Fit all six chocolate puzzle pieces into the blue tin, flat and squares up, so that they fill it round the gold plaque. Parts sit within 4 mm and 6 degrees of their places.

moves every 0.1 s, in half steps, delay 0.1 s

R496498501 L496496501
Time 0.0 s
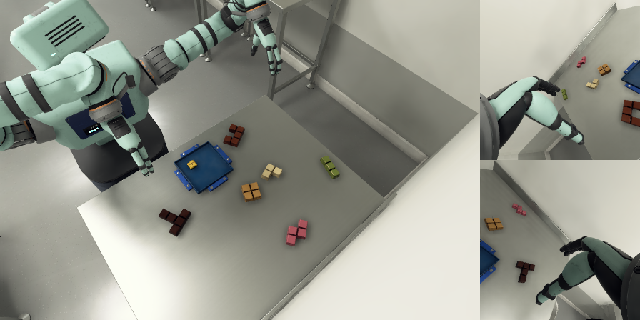C558 R443641340500600500559500419081t513490603i518589604m503590605e364597319 L519636419500600500441500581081t513510603i518411604m503410605e494645487

B499505500
B497517499
B495531498
R509496513 B493543498
B492551498
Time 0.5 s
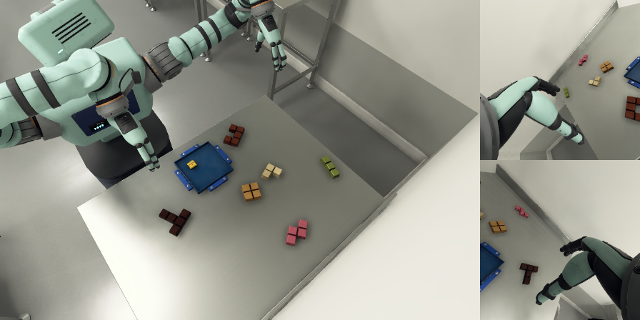C558 R447641345500600501559500419081t513490603i518589604m503590605e369597324 L524635424500600501441500581081t513510603i518411604m503410605e500645492

B492553497
B492548497
B493538498
B496524499
hold
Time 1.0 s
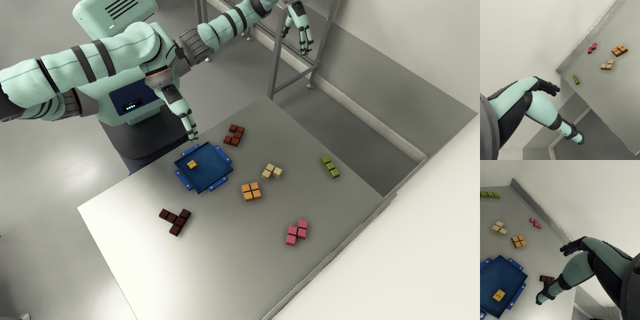C558 R467641365499600500558500419081t513490603i518589604m503590605e386598343 L544637443499600500442500581081t513510603i518411604m503410605e519645509

hold
hold
hold
hold
L504500509
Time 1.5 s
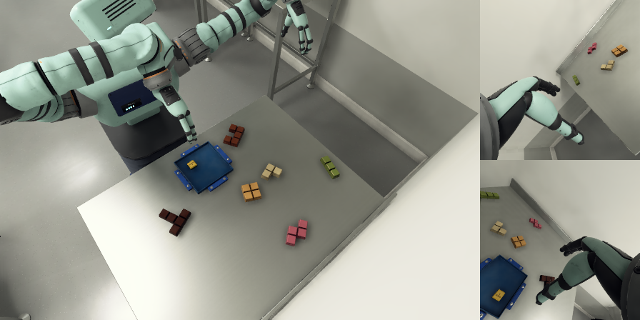C558 R466641363500600500558500419081t513490603i518589604m503590605e388598344 L543636442500600500442500581081t513510603i518411604m503410605e520645511

hold
hold
hold
R497506500e504504502 L496504498e502508499
R502524499e506516501 L502522499e505526494
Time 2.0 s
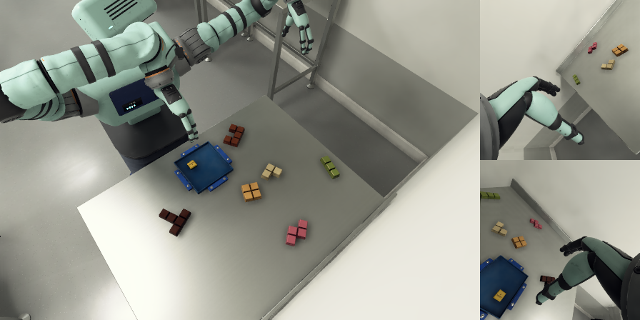C558 R466641364500600500558500419081t513490603i518589604m503590605e388598344 L544636442500600500442500581081t513510603i518411604m503410605e520645511

R502540499501500502500e505532497 L503540500501500502500e507544493
R500546497e505540494 L502546499e506552491
R497540500e504540495 L496540498e506550491
R494528502499500498500e503536498 L493528500e504544492
R490510507e500522503 L490512507499500498500e500528497
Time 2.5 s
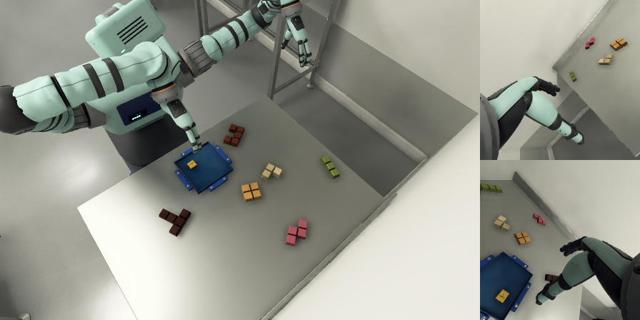C558 R467653363499600501558501419081t513490603i518589604m503590605e389606343 L545648441499600501442499581081t513510603i518411604m503410605e522656509

R491496509499500498500 L491496509e498508501
Le498496501
hold
hold
hold
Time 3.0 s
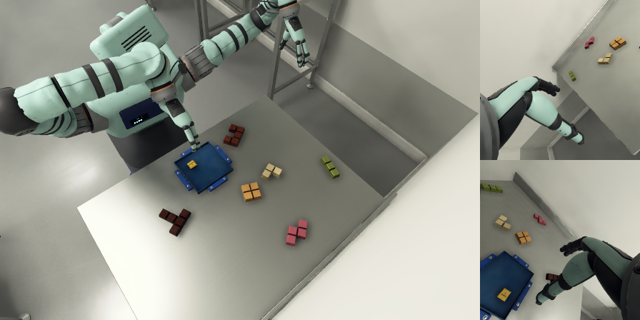C558 R466653365500600500558500419081t513490603i518589604m503590605e389608344 L544649443500600500442500581081t513510603i518411604m503410605e521659509

hold
L499498498499500498500
L504500495
L509504489499498496500
L515506480500496493500
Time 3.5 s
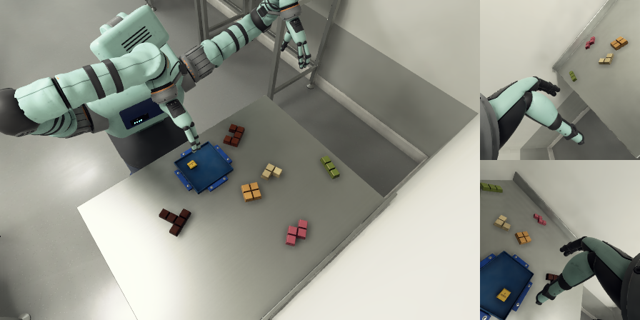C558 R467653365500600500558500419081t513490603i518589604m503590605e389608344 L545649441500600500442501581081t513510603i518411604m503410605e522659509

L520508473499496491500
L525510470497496490500e512506486
L530512466498496487500e516508481
L534512461497498482500e517506478
L539512455498498477500e515504480
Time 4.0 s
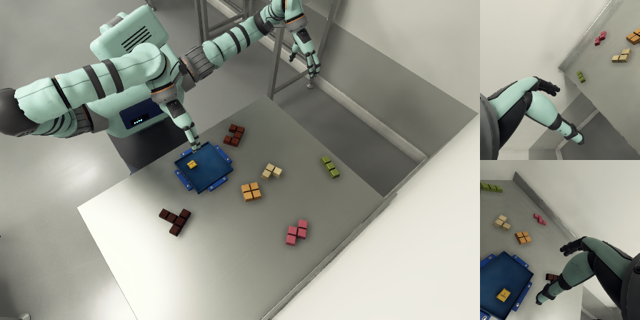C558 R467653364500600500558500419081t513490603i518589604m503590605e389608344 L553653433510599499439507579081t513510603i518411604m503410605e524660506

L541512451500500473500e515502480
L543510447500502468500e515502477
L545504443499502461500e515500477
L546500440500504456500e514496475
L545494439504510450500e514496475
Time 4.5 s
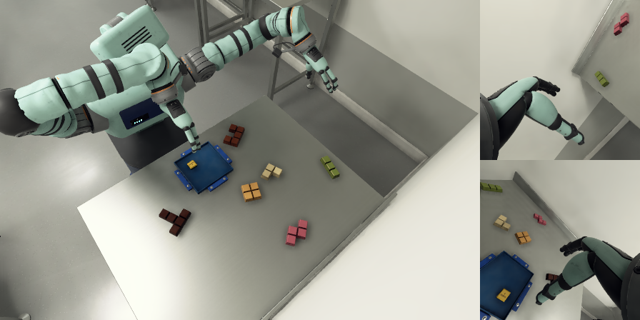C558 R467653364500600500558500419081t513490603i518589604m503590605e389608344 L567656418538592499444524579081t513510603i518411604m503410605e528660499

L542488438507514444500e515498472
L535480436508516438500e513496476
L527476434512520435500e511492477
L517472434516526430500e508488480
L507470434521530426500e506486481
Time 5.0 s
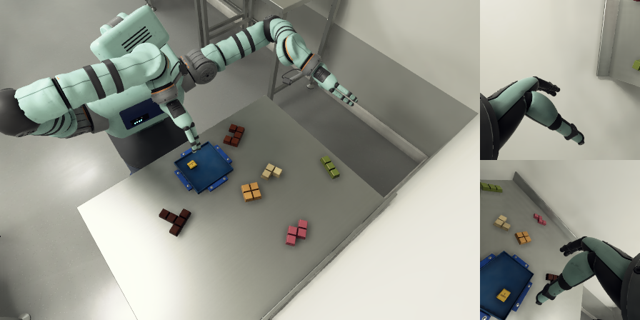C558 R467653364500600500558500419081t513490603i518589604m503590605e389608344 L579651400581559497475539589081t513510603i518411604m503410605e532657492

L495472435526532423500e504486485
L484474440529534420500e502486489
L478476449534534420500e497480495
L479478461536532420500e491472501
R496498501 L475486469542536418500e490476503
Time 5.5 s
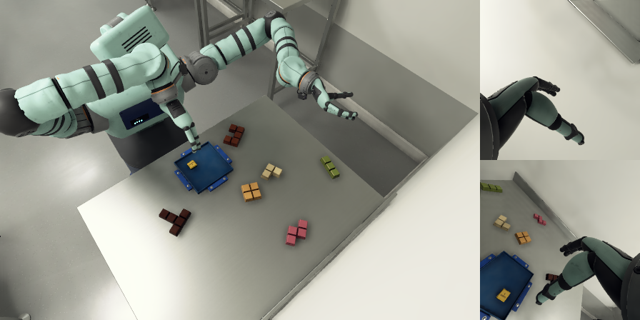C558 R467653364500600500558500419081t513490603i518589604m503590605e389608344 L578642383597494477524512596081t513510603i518411604m503410605e532651489

L459498460552544414500e498496501
L437516442559554407500e512514489
L416534434561560400500e521522478
L404554434565566395500e523518467
L408572447565566398500e523510459
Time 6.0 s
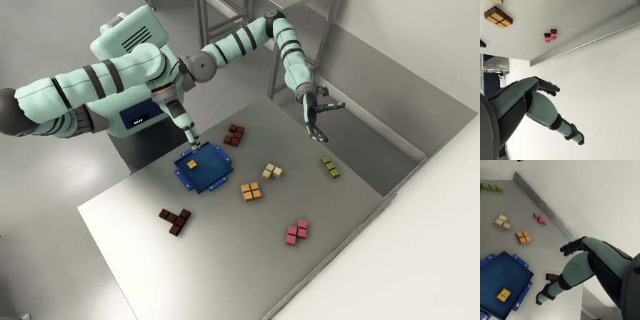C558 R467653364500600500558500419081t513490603i518589604m503590605e389608344 L561646368546452425541436565081t513510603i518411604m503410605e532650488

L418584465563564399500e522508455
L434590483564564400500e517498456
L456592504566562406500e514488454
L478586521566558414500e511484453
L500574534566552421500e506476457
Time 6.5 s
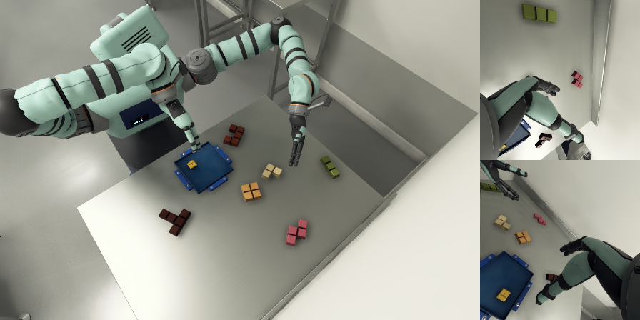C558 R467653364500600500558500419081t513490603i518589604m503590605e389608344 L542672362464504407478402504081t513510603i518411604m503410605e536650478

L518558546565546426500e501470460
L531536554566538434500e498466462
L540516560564530442500e496466463
L544498562561522447500e492464469
L546486561555516453500e490464475
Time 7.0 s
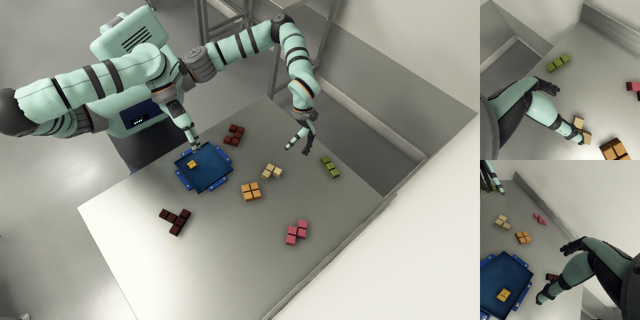C558 R467653364500600500558500419081t513490603i518589604m503590605e389608344 L550686378461576448422443474081t513510603i518411604m503410605e536642469

L542474556548510461500e488464479
L537468552540504467500e487466485
L531466547535500473500e487472489
L526464543530498476500e487474489
L521466537525498480500e489476491
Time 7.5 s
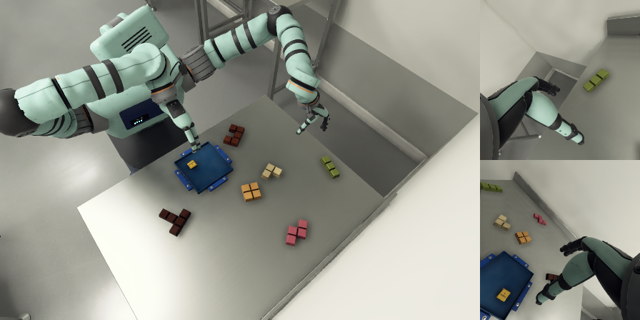C558 R467653364500600500558500419081t513490603i518589604m503590605e389608344 L562680394487598485408483465081t513510603i518411604m503410605e533633466

L515470531518498484500
L510476525513498488500
L506482518511498492500
L503486510508498494500
hold
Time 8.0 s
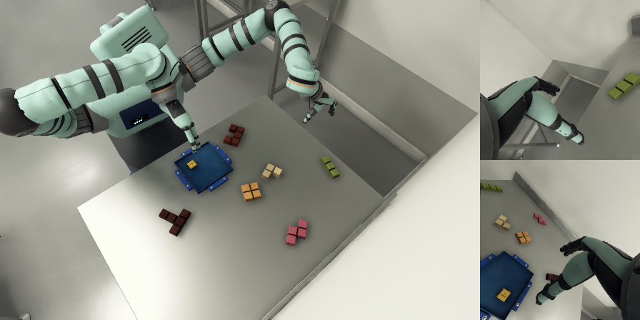C558 R467653364500600500558500419081t513490603i518589604m503590605e389608344 L567674401499600499408499462081t513510603i518411604m503410605e530629467

L497496502
hold
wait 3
L496494501
L494492502
hold
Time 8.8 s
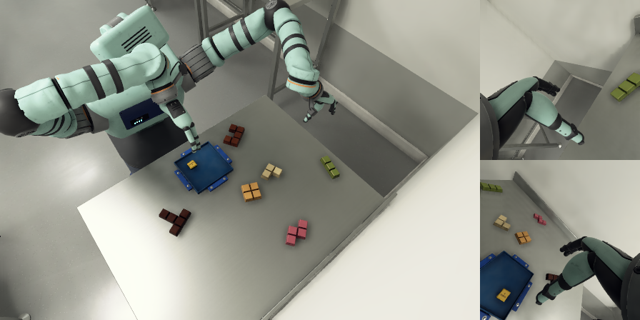C558 R467653364500600500558500419081t513490603i518589604m503590605e389608344 L567674401500600500408500462081t513510603i518411604m503410605e530629467

hold
hold
R490498473t500505501i500495501m500494500 L501500492t500495501i500505501m500506500
R485498442t500511501i500489501m500489500 L506504481t500489501i500511501m500511500
R478498415t500511501i500488501m500488500 L510508473t500489501i500512501m500512500e508506467
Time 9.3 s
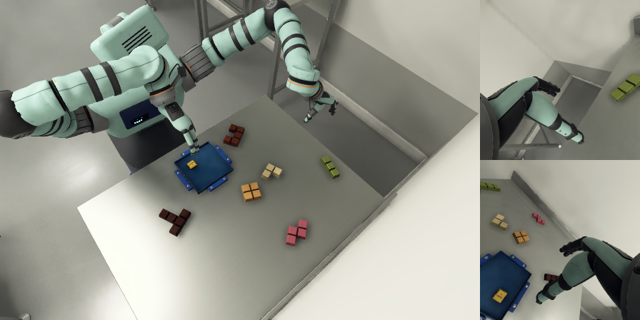C558 R466653360500600500558500419081t513492604i518586605m503587605e387608343 L567674400500600500408500462081t513508604i518414605m503413605e530628466

R474498398t500512500i500489500m500488500 L514512468500500497500t500487500i500512500m500512500e511510463
R473498394t500503500i500499500m500499500 L517516466t500497500i500501500m500501500
R473496394t500513500i500492500m500496500 L517518466t500487500i500508500m500505500
R475496395t500503500i500497500m500496500 L518520467t500497500i500503500m500504500
R473498394t500503500 L518522467500500497500t500497500
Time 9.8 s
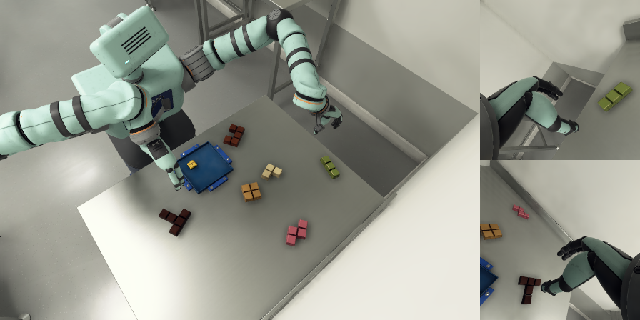C558 R460653332500600501558501419054t513507605i518573606m503575605e374615333 L572679391501600501408501461054t513493605i518427606m504425605e532630456

R473498394t500504500i500498500m500498500 L517522466t500495500i500503500
R473498394t501515498i500491499m500496499 L516526464t501484498i500509499m500505499
R475498395t500503500i500498500m500498500 L519528464500500497500t500501500i500500499m500501500
R475498395t500495500i500502500m500499500 L517530466i500497500
R473498394 L516534467
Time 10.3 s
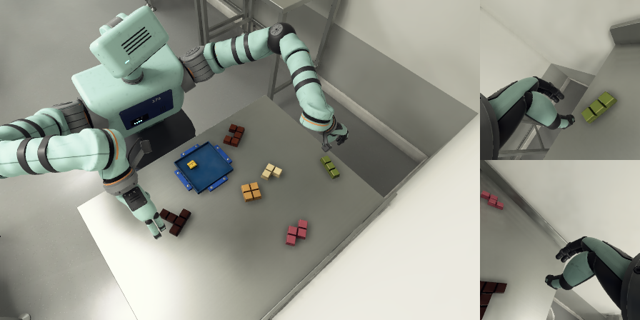C558 R453653303500600501558501419040t513516604i518567605m504570605e366623327 L578687381502600502408503461041t513485604i518433605m504431605e533633444

R476498397 L516538471499500496500
R479496412t500498500 L514536478
R482496430 L507532485
R489496454 L503522493
R494496475 L500512500
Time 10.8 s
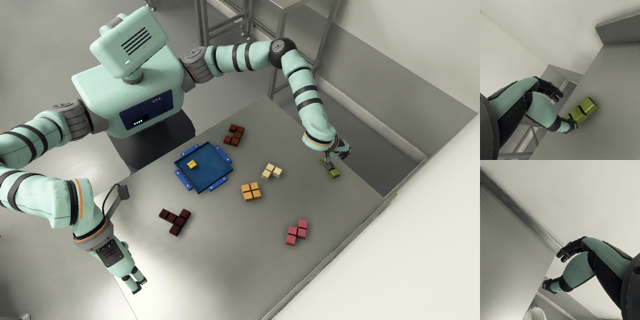C558 R447654277500600501558501419050t513508605i518571606m504570605e366628323 L582698374504600502408504461050t513492605i518429605m504430605e534640435

R496496491 L500504503500500497500
hold
L497496502
hold
hold
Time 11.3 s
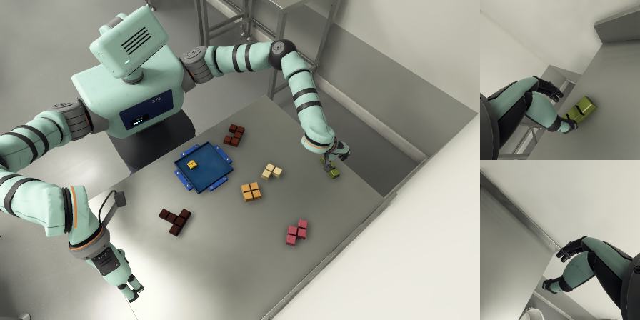C558 R447653276500600500558500419050t513508605i518571606m504570605e367629323 L582699374505600502408505461050t513492605i518429605m504430605e534640434

L498496501
hold
R498496504
R498494504
R498494504
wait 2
L498512501498502501500t500498500i500502500m500502500
L498528501t500492500i500508500m500508500
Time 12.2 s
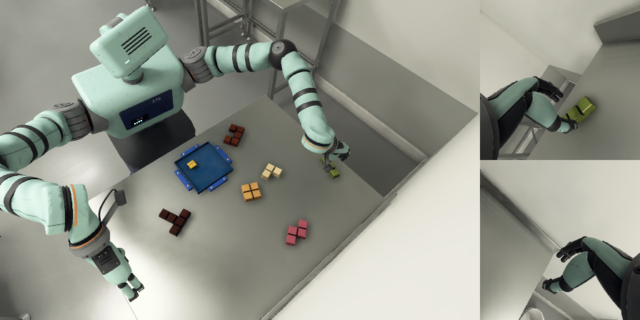C558 R447653276500600500558500419050t513508605i518571606m504570605e367628323 L582699374505600502408505461050t513492605i518429605m504430605e534640434

L500532503500502500500t500488500i500512500m500512500
L500526503t500489500i500512500m500512500
L498512501t500489500i500513500m500512500
Lt500491500i500506500m500505500
L497496502t500496500i500505500m500505500
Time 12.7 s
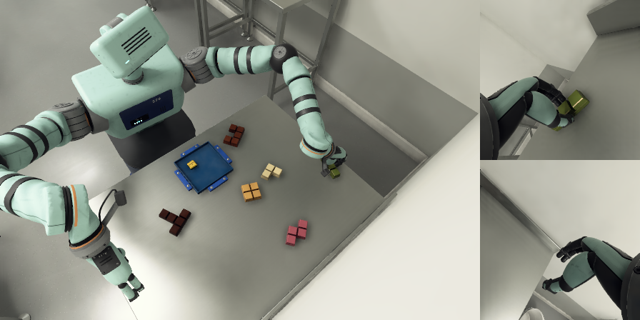C558 R447653276500600500558500419050t513508605i518571606m504570605e367628323 L582706374504600502408505462024t513480605i518443606m504443606e535644434

Lt500496499i500504499m500502499
Lt501489496i500509497m500504498
Lt501482494i499512496m500506497
hold
Lt502480494i499513496m500507498
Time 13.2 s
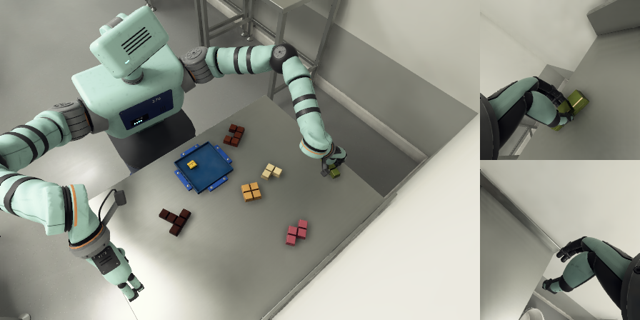C558 R447653276500600500558500419050t513508605i518571606m504570605e367628323 L582706374504600502408505462020t513478605i518446605m503446605e535644434

L500496503
hold
hold
hold
L494472502500506500500
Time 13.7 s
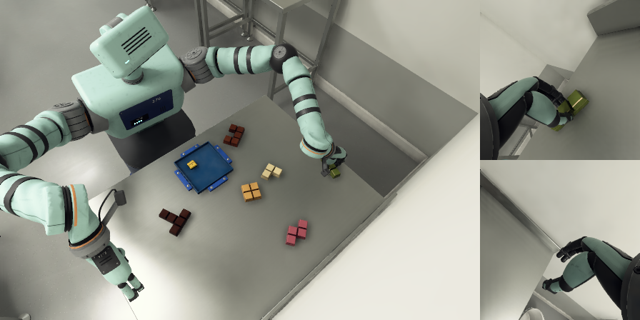C558 R447653276500600500558500419050t513508605i518571606m504570605e367628323 L582706374504600502408505462019t513478605i517447606m503446605e535644434

L483450500500512500500
L453452496500524500500
L423464491500532500500
R497498502 L407474487500534500500
L399482486500534500500
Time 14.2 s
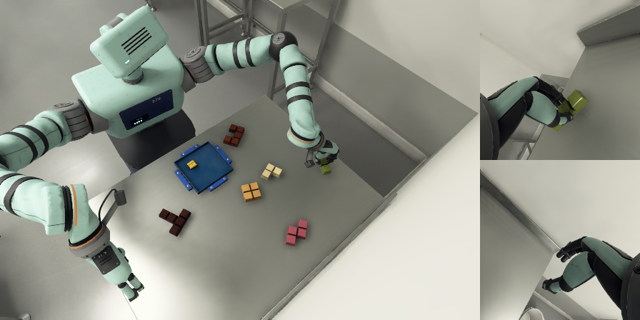C558 R447653276500600500558500419050t513508605i518571606m504570605e367628323 L570697372505600501402505481019t513478605i517447606m503446605e534638440

L391486485501536502500
L382488483501536502500
L377490482501536502500
L375492483500536503500
L375494483500536503500
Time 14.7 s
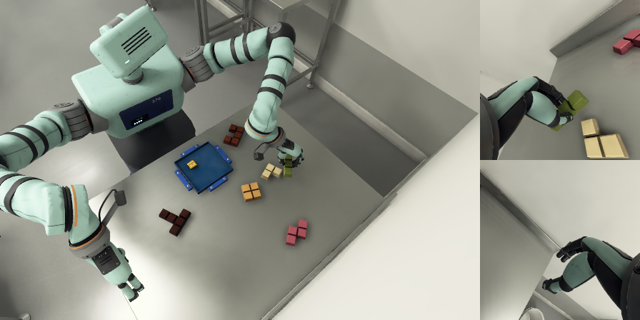C558 R447653276500600500558500419050t513508605i518571606m504570605e367628323 L539694367506600499401506515019t513478605i517447606m503446605e532632443

L375496483501534502500
L375498483501536502500
L375498483501536502500
L377500482501536502500
L380502483500536503500
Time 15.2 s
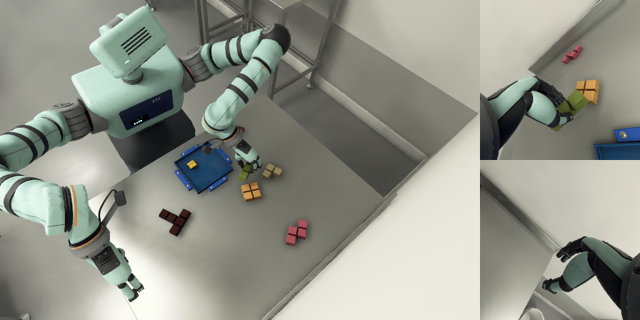C558 R447653276500600500558500419050t513508605i518571606m504570605e367628323 L506694363505600498412506547019t513478605i517447606m503446605e526627433

L385506484500538503500
L392510486501538502500
L409514489501536502500
L428516492500534503500
L460520496500522503500
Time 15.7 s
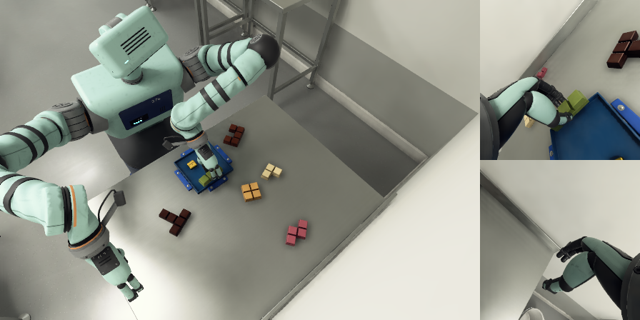C558 R447653276500600500558500419050t513508605i518571606m504570605e367628323 L478697359504600497432505573019t513478605i517447606m503446605e518626418

L487520499500510503500
L497512502
L500502503
hold
hold
hold
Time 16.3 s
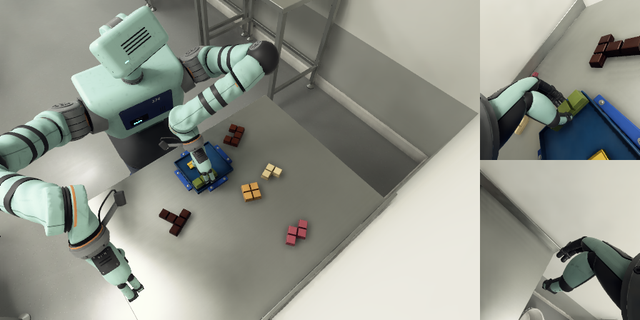C558 R447653276500600500558500419050t513508605i518571606m504570605e367628323 L475701358503600497438504578019t513478605i517447606m503446605e517628415

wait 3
L502498503
hold
hold
Lt501481494
hold
L501498502497500500500
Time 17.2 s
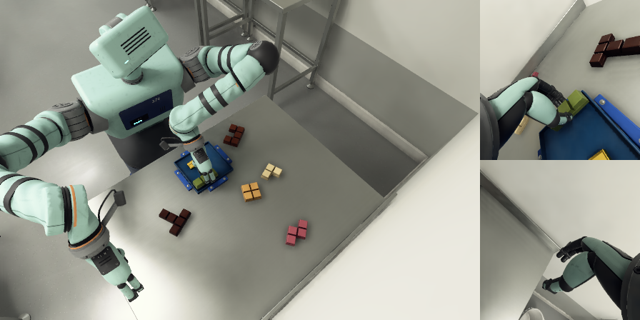C558 R447653276500600500558500419050t513508605i518571606m504570605e367628323 L475701358503600497438504578019t513478605i517447606m503446605e517628415

L504502502496502501500
L504506502
L502508503498502501500
L500508503
L500508500
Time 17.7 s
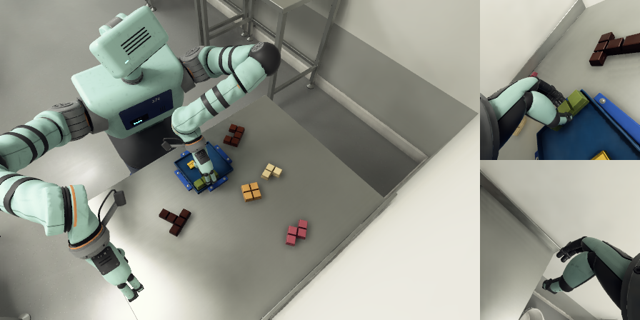C558 R447653276500600500558500419050t513508605i518571606m504570605e367628323 L476703358502600495439505579019t512478605i517447606m503446606e519630415

L499506498
hold
L500500503
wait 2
L500498503t501485496i500509497m500505498
L500496503t500495499i500503499m500502499
Lt500501500i500499500m500499500
L501492502500498500500t500501500i500499500m500499500
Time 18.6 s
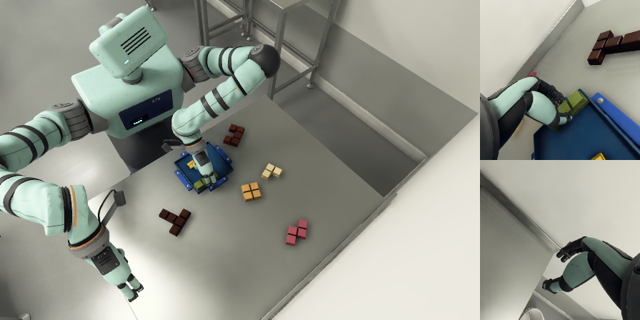C558 R447653276500600500558500419050t513508605i518571606m504570605e367628323 L476705358502600495439506579020t512478605i518446606m503446605e518631414

L506474501500490500500t500502500i500498500m500498500
L514456500500478500500t500502500i500498500m500498500
L541456495501456502500t500505500i500493500m500494500
L569466493502436503500t500509500i500489500m500489500
L586480490504428502500t500514500i500485500m500485500
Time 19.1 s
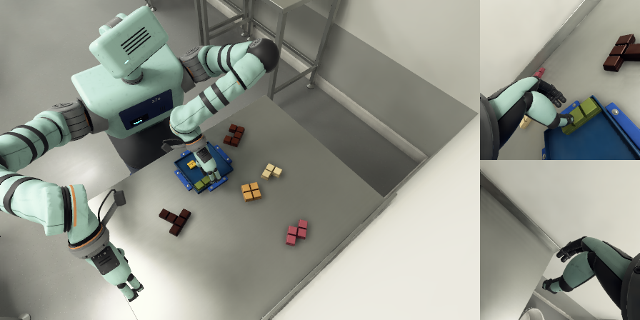C558 R447653276500600500558500419050t513508605i518571606m504570605e367628323 L480698357502600496425505567027t512482605i518443606m503442606e517627416

L593490490503426500500t500517500i500483500m500484500
L593498490501426502500t501518499i500482499m500482499
L589504491501428502500m500486499
L573512492500438500500i500493500
L554516496500448500500t500503500i500497500
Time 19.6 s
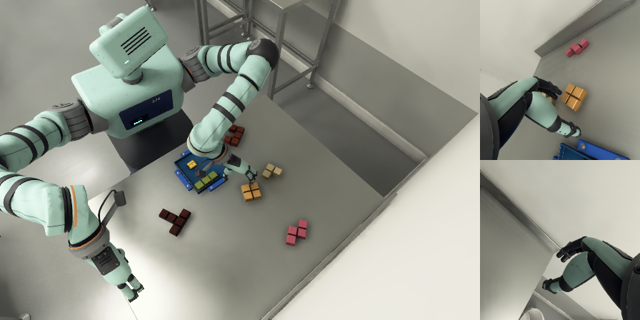C558 R447653276500600500558500419050t513508605i518571606m504570605e367628323 L504696353500600499400500504073t513503604i518418605m503419605e517628416

L530516501500464500500
L513512501500480500500
L504506502
L500500503499498498500
L500496503
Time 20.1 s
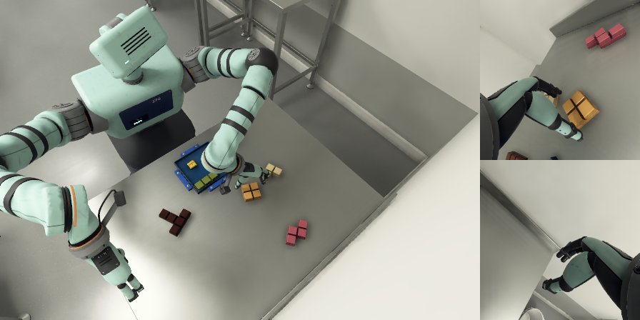C558 R447653276500600500558500419050t513508605i518571606m504570605e367628323 L512700352500600500403500476077t513507604i518419607m503415605e517631412

L500496503500500500500
hold
hold
L501510502t500494500i500499499m501507501
L501522502t500489500i500505499m501512501
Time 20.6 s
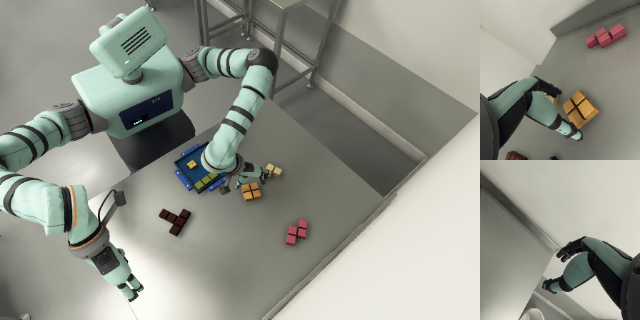C558 R447653276500600500558500419050t513508605i518571606m504570605e367628323 L512700352500600500403500475077t513506604i518419607m503415605e517631412

L501524502t500489500i500505499m500512500
L501520502t500490500m500512500
Lt500490500i500506499m500505500
L500500503t500496500i500509499m500505500
Lt500501500i500501500m500501500
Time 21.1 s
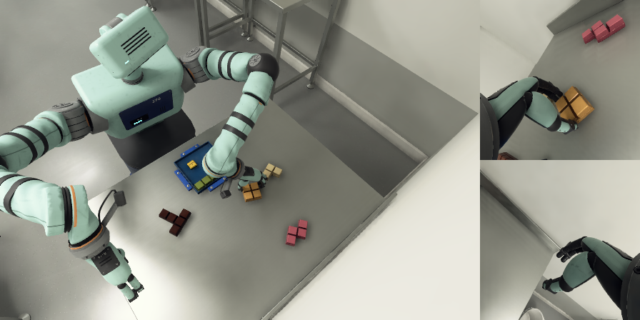C558 R447653276500600500558500419050t513508605i518571606m504570605e367628323 L512706352500600500403500475051t513492605i517427606m503430606e518634410

Lt500495500i500499500m500504499
L500498503t500486499i500502501m500506499
Lt501480498i500508500m500507499
L500492503t501483498
L493470505500496500500t500482497i500510499m500511498
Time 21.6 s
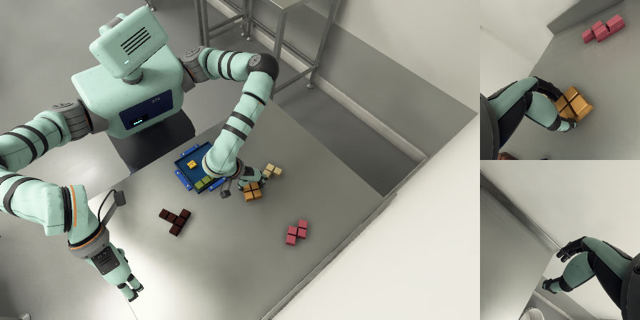C558 R447653276500600500558500419050t513508605i518571606m504570605e367628323 L512705352500600500403500475047t513489605i517430606m503430606e518634410

L481446508499492498500t500482497m500512498e487478502
L444444518499484498500
L406456530500476500500t500481497
L387472534500474500500
L382484535498474501500
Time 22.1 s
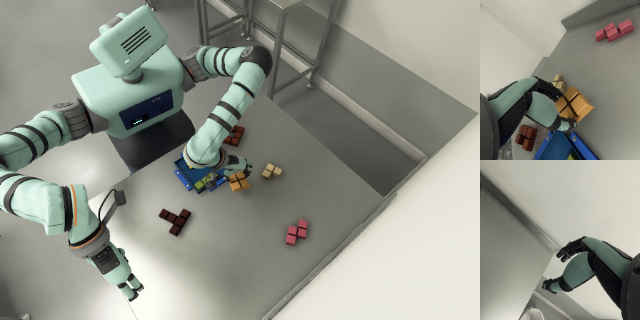C558 R447653276500600500558500419050t513508605i518571606m504570605e367628323 L498694357501600499408500462046t513490605i517431606m503431606e512628409

L383496536500474500500
L388504536500474500500
L403510530501478502500
L424514525501482502500e479534463
L454516518500486503500e491532474
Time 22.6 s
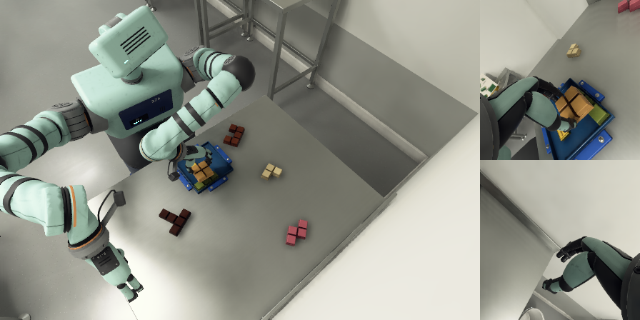C558 R447653276500600500558500419050t513508605i518571606m504570605e367628323 L469695365502600498418501442046t513490605i517431606m503431606e500629399

L480514510500490503500e497522485
L492508506e500512493
Le501510494
hold
hold
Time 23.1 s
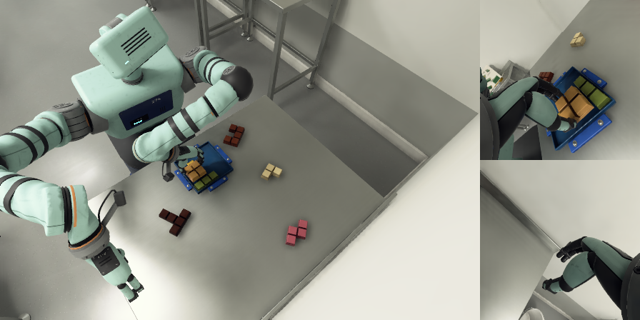C558 R447653276500600500558500419050t513508605i518571606m504570605e367628323 L464698366501600498422500438046t513490605i517431606m503431606e499634395

hold
hold
L502498503
L504502502500502500500
L504506502503504500500
L502506503
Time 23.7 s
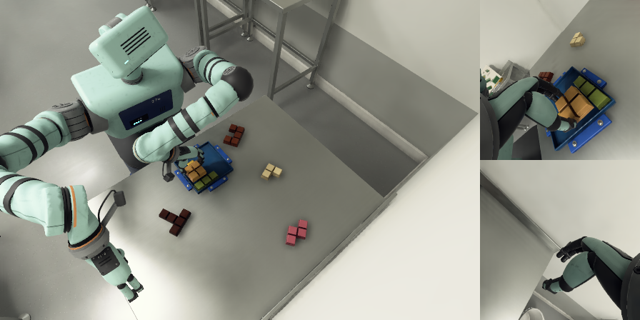C558 R447653276500600500558500419050t513508605i518571606m504570605e367628323 L465699366501600498421500438046t513490605i517431606m503431606e499634395

L501506502500502500500
L500506503t499481497m501511498
L501506504
L501506504
L500508503
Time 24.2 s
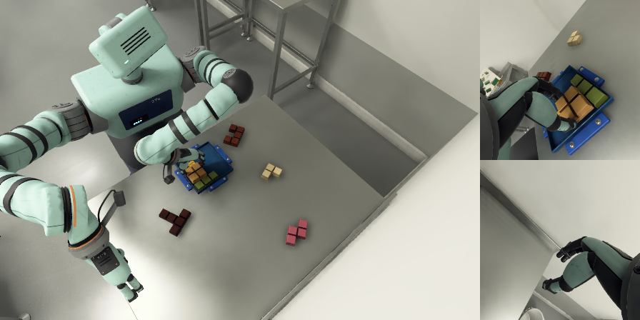C558 R447653276500600500558500419050t513508605i518571606m504570605e367628323 L465701366501600500420500440046t513490605i518431606m503431606e499636395

L500508503
L501506502
L498506501
L498506501
hold
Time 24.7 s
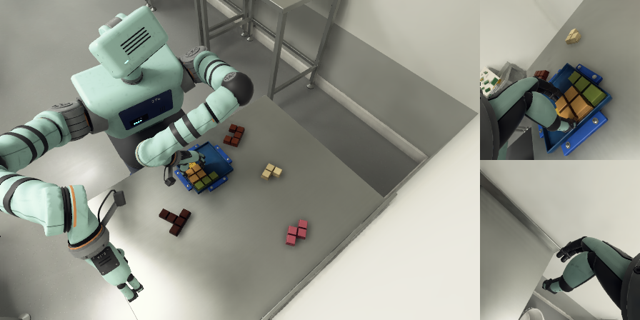C558 R447653276500600500558500419050t513508605i518571606m504570605e367628323 L465704366501600500420500439046t512490605i518431606m504431606e499638394

hold
L500498503
hold
hold
Lt500486498i500507499m500508498
L501496504t500495500i500502500m500503500
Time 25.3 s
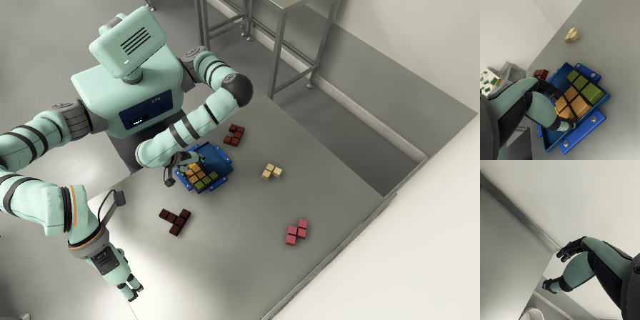C558 R447653276500600500558500419050t513508605i518571606m504570605e367628323 L464705366501600499420500439046t512490605i518431606m504431606e499638393

L501494504t500501500i500499500m500499500
L501490502t500501500i500498500
L506474498500504500500t500501500i500498500m500498500
L515458494500510500500t500502500i500497500m500498500
L549458475500520500500t500505500i500494500m500494500
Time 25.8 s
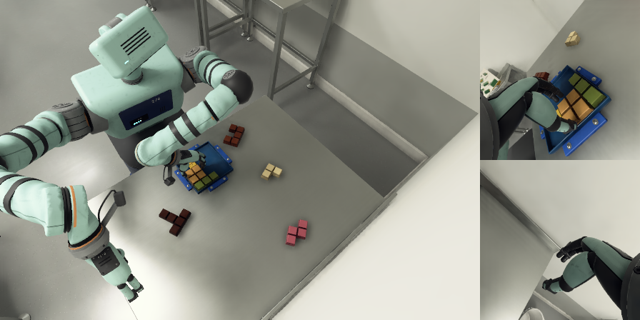C558 R447653276500600500558500419050t513508605i518571606m504570605e367628323 L466701365501600500419500441051t512492605i518429606m503429606e499636394

L582464454500530500500t500511500i500489500m500489500
L600472444500532500500t500512500i500490500m500488500
L606480439500532497500i500493499m500491499
L608486438499530498500
L606490439499528498500t501501500
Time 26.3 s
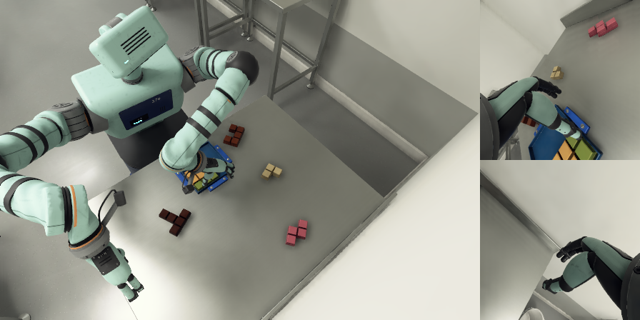C558 R447653276500600500558500419050t513508605i518571606m504570605e367628323 L489694351500600501406501465077t512505605i518417606m503416606e503627402

L606494439498528497500i500499500e528526502
L608496438498530497500
L608500438498530497500
L605502440498528497500
L598504445496526498500
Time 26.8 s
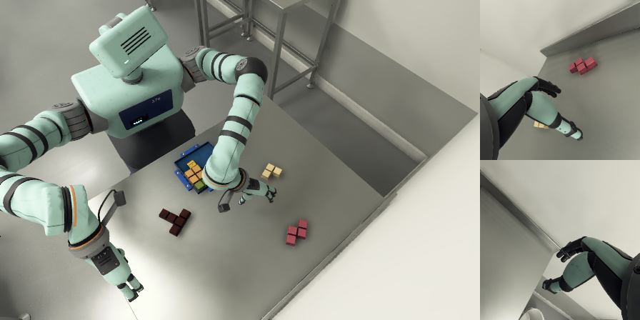C558 R447653276500600500558500419050t513508605i518571606m504570605e367628323 L518693333501600501400501491078t513506605i518416605m503415605e509632403

L592506449496526498500
L585510454499526498500
L577512457499524498500
L563516465496522498500
L549520472496520498500
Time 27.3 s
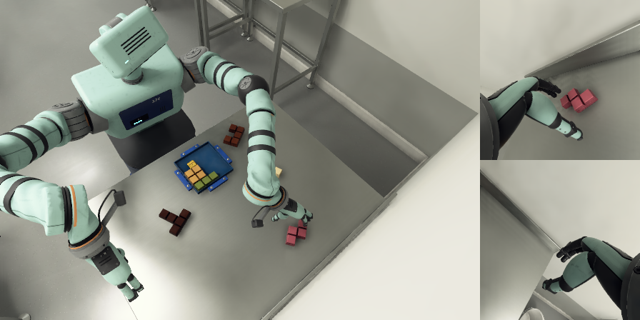C558 R447653276500600500558500419050t513508605i518571606m504570605e366628323 L541696319501600501401501514078t513506605i518416605m503415605e511644399

L532518482498516497500
L515514494498510497500
L504508499
hold
hold
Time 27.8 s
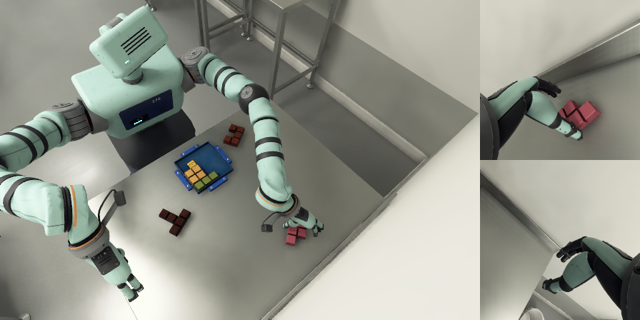C558 R447653276500600500558500419050t513508605i518571606m504570605e366628323 L547700315503600500403503524078t513506605i518416605m503415605e512650396

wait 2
L499496506500502500500
L499498506t500498500i500503500m500503500
L496510505t500493500i500509500m500509500
L495522503498500501500t500489500i500512500m500513500
L498524504t500490499i500511500m500512500
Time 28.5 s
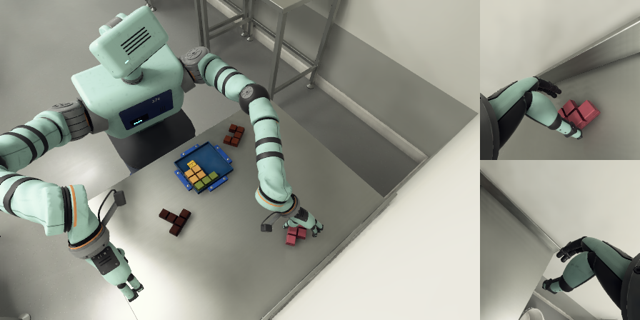C558 R447653276500600500558500419050t513508605i518571606m504570605e366628323 L547701315503600499403503525072t513503605i518419606m503418605e512651397

L499518506t500491499i500511500m500512500
L499508506t500491500i500505500m500505500
Lt500495500i500504500m500505500
L498498504t500493500m500501500
Lt500486499i500508499m500504499
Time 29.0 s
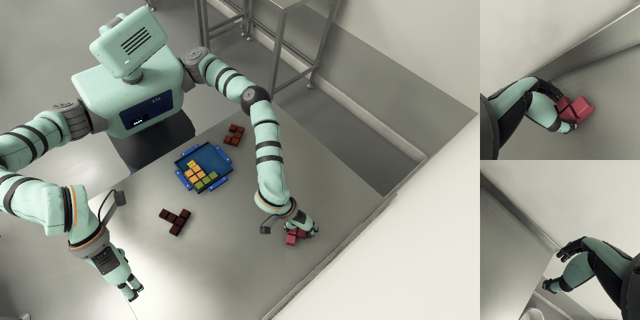C558 R447653276500600500558500419050t513508605i518571606m504570605e366628323 L546705315503600499403503525049t513492605i518431606m503431605e513652397

Lt501480497i500512498m500506498
hold
L500496503t501480497i499513498m500508499
L499476506500502500500
L494456509500506500500
L479454522500510500500
L463464534500514500500
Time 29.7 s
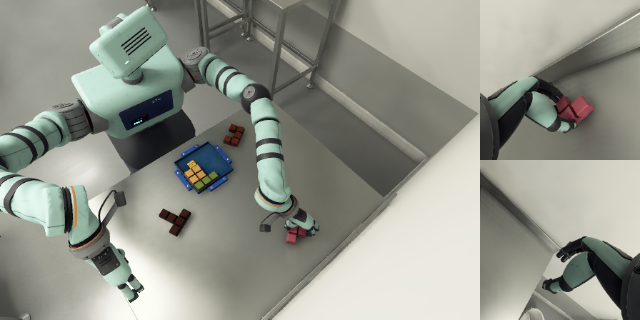C558 R447653276500600500558500419050t513508605i518571606m504570605e367628323 L546701316502600499404503526046t513490605i517432605m503432605e514650398

L459474539500514500500
L459482539501512502500
L455488540501512502500
L450488543501514502500e521484537
L446488548501514502500
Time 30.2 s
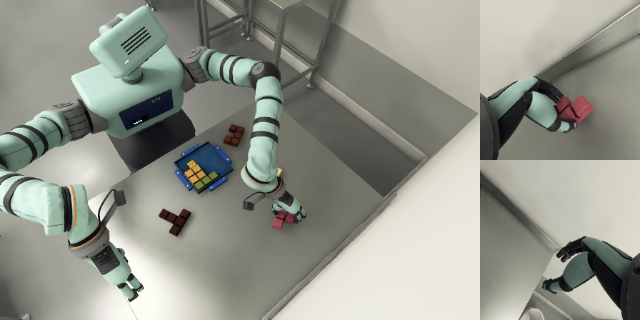C558 R447653276500600500558500419050t513508605i518571606m504570605e367628323 L535695325503600498408503538046t513490605i517432605m503432605e520639410

L444490552501514502500
L439490556500514500500
L434492559501516502500
L430494560501518502500
L426496562501518502500
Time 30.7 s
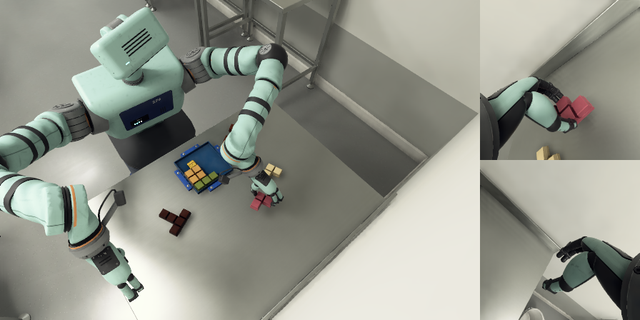C558 R447653276500600500558500419050t513508605i518571606m504570605e367629323 L520693339503600498414503551046t513490605i517432605m503432605e525633421

L424496566501518502500
L419498570501518502500
L415502573503522500500
L414506576503524500500
L423508567501522502500
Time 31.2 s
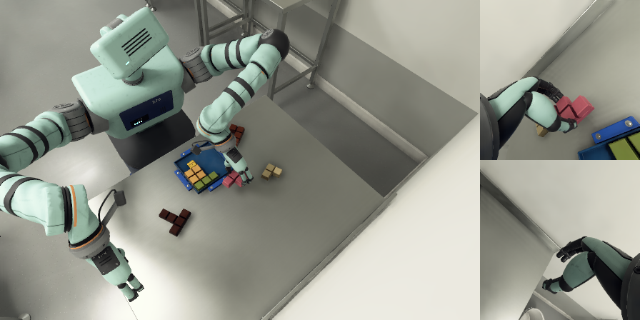C558 R447653276500600500558500419050t513508605i518571606m504570605e367629323 L498694357502600497425504566046t513490605i517432605m503432605e525628429

L436512555501520502500
L458512537501516502500
L478512521501510502500
L490506510501506502500
hold
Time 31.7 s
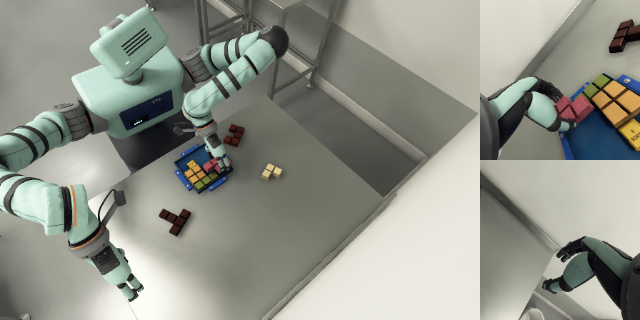C558 R447653276500600500558500419050t513508605i518571606m504570605e367629323 L484697369501600497437503577046t513490605i517432605m503432605e525627430

hold
hold
hold
L498500501502500499500
L498504501503502498500t500480497i500513499
L498506501503504498500
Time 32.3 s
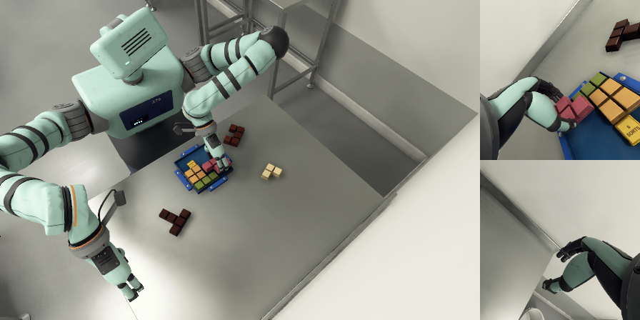C558 R447653276500600500558500419050t513508605i518571606m504570605e367629323 L484698369501600498437503578046t513490605i517432605m503432605e525627430

L498508501
L498508501
L500506503
L500506503
L500506503
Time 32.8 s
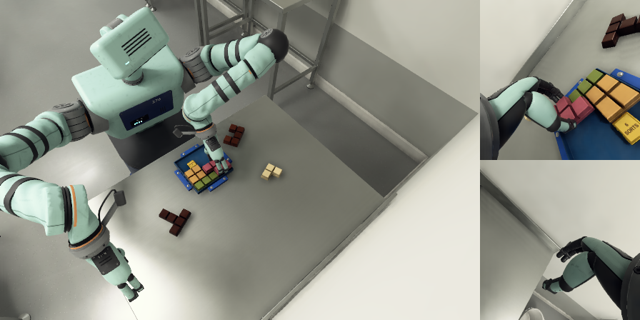C558 R447653276500600500558500419050t513508605i518571606m504570605e367629323 L484701369502600499439502579046t512491605i517432606m503432605e525628428

L500506503
L498508501t501481497i500512498
L500508500
L500508500
L500506500
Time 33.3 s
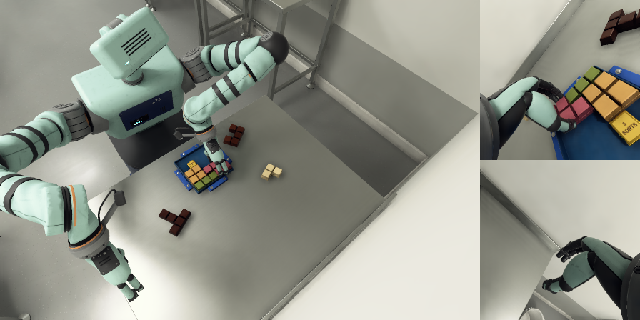C558 R447653276500600500558500419050t513508605i518571606m504570605e367629323 L484703369502600499439502579046t512491604i518433606m503432605e525630427

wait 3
Lt500488499i500507499m500504499
L500496503t500498500i500501500m500501500
Lt500501500i500499500m500499500
L498492501t500501500i500499500m500498500
L497474500500498500500t500501500i500498500m500498500
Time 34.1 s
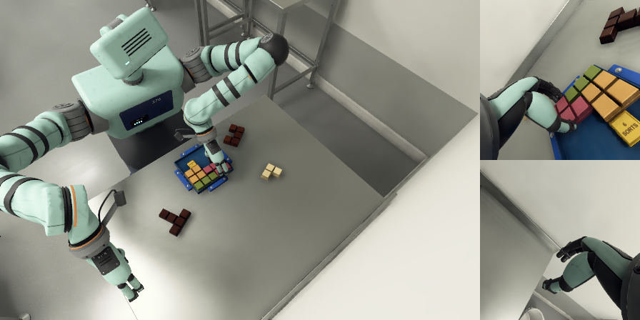C558 R447653276500600500558500419050t513508605i518571606m504570605e367629323 L484704369502600499439502579050t512493604i518431605m503431605e525630426

L493458493499494498500t500502500i500497500m500497500
L484460477499488498500t500506500i500492500m500493500
L475470461498484501500m500493500
L472478454498484501500
L472486454499486498500i500498500
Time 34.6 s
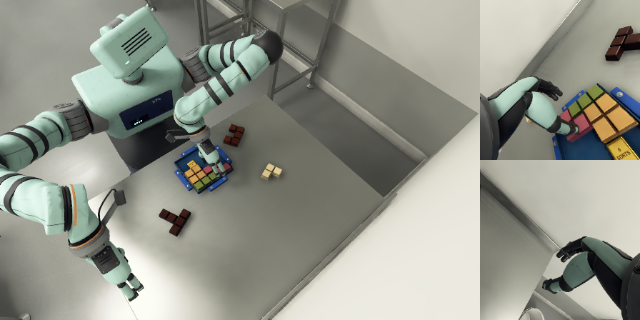C558 R447653276500600500558500419050t513508605i518571606m504570605e367629323 L479696361502600499430503572063t512498605i518424605m503423605e518625420

L473490455499488498500
L473492455497488500500
L471494456497488500500
L471496456497488500500
L474496457498488501500
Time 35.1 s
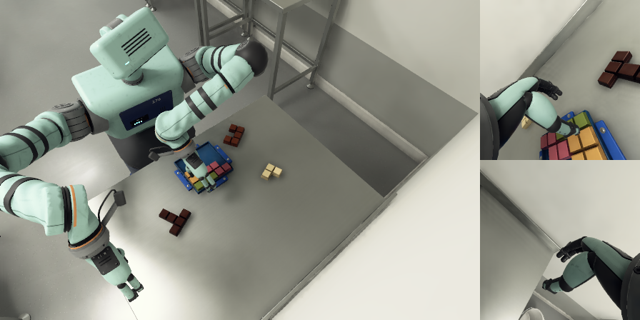C558 R447653276500600500558500419050t513508605i518571606m504570605e367629323 L472694349504600499423504564064t512499604i518423605m503423605e509625409

L474498457498488501500
L474502457497488500500
L474504457497486500500
L474506457497486500500
L477510460497488500500
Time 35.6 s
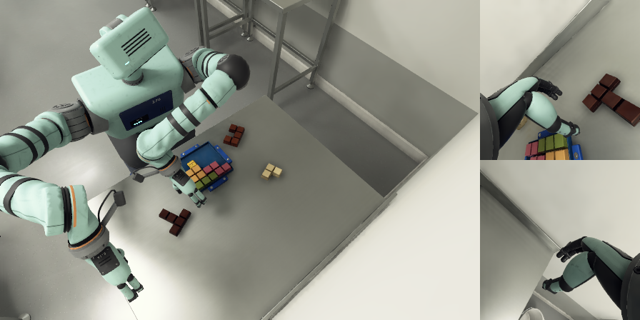C558 R447653276500600500558500419050t513508605i518571606m504570605e367629323 L465695336504600499415504553064t512499604i518423605m503423605e497627399

L480514468497488500500
L484514477497490500500
L492512489497492500500
L498508497
hold
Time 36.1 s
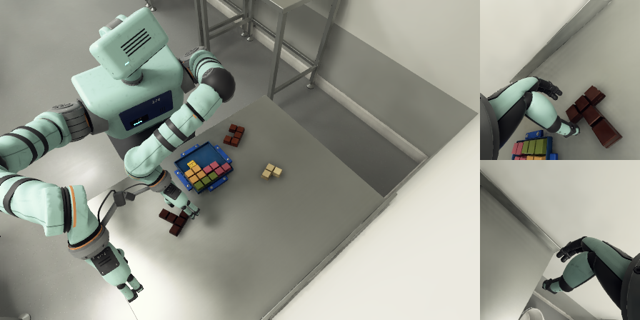C558 R447653276500600500558500419050t513508605i518571606m504570605e367629323 L460700329504600498411505544064t512499604i518423605m503423605e487632392

L502498503500500500500
hold
L500498503
hold
hold
hold
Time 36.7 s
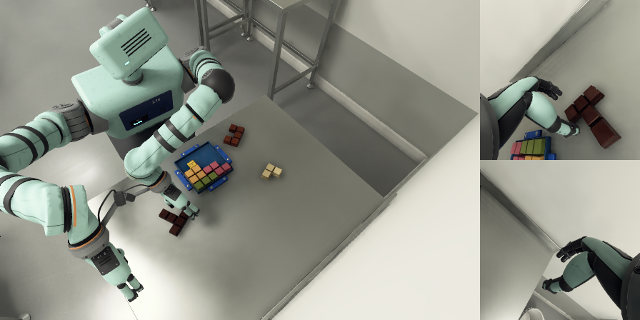C558 R447653276500600500558500419050t513508605i518571606m504570605e367629323 L460700329504600498411505544064t512499604i518423605m503423605e487632391

L502508503t500495500i500505500m500506500
L502520503498498501500t500489500i500511500m500511500
L502524503t500488500i500511500m500512500
L502518503t500489500i500511500m500512500
L501508504t500489500i500512500m500512500
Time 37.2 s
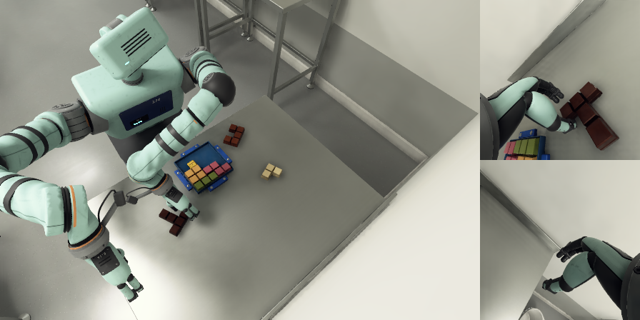C558 R447653276500600500558500419050t513508605i518571606m504570605e367629323 L461705329504600497410505544044t512489605i518433605m503433605e487635390

Lt500490500i500512500m500512500
L500498503t500490500m500505500
Lt500491500i500506500m500506500
Lt500501500i500502500m500501500
Lt501495498i500506498m501504498
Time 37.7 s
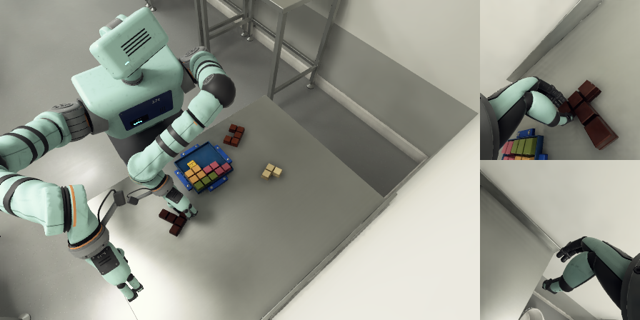C558 R447653276500600500558500419050t513508605i518571606m504570605e367629323 L461705329504600497410505544021t512478605i518445606m503445606e487635390

L501492504t502487495i499510496m501506497
L503470510500492500500t502481494i499512496
L506446523500480500500m500505498
L517444562497462500500t502481494i500511496m500506498
L529456602497444500500i500512496e528464532
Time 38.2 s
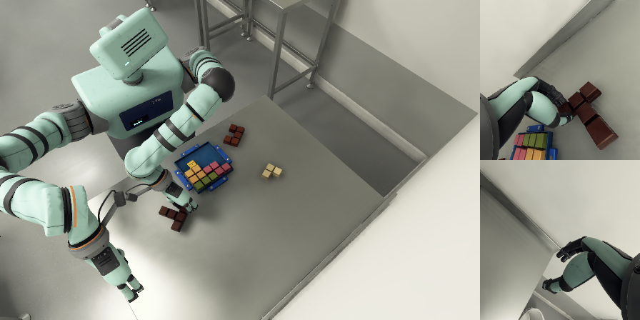C558 R447653276500600500558500419050t513508605i518571606m504570605e367629323 L462698332504600498406505534019t513478604i517447605m504447605e487632392

L536472619498438501500e543472536
L537484624500440503500
L534492620500444500500
L535496618502444499500
L534502616502444499500
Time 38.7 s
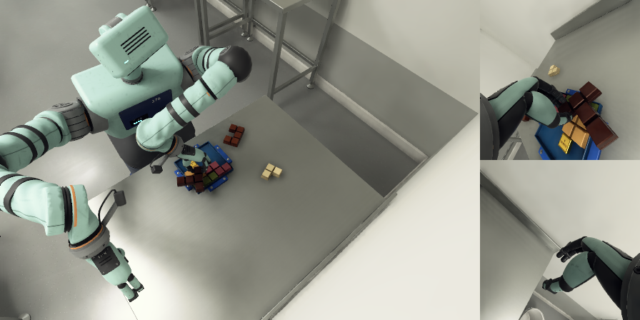C558 R447653276500600500558500419050t513508605i518571606m504570605e367628323 L471693364505600496402504480019t513478604i518447605m504446605e498623402

L532508610500446500500
L525512590500452500500
L518514566502460499500
L509514537502472499500
L503510518502484499500e520524498
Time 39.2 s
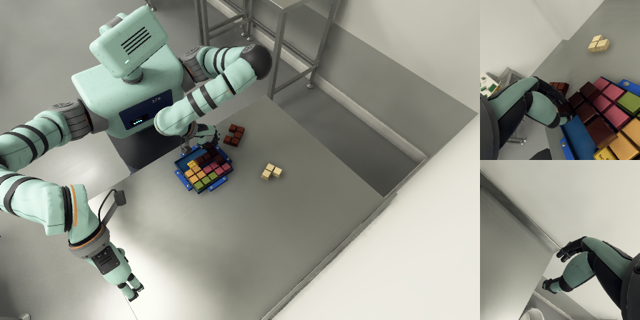C558 R447653276500600500558500419050t513508605i518571606m504570605e367628323 L478697387506600497419504441019t513478604i518447605m504446605e512628410

L500504507503492500500e509516496
hold
hold
hold
hold
L500498503497500500500
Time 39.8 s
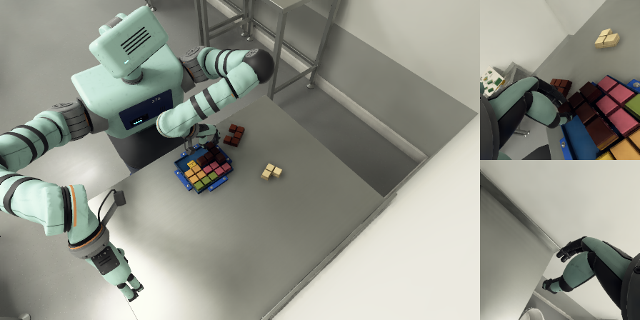C558 R447653276500600500558500419050t513508605i518571606m504570605e367628323 L478698388506600499422504437019t513478604i518447605m504446605e514631409

L502502503495502496500
L502506503491504494500
L500508503
L500506503
L500506503499500498500
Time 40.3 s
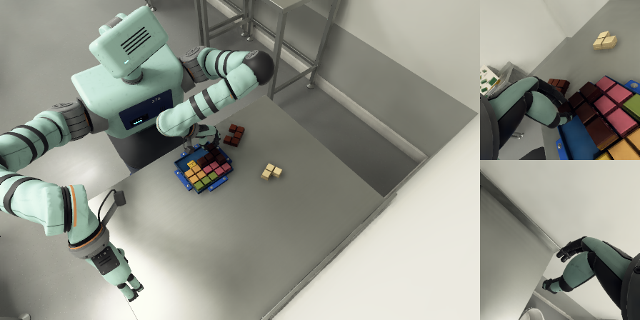C558 R447653276500600500558500419050t513508605i518571606m504570605e367628323 L479700388509599494421503438019t513478604i518447605m504446605e514632408

L500508503
L500508503
L500506503
L501506502
L503506500
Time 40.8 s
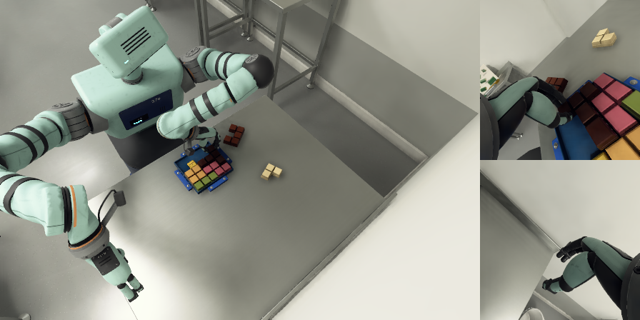C558 R447653276500600500558500419050t513508605i518571606m504570605e367628323 L479702388510599494421504438019t513478604i518447605m504446605e514633407

L503506500
L503506500
L503504500
hold
hold
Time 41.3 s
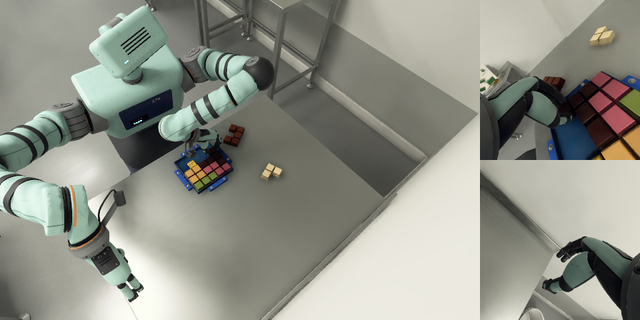C558 R447653276500600500558500419050t513508605i518571606m504570605e367628323 L479704387510599494421504438019t513478604i518447605m504446605e514635406

L500496503t501485496i499510497m500504499
Lt500494499i500504499m500502500
L500496503t500501500i500499500m500499500
L500492503t500501500
L501478502500504500500t500501500i500498500m500498500
L506464501501510502500t500502500i500498500m500498500
L525460494501522502500t500504500i500494500m500495500
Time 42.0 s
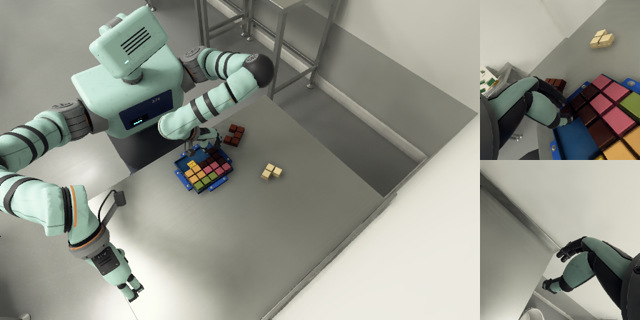C558 R447653276500600500558500419050t513508605i518571606m504570605e367628323 L480700387509599494419504441023t513480604i518445605m504444605e514631409

L545464487502536503500t500510500i500489500m500489500
L560472484504542502500t500514500i500484500m500485500
L566480482503540500500t500517500i500482500m500483500
L569486480502538499500t500517500i500481500m500481500
L568488478502540499500t500513500i500489500m500486500
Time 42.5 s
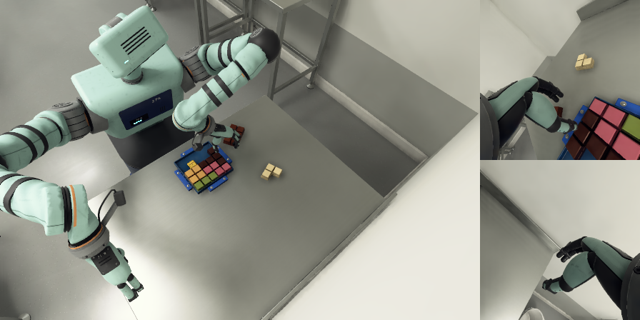C558 R447653276500600500558500419050t513508605i518571606m504570605e367628323 L494694382505600495405503470057t512496605i518426606m504427605e518624421

L569492480500540500500i500493500
L573496478500540500500
L575500478502540499500
L577502477502540499500
L580506475502544499500
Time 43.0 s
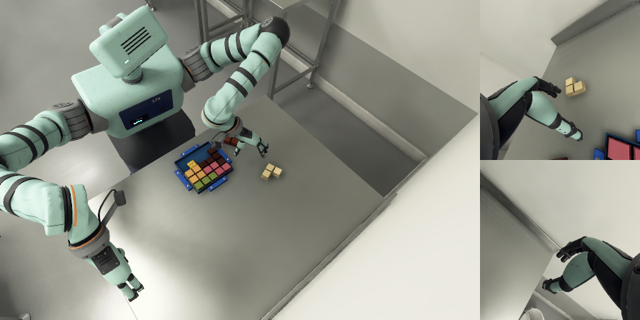C558 R447653276500600500558500419050t513508605i518571606m504570605e367628323 L513694376502600496400502507078t512506605i518415606m503416605e526625437

L580512475503548498500
L569516480503546498500
L554520486500538497500
L531518492500526497500
L512514496502516499500
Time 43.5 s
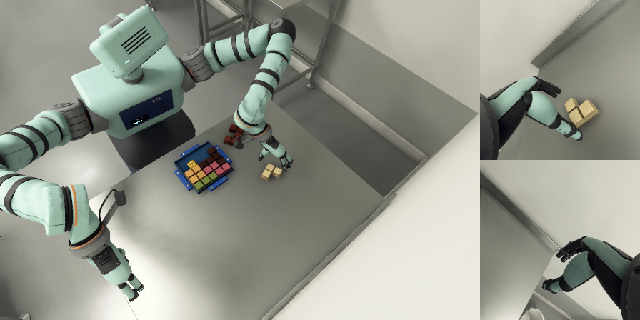C558 R447653276500600500558500419050t513508605i518571606m504570605e367628323 L532699370502600499411503546078t512506605i518416606m503416605e534634450

L502508499500508500500
hold
hold
hold
hold
L498510501t500495500i500503500m500506500
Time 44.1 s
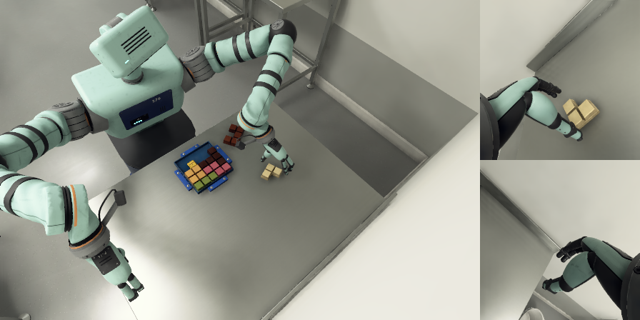C558 R447653276500600500558500419050t513508605i518571606m504570605e367628323 L532700369502600499413502549078t512506605i518416606m503416605e534634450

L500522500499500498500t500489500i500508500m500511500
L500524500t500489500i500509499m500512500
L500518503t500491499i500509499m500512500
L498510504t500490499i500509499m500505500
Lt500496500i500505500m500505500
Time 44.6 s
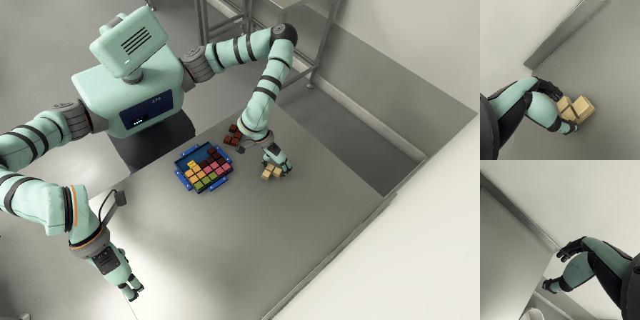C558 R447653276500600500558500419050t513508605i518571606m504570605e367628323 L532705369503600498413503549053t513494605i518427605m504430605e535636449

L498496501t500501500i500505500m499500500
Lt500496500i500503500m500502500
Lt501487499i500506500m500504499
Lt501479497i500510499m500506499
Lt501479497i499511499m500507499
Lt501479497i499513499m500508499
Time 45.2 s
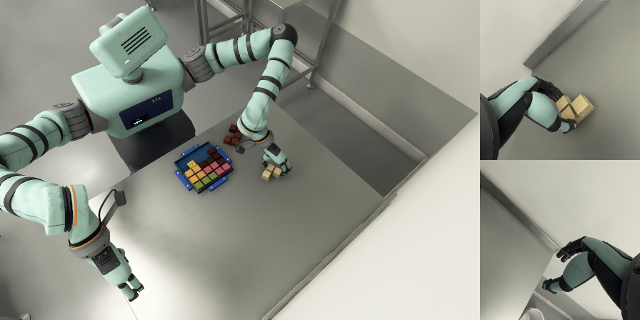C558 R447653276500600500558500419050t513508605i518571606m504570605e367628323 L532706369503600498413503549047t513490604i518431605m503431605e535637448

hold
L498496501
Li500513498
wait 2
L492472503500494500500
L483448507500486500500
L453448516500470500500
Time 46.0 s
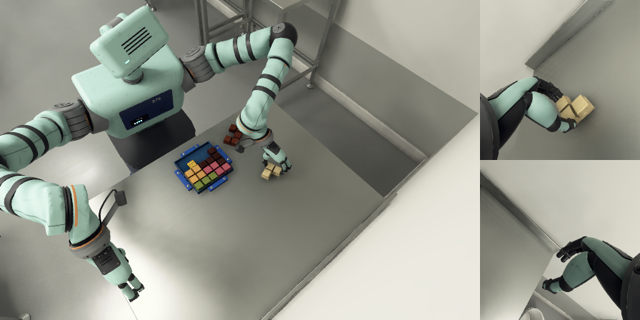C558 R447653276500600500558500419050t513508605i518571606m504570605e367628323 L531702369503600498411503546046t513490604i518432605m503431605e534636449

L424460527500454500500
L412472531500450500500
L410480529501454502500
L412488531501458502500t501481497i500512499
L413492530503460500500
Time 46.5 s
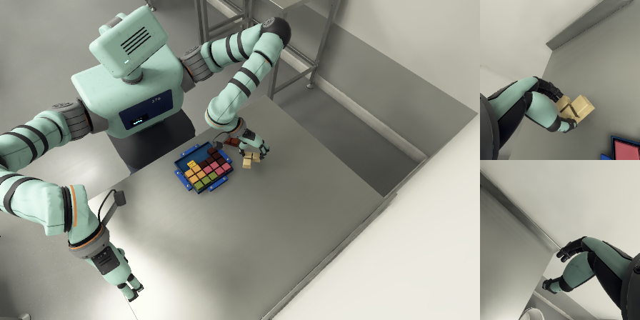C558 R447653276500600500558500419050t513508605i518571606m504570605e367628323 L511694376503600498400503508046t513490604i518432605m503431605e527626439

L416494530503460500500
L416498530501460502500
L416500530500460500500
L418502529501460502500
L420506530501460502500
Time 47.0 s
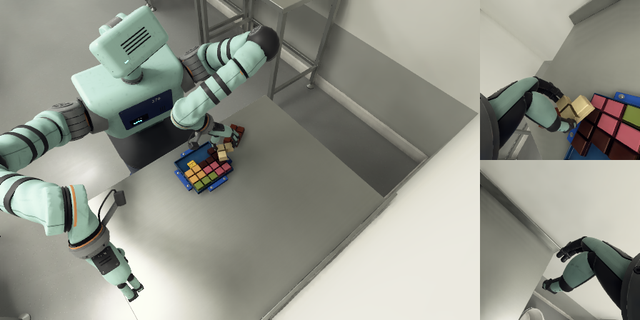C558 R447653276500600500558500419050t513508605i518571606m504570605e367628323 L488693384504600499404504471046t513490604i518432606m503431605e517622422

L425510529501458502500
L436512524501462502500
L451514518501468502500
L474512511500476503500
L490510507500486503500
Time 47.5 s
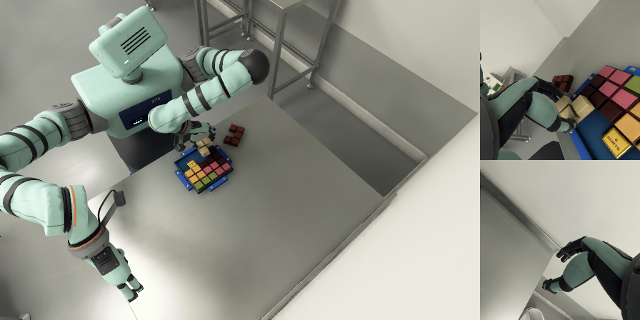C558 R447653276500600500558500419050t513508605i518571606m504570605e367628323 L472697390504600501419504441046t513490604i518432606m503431605e511629407

L496504505
hold
L500498503
hold
hold
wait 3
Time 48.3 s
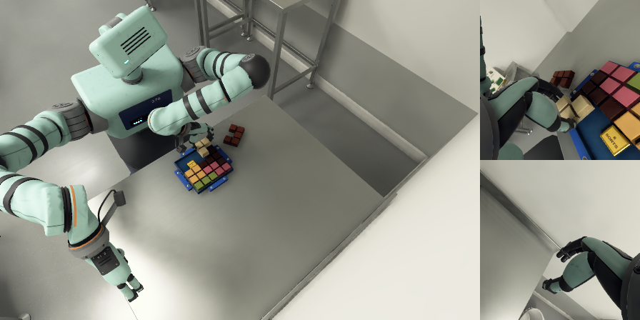C558 R447653276500600500558500419050t513508605i518571606m504570605e367628323 L471698390503600501421503438046t513490604i518432606m503431605e511632405

L501498504
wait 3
L501500502
L504504502499498498500
L504506502
L502506503
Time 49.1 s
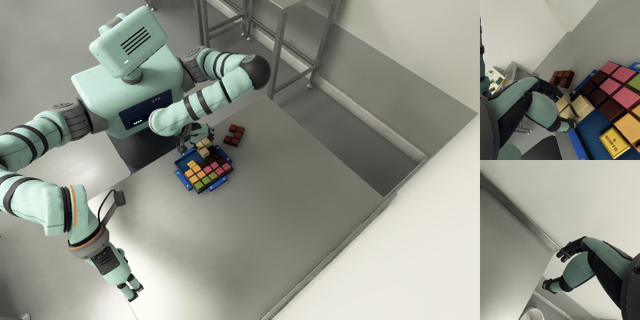C558 R447653276500600500558500419050t513508605i518571606m504570605e367628323 L472699390503600501422503438046t513490604i518432606m503431605e511633405

L501508504499500498500
L500508503
L500506503
L500506503
L500508503
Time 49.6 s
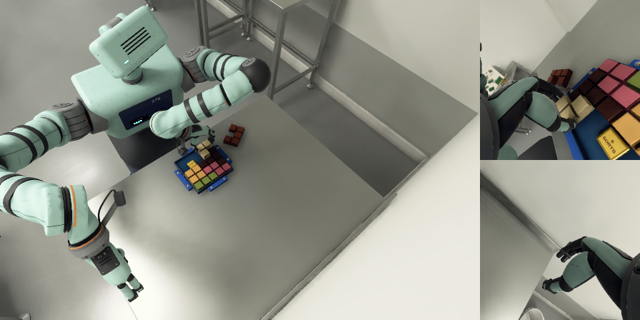C558 R447653276500600500558500419050t513508605i518571606m504570605e367628323 L472702390504600500422503438046t513490604i518432606m503431605e512634404

L502508503
L502506503
L501506504
L501504504
hold
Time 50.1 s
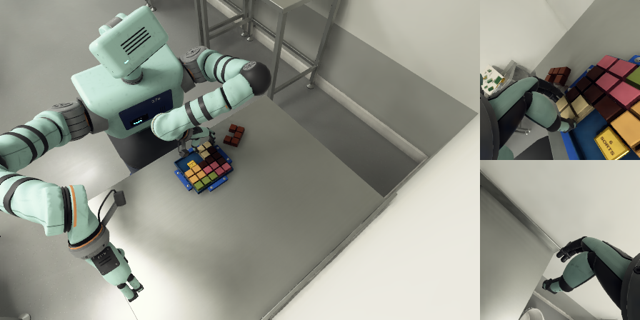C558 R447653276500600500558500419050t513508605i518571606m504570605e367628323 L472704391504600500422503438046t513490604i518432606m503431605e512636403

L500498503
L500498503
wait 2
Lt500488499i499507499m500504499
L501496502t500498500i500501500m500501500
L500494503t500501500i500499500m500499500
L500492503t500501500i500499500m500498500
L502476506500496500500t500501500i500498500m500498500
L507462510500492500500t500502500i500497500m500497500
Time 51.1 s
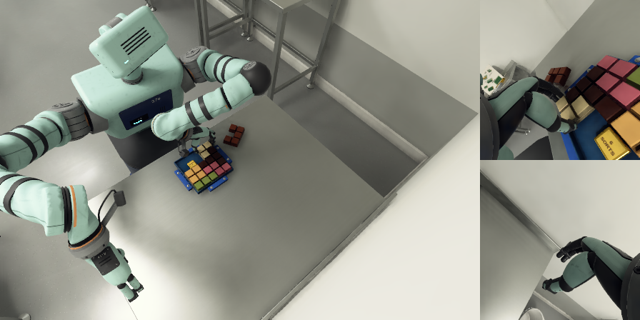C558 R447653276500600500558500419050t513508605i518571606m504570605e367628323 L472704390504600500422503438050t512492605i518430606m503430605e512636403

L519462523501484502500t500507500i500493500m500493500
L533470536501476502500
L542482541501476502500
L542490541500478500500e543508550
L538492539500478500500i500499500e540512550
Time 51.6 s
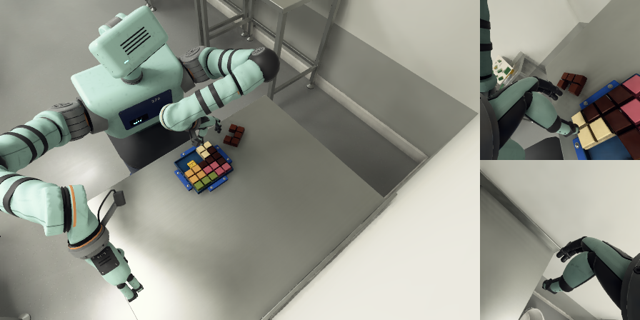C558 R447653276500600500558500419050t513508605i518571606m504570605e367628323 L479696397503600501433503426063t512499605i518423606m503423605e519632414

L535494539501480502500
L535498539500480500500
L536500540500480500500
L536504540500480500500
L537506538500478500500
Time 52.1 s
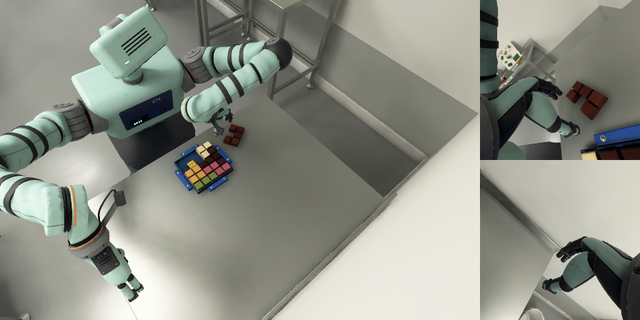C558 R447653276500600500558500419050t513508605i518571606m504570605e367629323 L489695407501600501449501414065t512499605i518423606m503422605e530635430

L533510533500478500500
L524514527501482502500
L513512518501488502500
L506508508500492500500
L500504503
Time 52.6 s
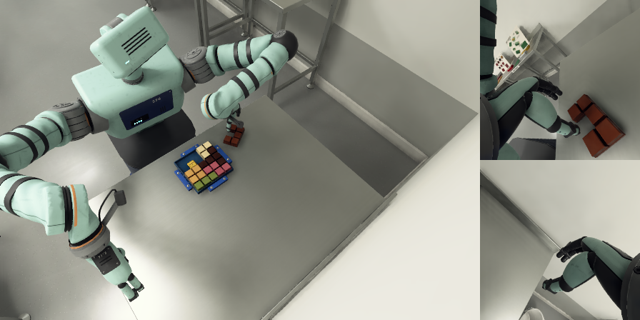C558 R447653276500600500558500419050t513508605i518571606m504570605e367629323 L497699415500600501465501406065t512499605i518423606m503422605e535639443

L498500501
hold
hold
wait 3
L497498500
hold
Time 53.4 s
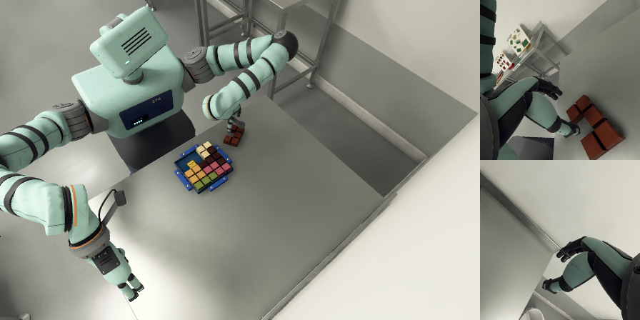C558 R447653276500600500558500419050t513508605i518571606m504570605e367629323 L497700415500600501466501406065t512499605i518423606m503422605e535639443

hold
hold
L498510501t500495500i500504500m500505500
L499522498500500497500t500489500i500510500m500511500
L500522500t500488500i500511500m500512500
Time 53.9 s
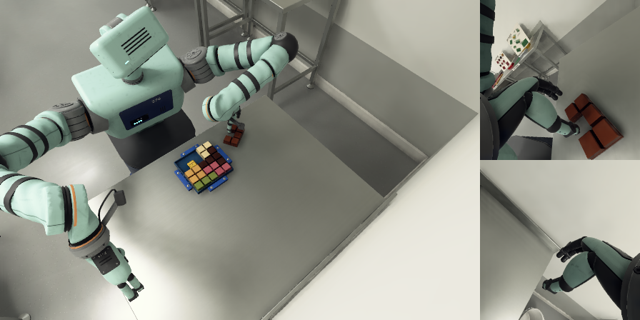C558 R447653276500600500558500419050t513508605i518571606m504570605e367629323 L497702414500600501466501406060t513497605i518425606m503425605e536640442

L498518501t500489500i500511500m500512500
L498510501t500490500i500511500m500512500
Lt500490500i500512500m500513500
Lt500490500i500512500m500508500
Lt500490500i500507500m500506500
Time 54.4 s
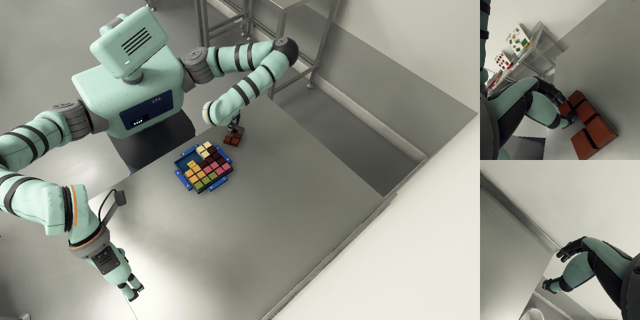C558 R447653276500600500558500419050t513508605i518571606m504570605e367629323 L497705414501600501466502406026t513481605i518442606m503444606e536643440

Lt500499500i500504500m500501500
Lt501494498i500505498m501504498
L498494501t501488496i499510496m501506497
L496474501t502484495i499511496m501506497
L491452494500504500500t502482494i499511496m500506498
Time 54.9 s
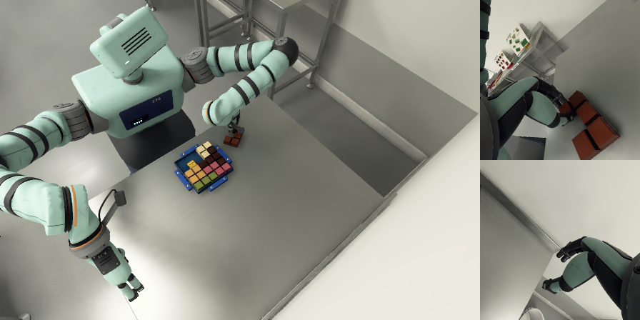C558 R447653276500600500558500419050t513508605i518571606m504570605e367629323 L497704414501600501466502406019t513479605i518447605m504447605e536643440

L473452475500516500500t502481494
L454462456499528498500i500511496
L447472447499538498500
L446482445498546501500
L446488445498558501500
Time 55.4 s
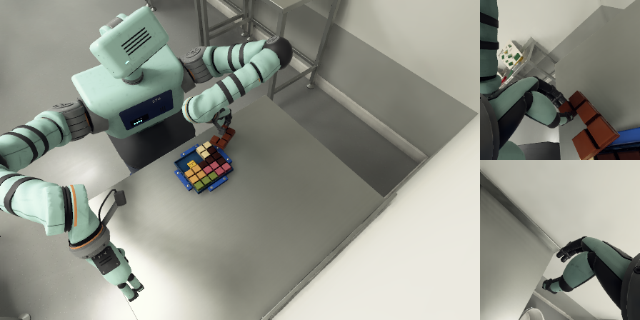C558 R447653276500600500558500419050t513508605i518571606m504570605e367629323 L488695404502600501445502417019t513478604i518447605m503447605e529634428

L447490447497568500500
L448494448497580500500
L450496450498590501500
L455496454498596501500
L460498457498598501500
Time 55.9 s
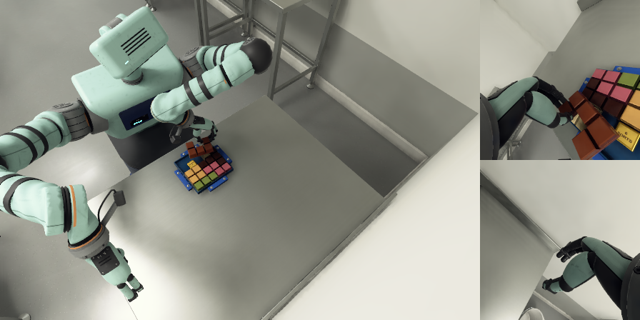C558 R447653276500600500558500419050t513508605i518571606m504570605e367629323 L473693389502600499403502474019t513478604i518447605m503447605e512625412

L466498463497598502500
L470498468498596504500
L473500473500596503500
L477500475498592501500
L483500483497574502500
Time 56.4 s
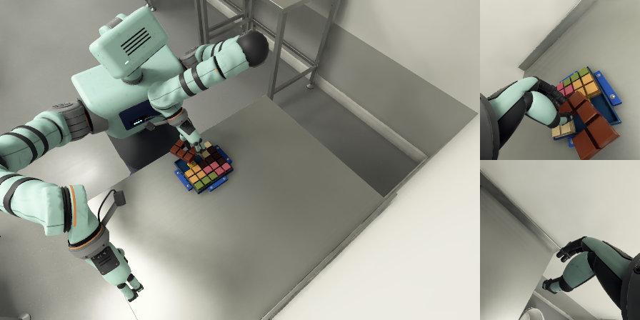C558 R447653276500600500558500419050t513508605i518571606m504570605e367629323 L464694379500600499421500561019t513478604i518447605m503447605e509621414

L487498489497554502500e541526520
L493498493498538501500e545546505
L494498495500528500500e564618469
L495500496500522500500e562668449
L500502497500518503500e542656463
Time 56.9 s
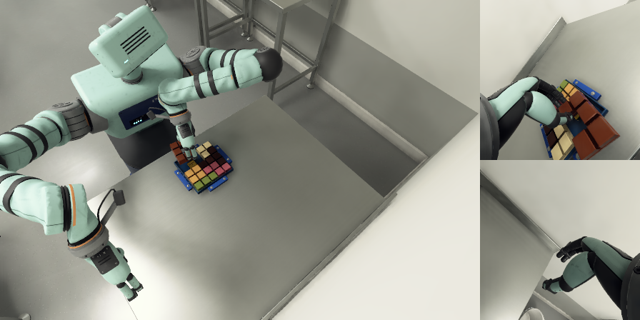C558 R446653276500600500558500419050t513508605i518571606m504570605e367628323 L461694376499600499453501588019t513478604i518447605m503447605e521634415

L499500498500516503500e522614479
L496500501500518500500e512584489
L493500500499520498500e508570494
L494500499500524500500
L495500496500532500500
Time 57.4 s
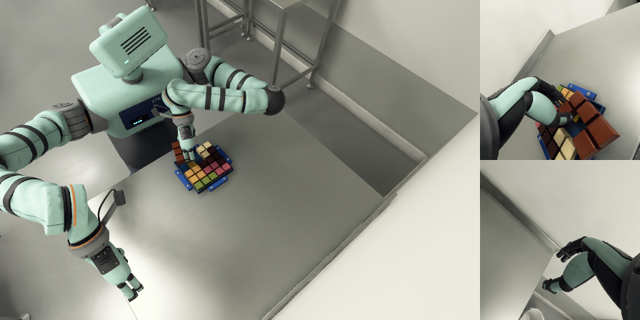C558 R447653276500600500558500419050t513508605i518571606m504570605e367628323 L460695375498600499470500595019t513478604i518447605m503447605e526663408

L493500493500544500500e524524530
L490502490500564500500e532518546
L487502489501582502500e533532550
L489502491500582503500e527532545
L491502491500570503500e518526532
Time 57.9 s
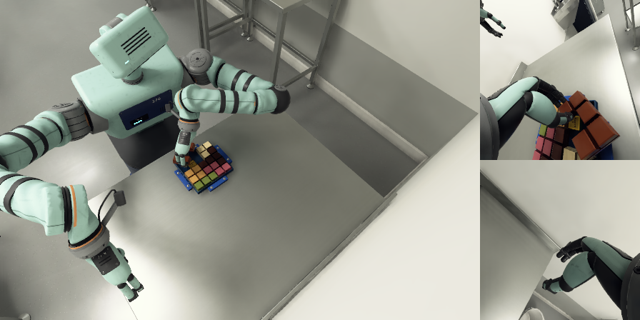C558 R447653276500600500558500419050t513508605i518571606m504570605e367629323 L458696372498600501526499596019t513478604i518447605m503447605e532670416

L494500495500550503500
L494500499500532503500
L496500501500520500500e506484513
L498498501500516500500e508450519
L498498501500514500500e508438521
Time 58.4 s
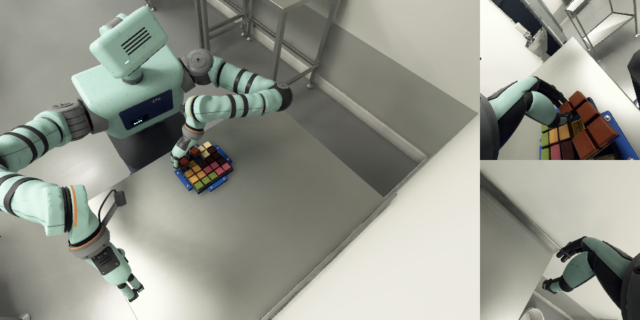C558 R447653276500600500558500419050t513508605i518571606m504570605e367628323 L456697371498600502561500579019t513478604i518447605m503447605e535668422

L498498501500512500500e501432519
L497498502500512500500e496414522
L498498501501510502500e487400524
L501496502501506502500e482410520
Le480428517
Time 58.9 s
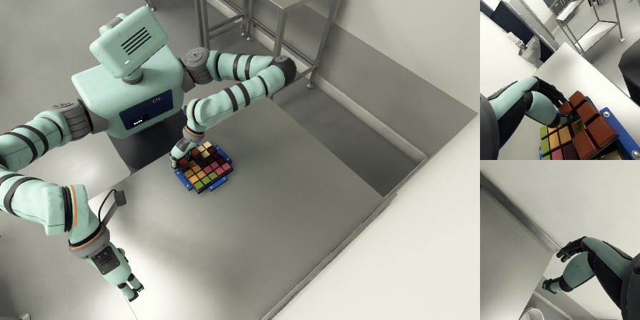C558 R447653276500600500558500419050t513508605i518571606m504570605e367628323 L456697370498600503569500573019t513478604i518447605m503447605e533645428

L501494502e484448512
L501496502498500501500e486466508
Le488476504
Le490484500
hold
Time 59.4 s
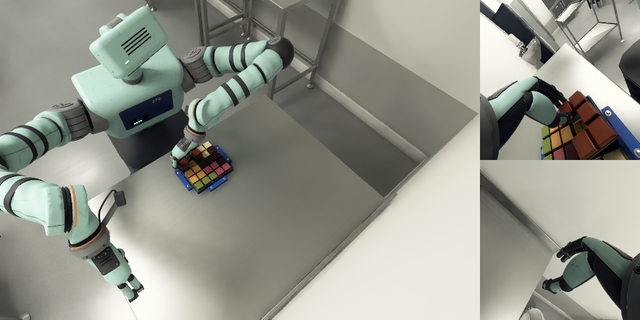C558 R447653276500600500558500419050t513508605i518571606m504570605e367628323 L457697370497600502569501573019t513478604i518447605m503447605e530636430

L500498503e505512497
L501498502499500498500e508516497
L503496500
hold
hold
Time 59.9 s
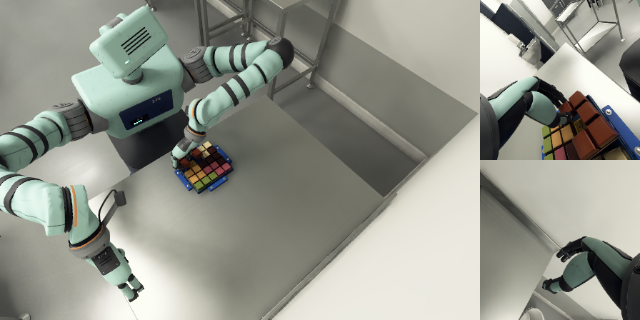C558 R447653276500600500558500419050t513508605i518571606m504570605e367628323 L457697370498600501569501573019t513478604i518447605m503447605e531636430

hold
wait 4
L496500505500502500500e496494498
L495500506e493490497
Le495496496
hold
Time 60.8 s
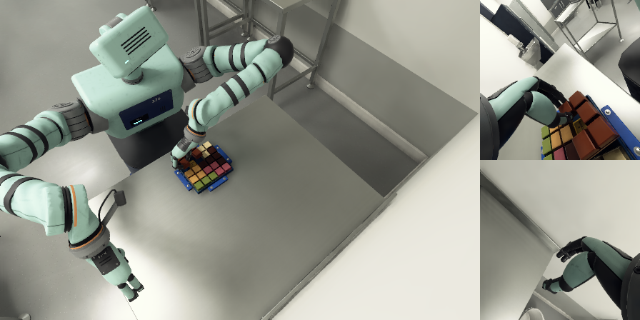C558 R447653276500600500558500419050t513508605i518571606m504570605e367628323 L457697370498600501569501572019t513478604i518447605m503447605e530635430

hold
hold
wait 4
L501496502e496492501
Le494488502
hold
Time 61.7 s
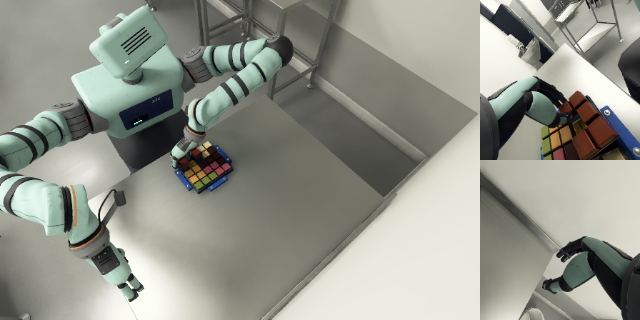C558 R447653276500600500558500419050t513508605i518571606m504570605e367628323 L457697370498600501569501572019t513478604i518447605m503447605e529634431

hold
hold
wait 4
L500498500e497494500
Le496490501
L500496503500498500500
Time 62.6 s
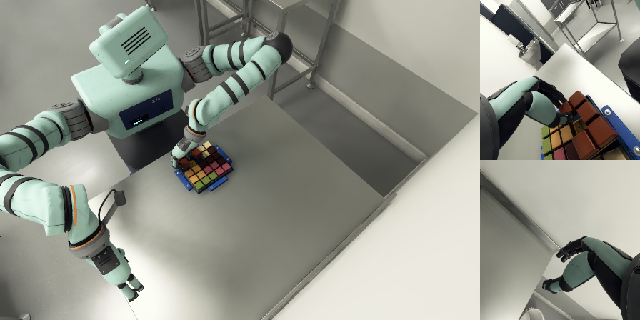C558 R447653276500600500558500419050t513508605i518571606m504570605e367628323 L457697370498600501569501572019t513478604i518447605m503447605e528632431

hold
Lt500482494
hold
hold
L500498500
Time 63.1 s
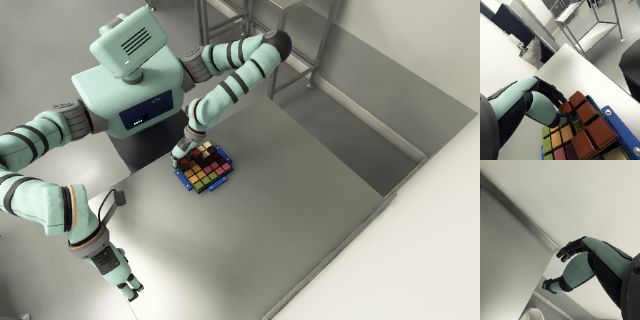C558 R447653276500600500558500419050t513508605i518571606m504570605e367629323 L457697370498600501569501573019t512478604i518447605m503447605e528631431

hold
hold
hold
L500496503498500501500
L498496501 B500502499
L497498500t503482495 B499504497
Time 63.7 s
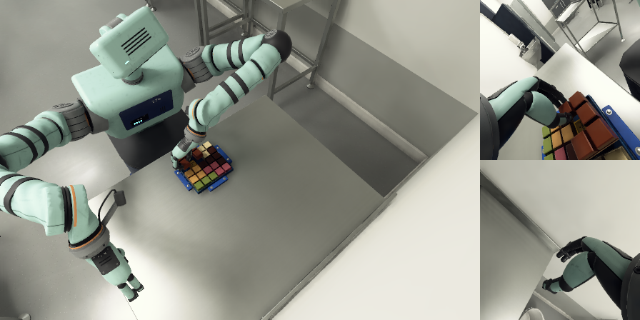C558 R447653276500600500558500419050t513508605i518571606m504570605e367629323 L457697370497600501569501573019t512478604i518447605m503447605e528631431

L498498497500498500500 B498506496
L496496498 B498507495
L495496496499498498500 B498508494
L494498492499496498500 B497510492
L494498489500496500500 B497512491
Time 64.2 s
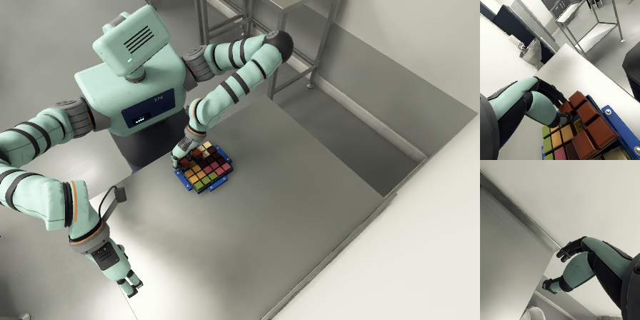C558 R446653278500600500557500418050t513508605i518571606m504570605e367629327 L457697370498600500569501572019t513478604i518447605m503447605e529631430

L494496489500496500500 B497513490
L493498490500496500500 B497514490
L491498489500496500500 B496514489
L492496486498494501500 B496515489
L490496487 B496516489
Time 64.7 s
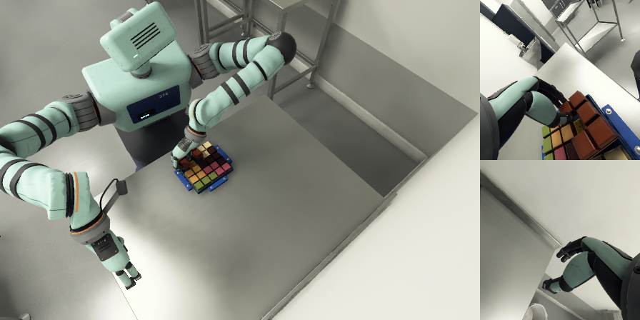C558 R445653282500600500554500416050t513508605i518571606m504570605e367629334 L457697370498600501569501572019t513478604i518447605m503447605e531630427

L493496488500496500500 B496516488
L493498488500494500500 B496515488
L491498486 B496515489
L491496487500496500500 B497515489
L492496488500496500500 B497514489
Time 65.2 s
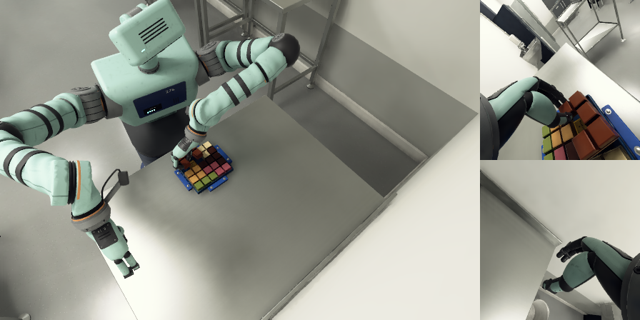C558 R443653287500600500550500413050t513508605i518571606m504570605e368629342 L457697370497600500569501572019t513478604i518447605m503447605e533629425

L494498490500496500500 B497513490
L492498491500496500500 B497512492
L493496493 B497510492
L496496493500496500500 B497509493
L495498494 B498507495
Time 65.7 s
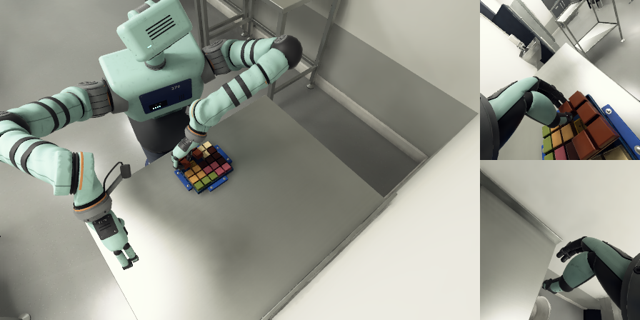C558 R442653291500600500547500412050t513508605i518571606m504570605e369629349 L457697370497600501569501572019t513478604i518447605m503447605e534629422

L497498497 B499505496
L499498499 B499504497
hold
L499496501
hold
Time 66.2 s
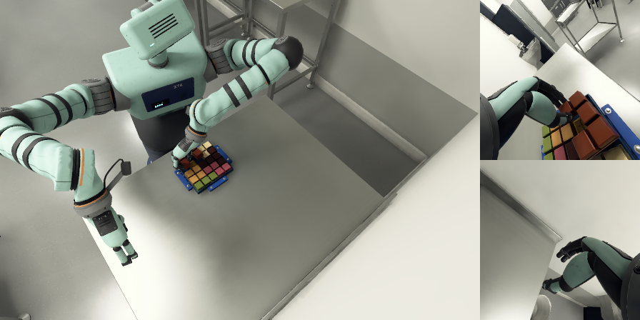C558 R442653292500600500546500411050t513508605i518571606m504570605e370629351 L458697370497600501569501572019t513478604i518447605m503447605e535629422

hold
hold
hold
L499498501501508501500
L496500501503516500500
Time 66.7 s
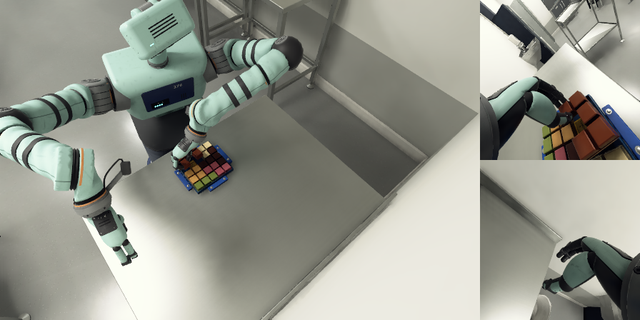C558 R442653292500600500546500411050t513508605i518571606m504570605e370629351 L457697370497600501569501572019t513478604i518447605m503447605e535629422

L494502500503518500500
L496500499501514501500e512528489
hold
hold
hold
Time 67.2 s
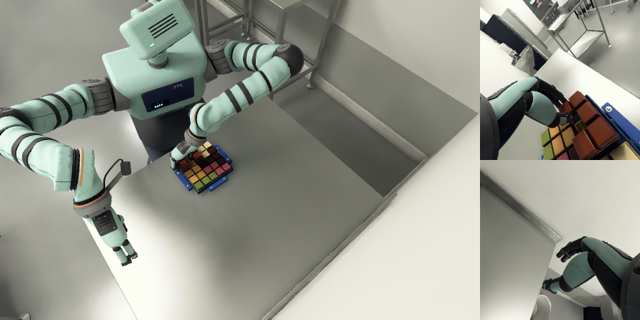C558 R442653292500600500546500411050t513508605i518571606m504570605e370629351 L456698369497600503577500563019t513478604i518447605m503447605e536634420

hold
hold
L500498503
hold
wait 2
L499502504499502496500
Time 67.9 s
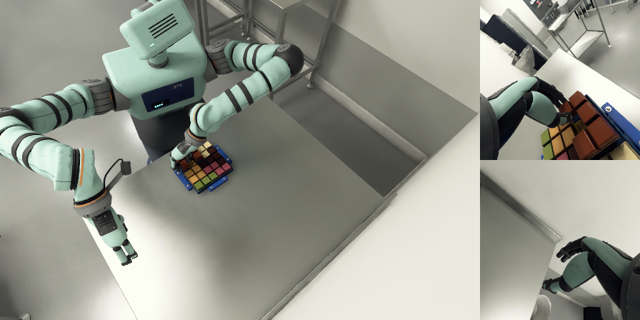C558 R442653292500600500546500411050t513508605i518571606m504570605e370629351 L456698369497600503577500564019t513478604i518447605m503447605e536634420

L497506506497504494500
L499508504
L500508503
L501508504499500499500t502481494i499510497
L501506504
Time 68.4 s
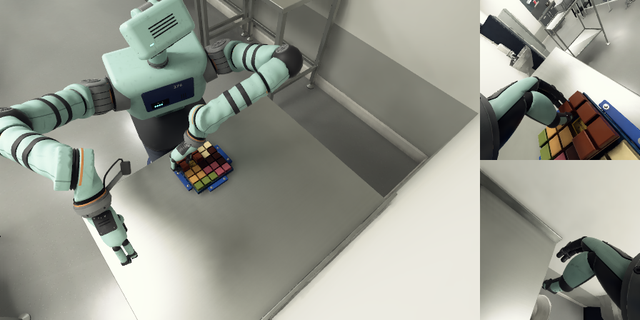C558 R442653292500600500546500411050t513508605i518571606m504570605e370629351 L456700370500600502578499562019t513478604i518447605m503447605e535634419

L500506503
L500508503
L500510503
L500508503
L500504503
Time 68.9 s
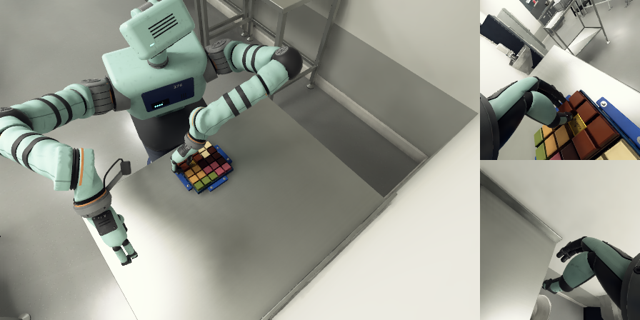C558 R442653292500600500546500411050t513508605i518571606m504570605e370629351 L456703370500600501578499562019t513478604i518447605m503447605e535635418

hold
hold
Lt502484495i499509497m500505498
L500494503t501493498i500504499m500502499
Lt500501500i500499500m500499500
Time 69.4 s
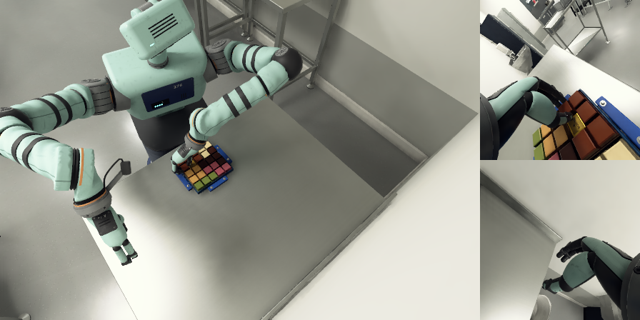C558 R442653292500600500546500411050t513508605i518571606m504570605e370629351 L456704370500600501578499562019t513478604i518447605m503447605e535635418

L500490503t500501500
L503470506t500501500i500498500m500498500
L511448512500496500500t500502500i500498500m500498500
L536434532500486500500t500505500i500493500m500493500
L560426551500474500500t500510500i500489500m500488500
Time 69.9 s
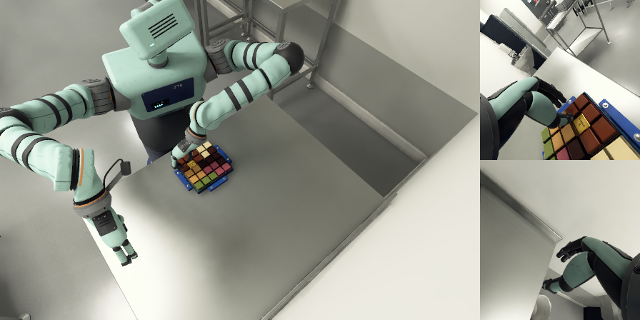C558 R442653292500600500546500411050t513508605i518571606m504570605e370629351 L458696371500600501577499564024t513480604i518444606m503444605e536633421

L574424559499466501500t500514500i500485500m500485500
L574426559499464499500t500510500i500488500m500488500
L563436551500470497500
L549450539501478499500
L532466527501486499500
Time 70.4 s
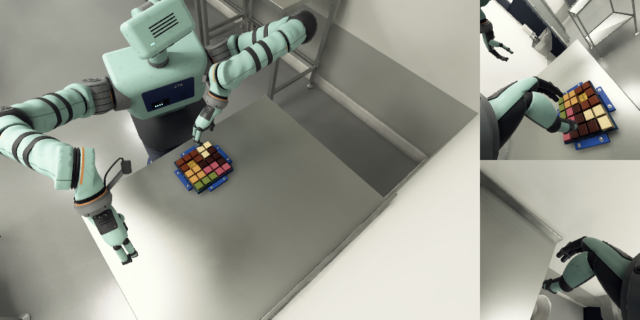C558 R442653293500600500546500411050t513508605i518571606m504570605e370629351 L477678385500600499555501583053t513493604i518428606m503428605e547626447

L519478517
L508488509500498500500
hold
hold
hold
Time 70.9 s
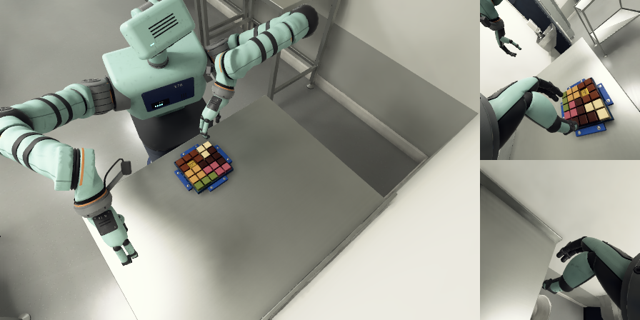C558 R442653292500600500546500411050t513508605i518571606m504570605e370629351 L480674388500600499552501586054t513494604i518427606m503427605e550626455

hold
hold
hold
hold
hold
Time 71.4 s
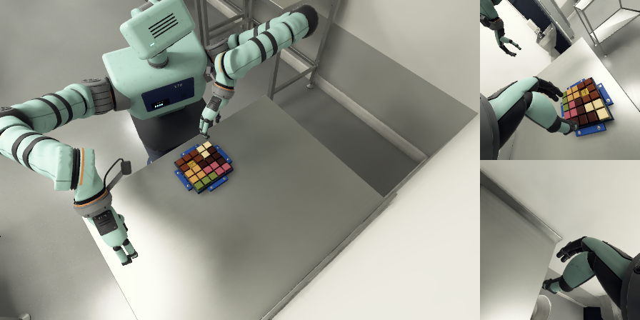C558 R442653293500600500546500411050t513508605i518571606m504570605e370629351 L480674388500600499552501586054t513494604i518427606m503427605e550626455

hold
hold
hold
hold
hold
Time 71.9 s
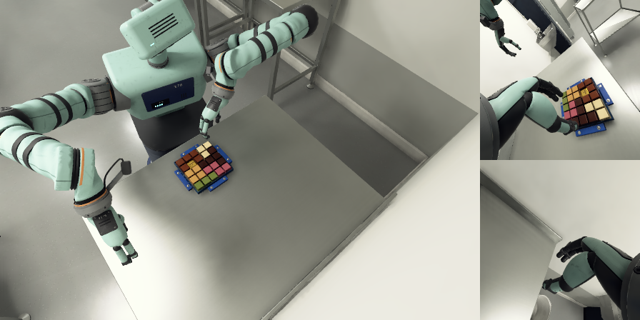C558 R442653293500600500546500411050t513508605i518571606m504570605e370629351 L480674388500600499552501586054t513494604i518427606m503427605e550626455

done
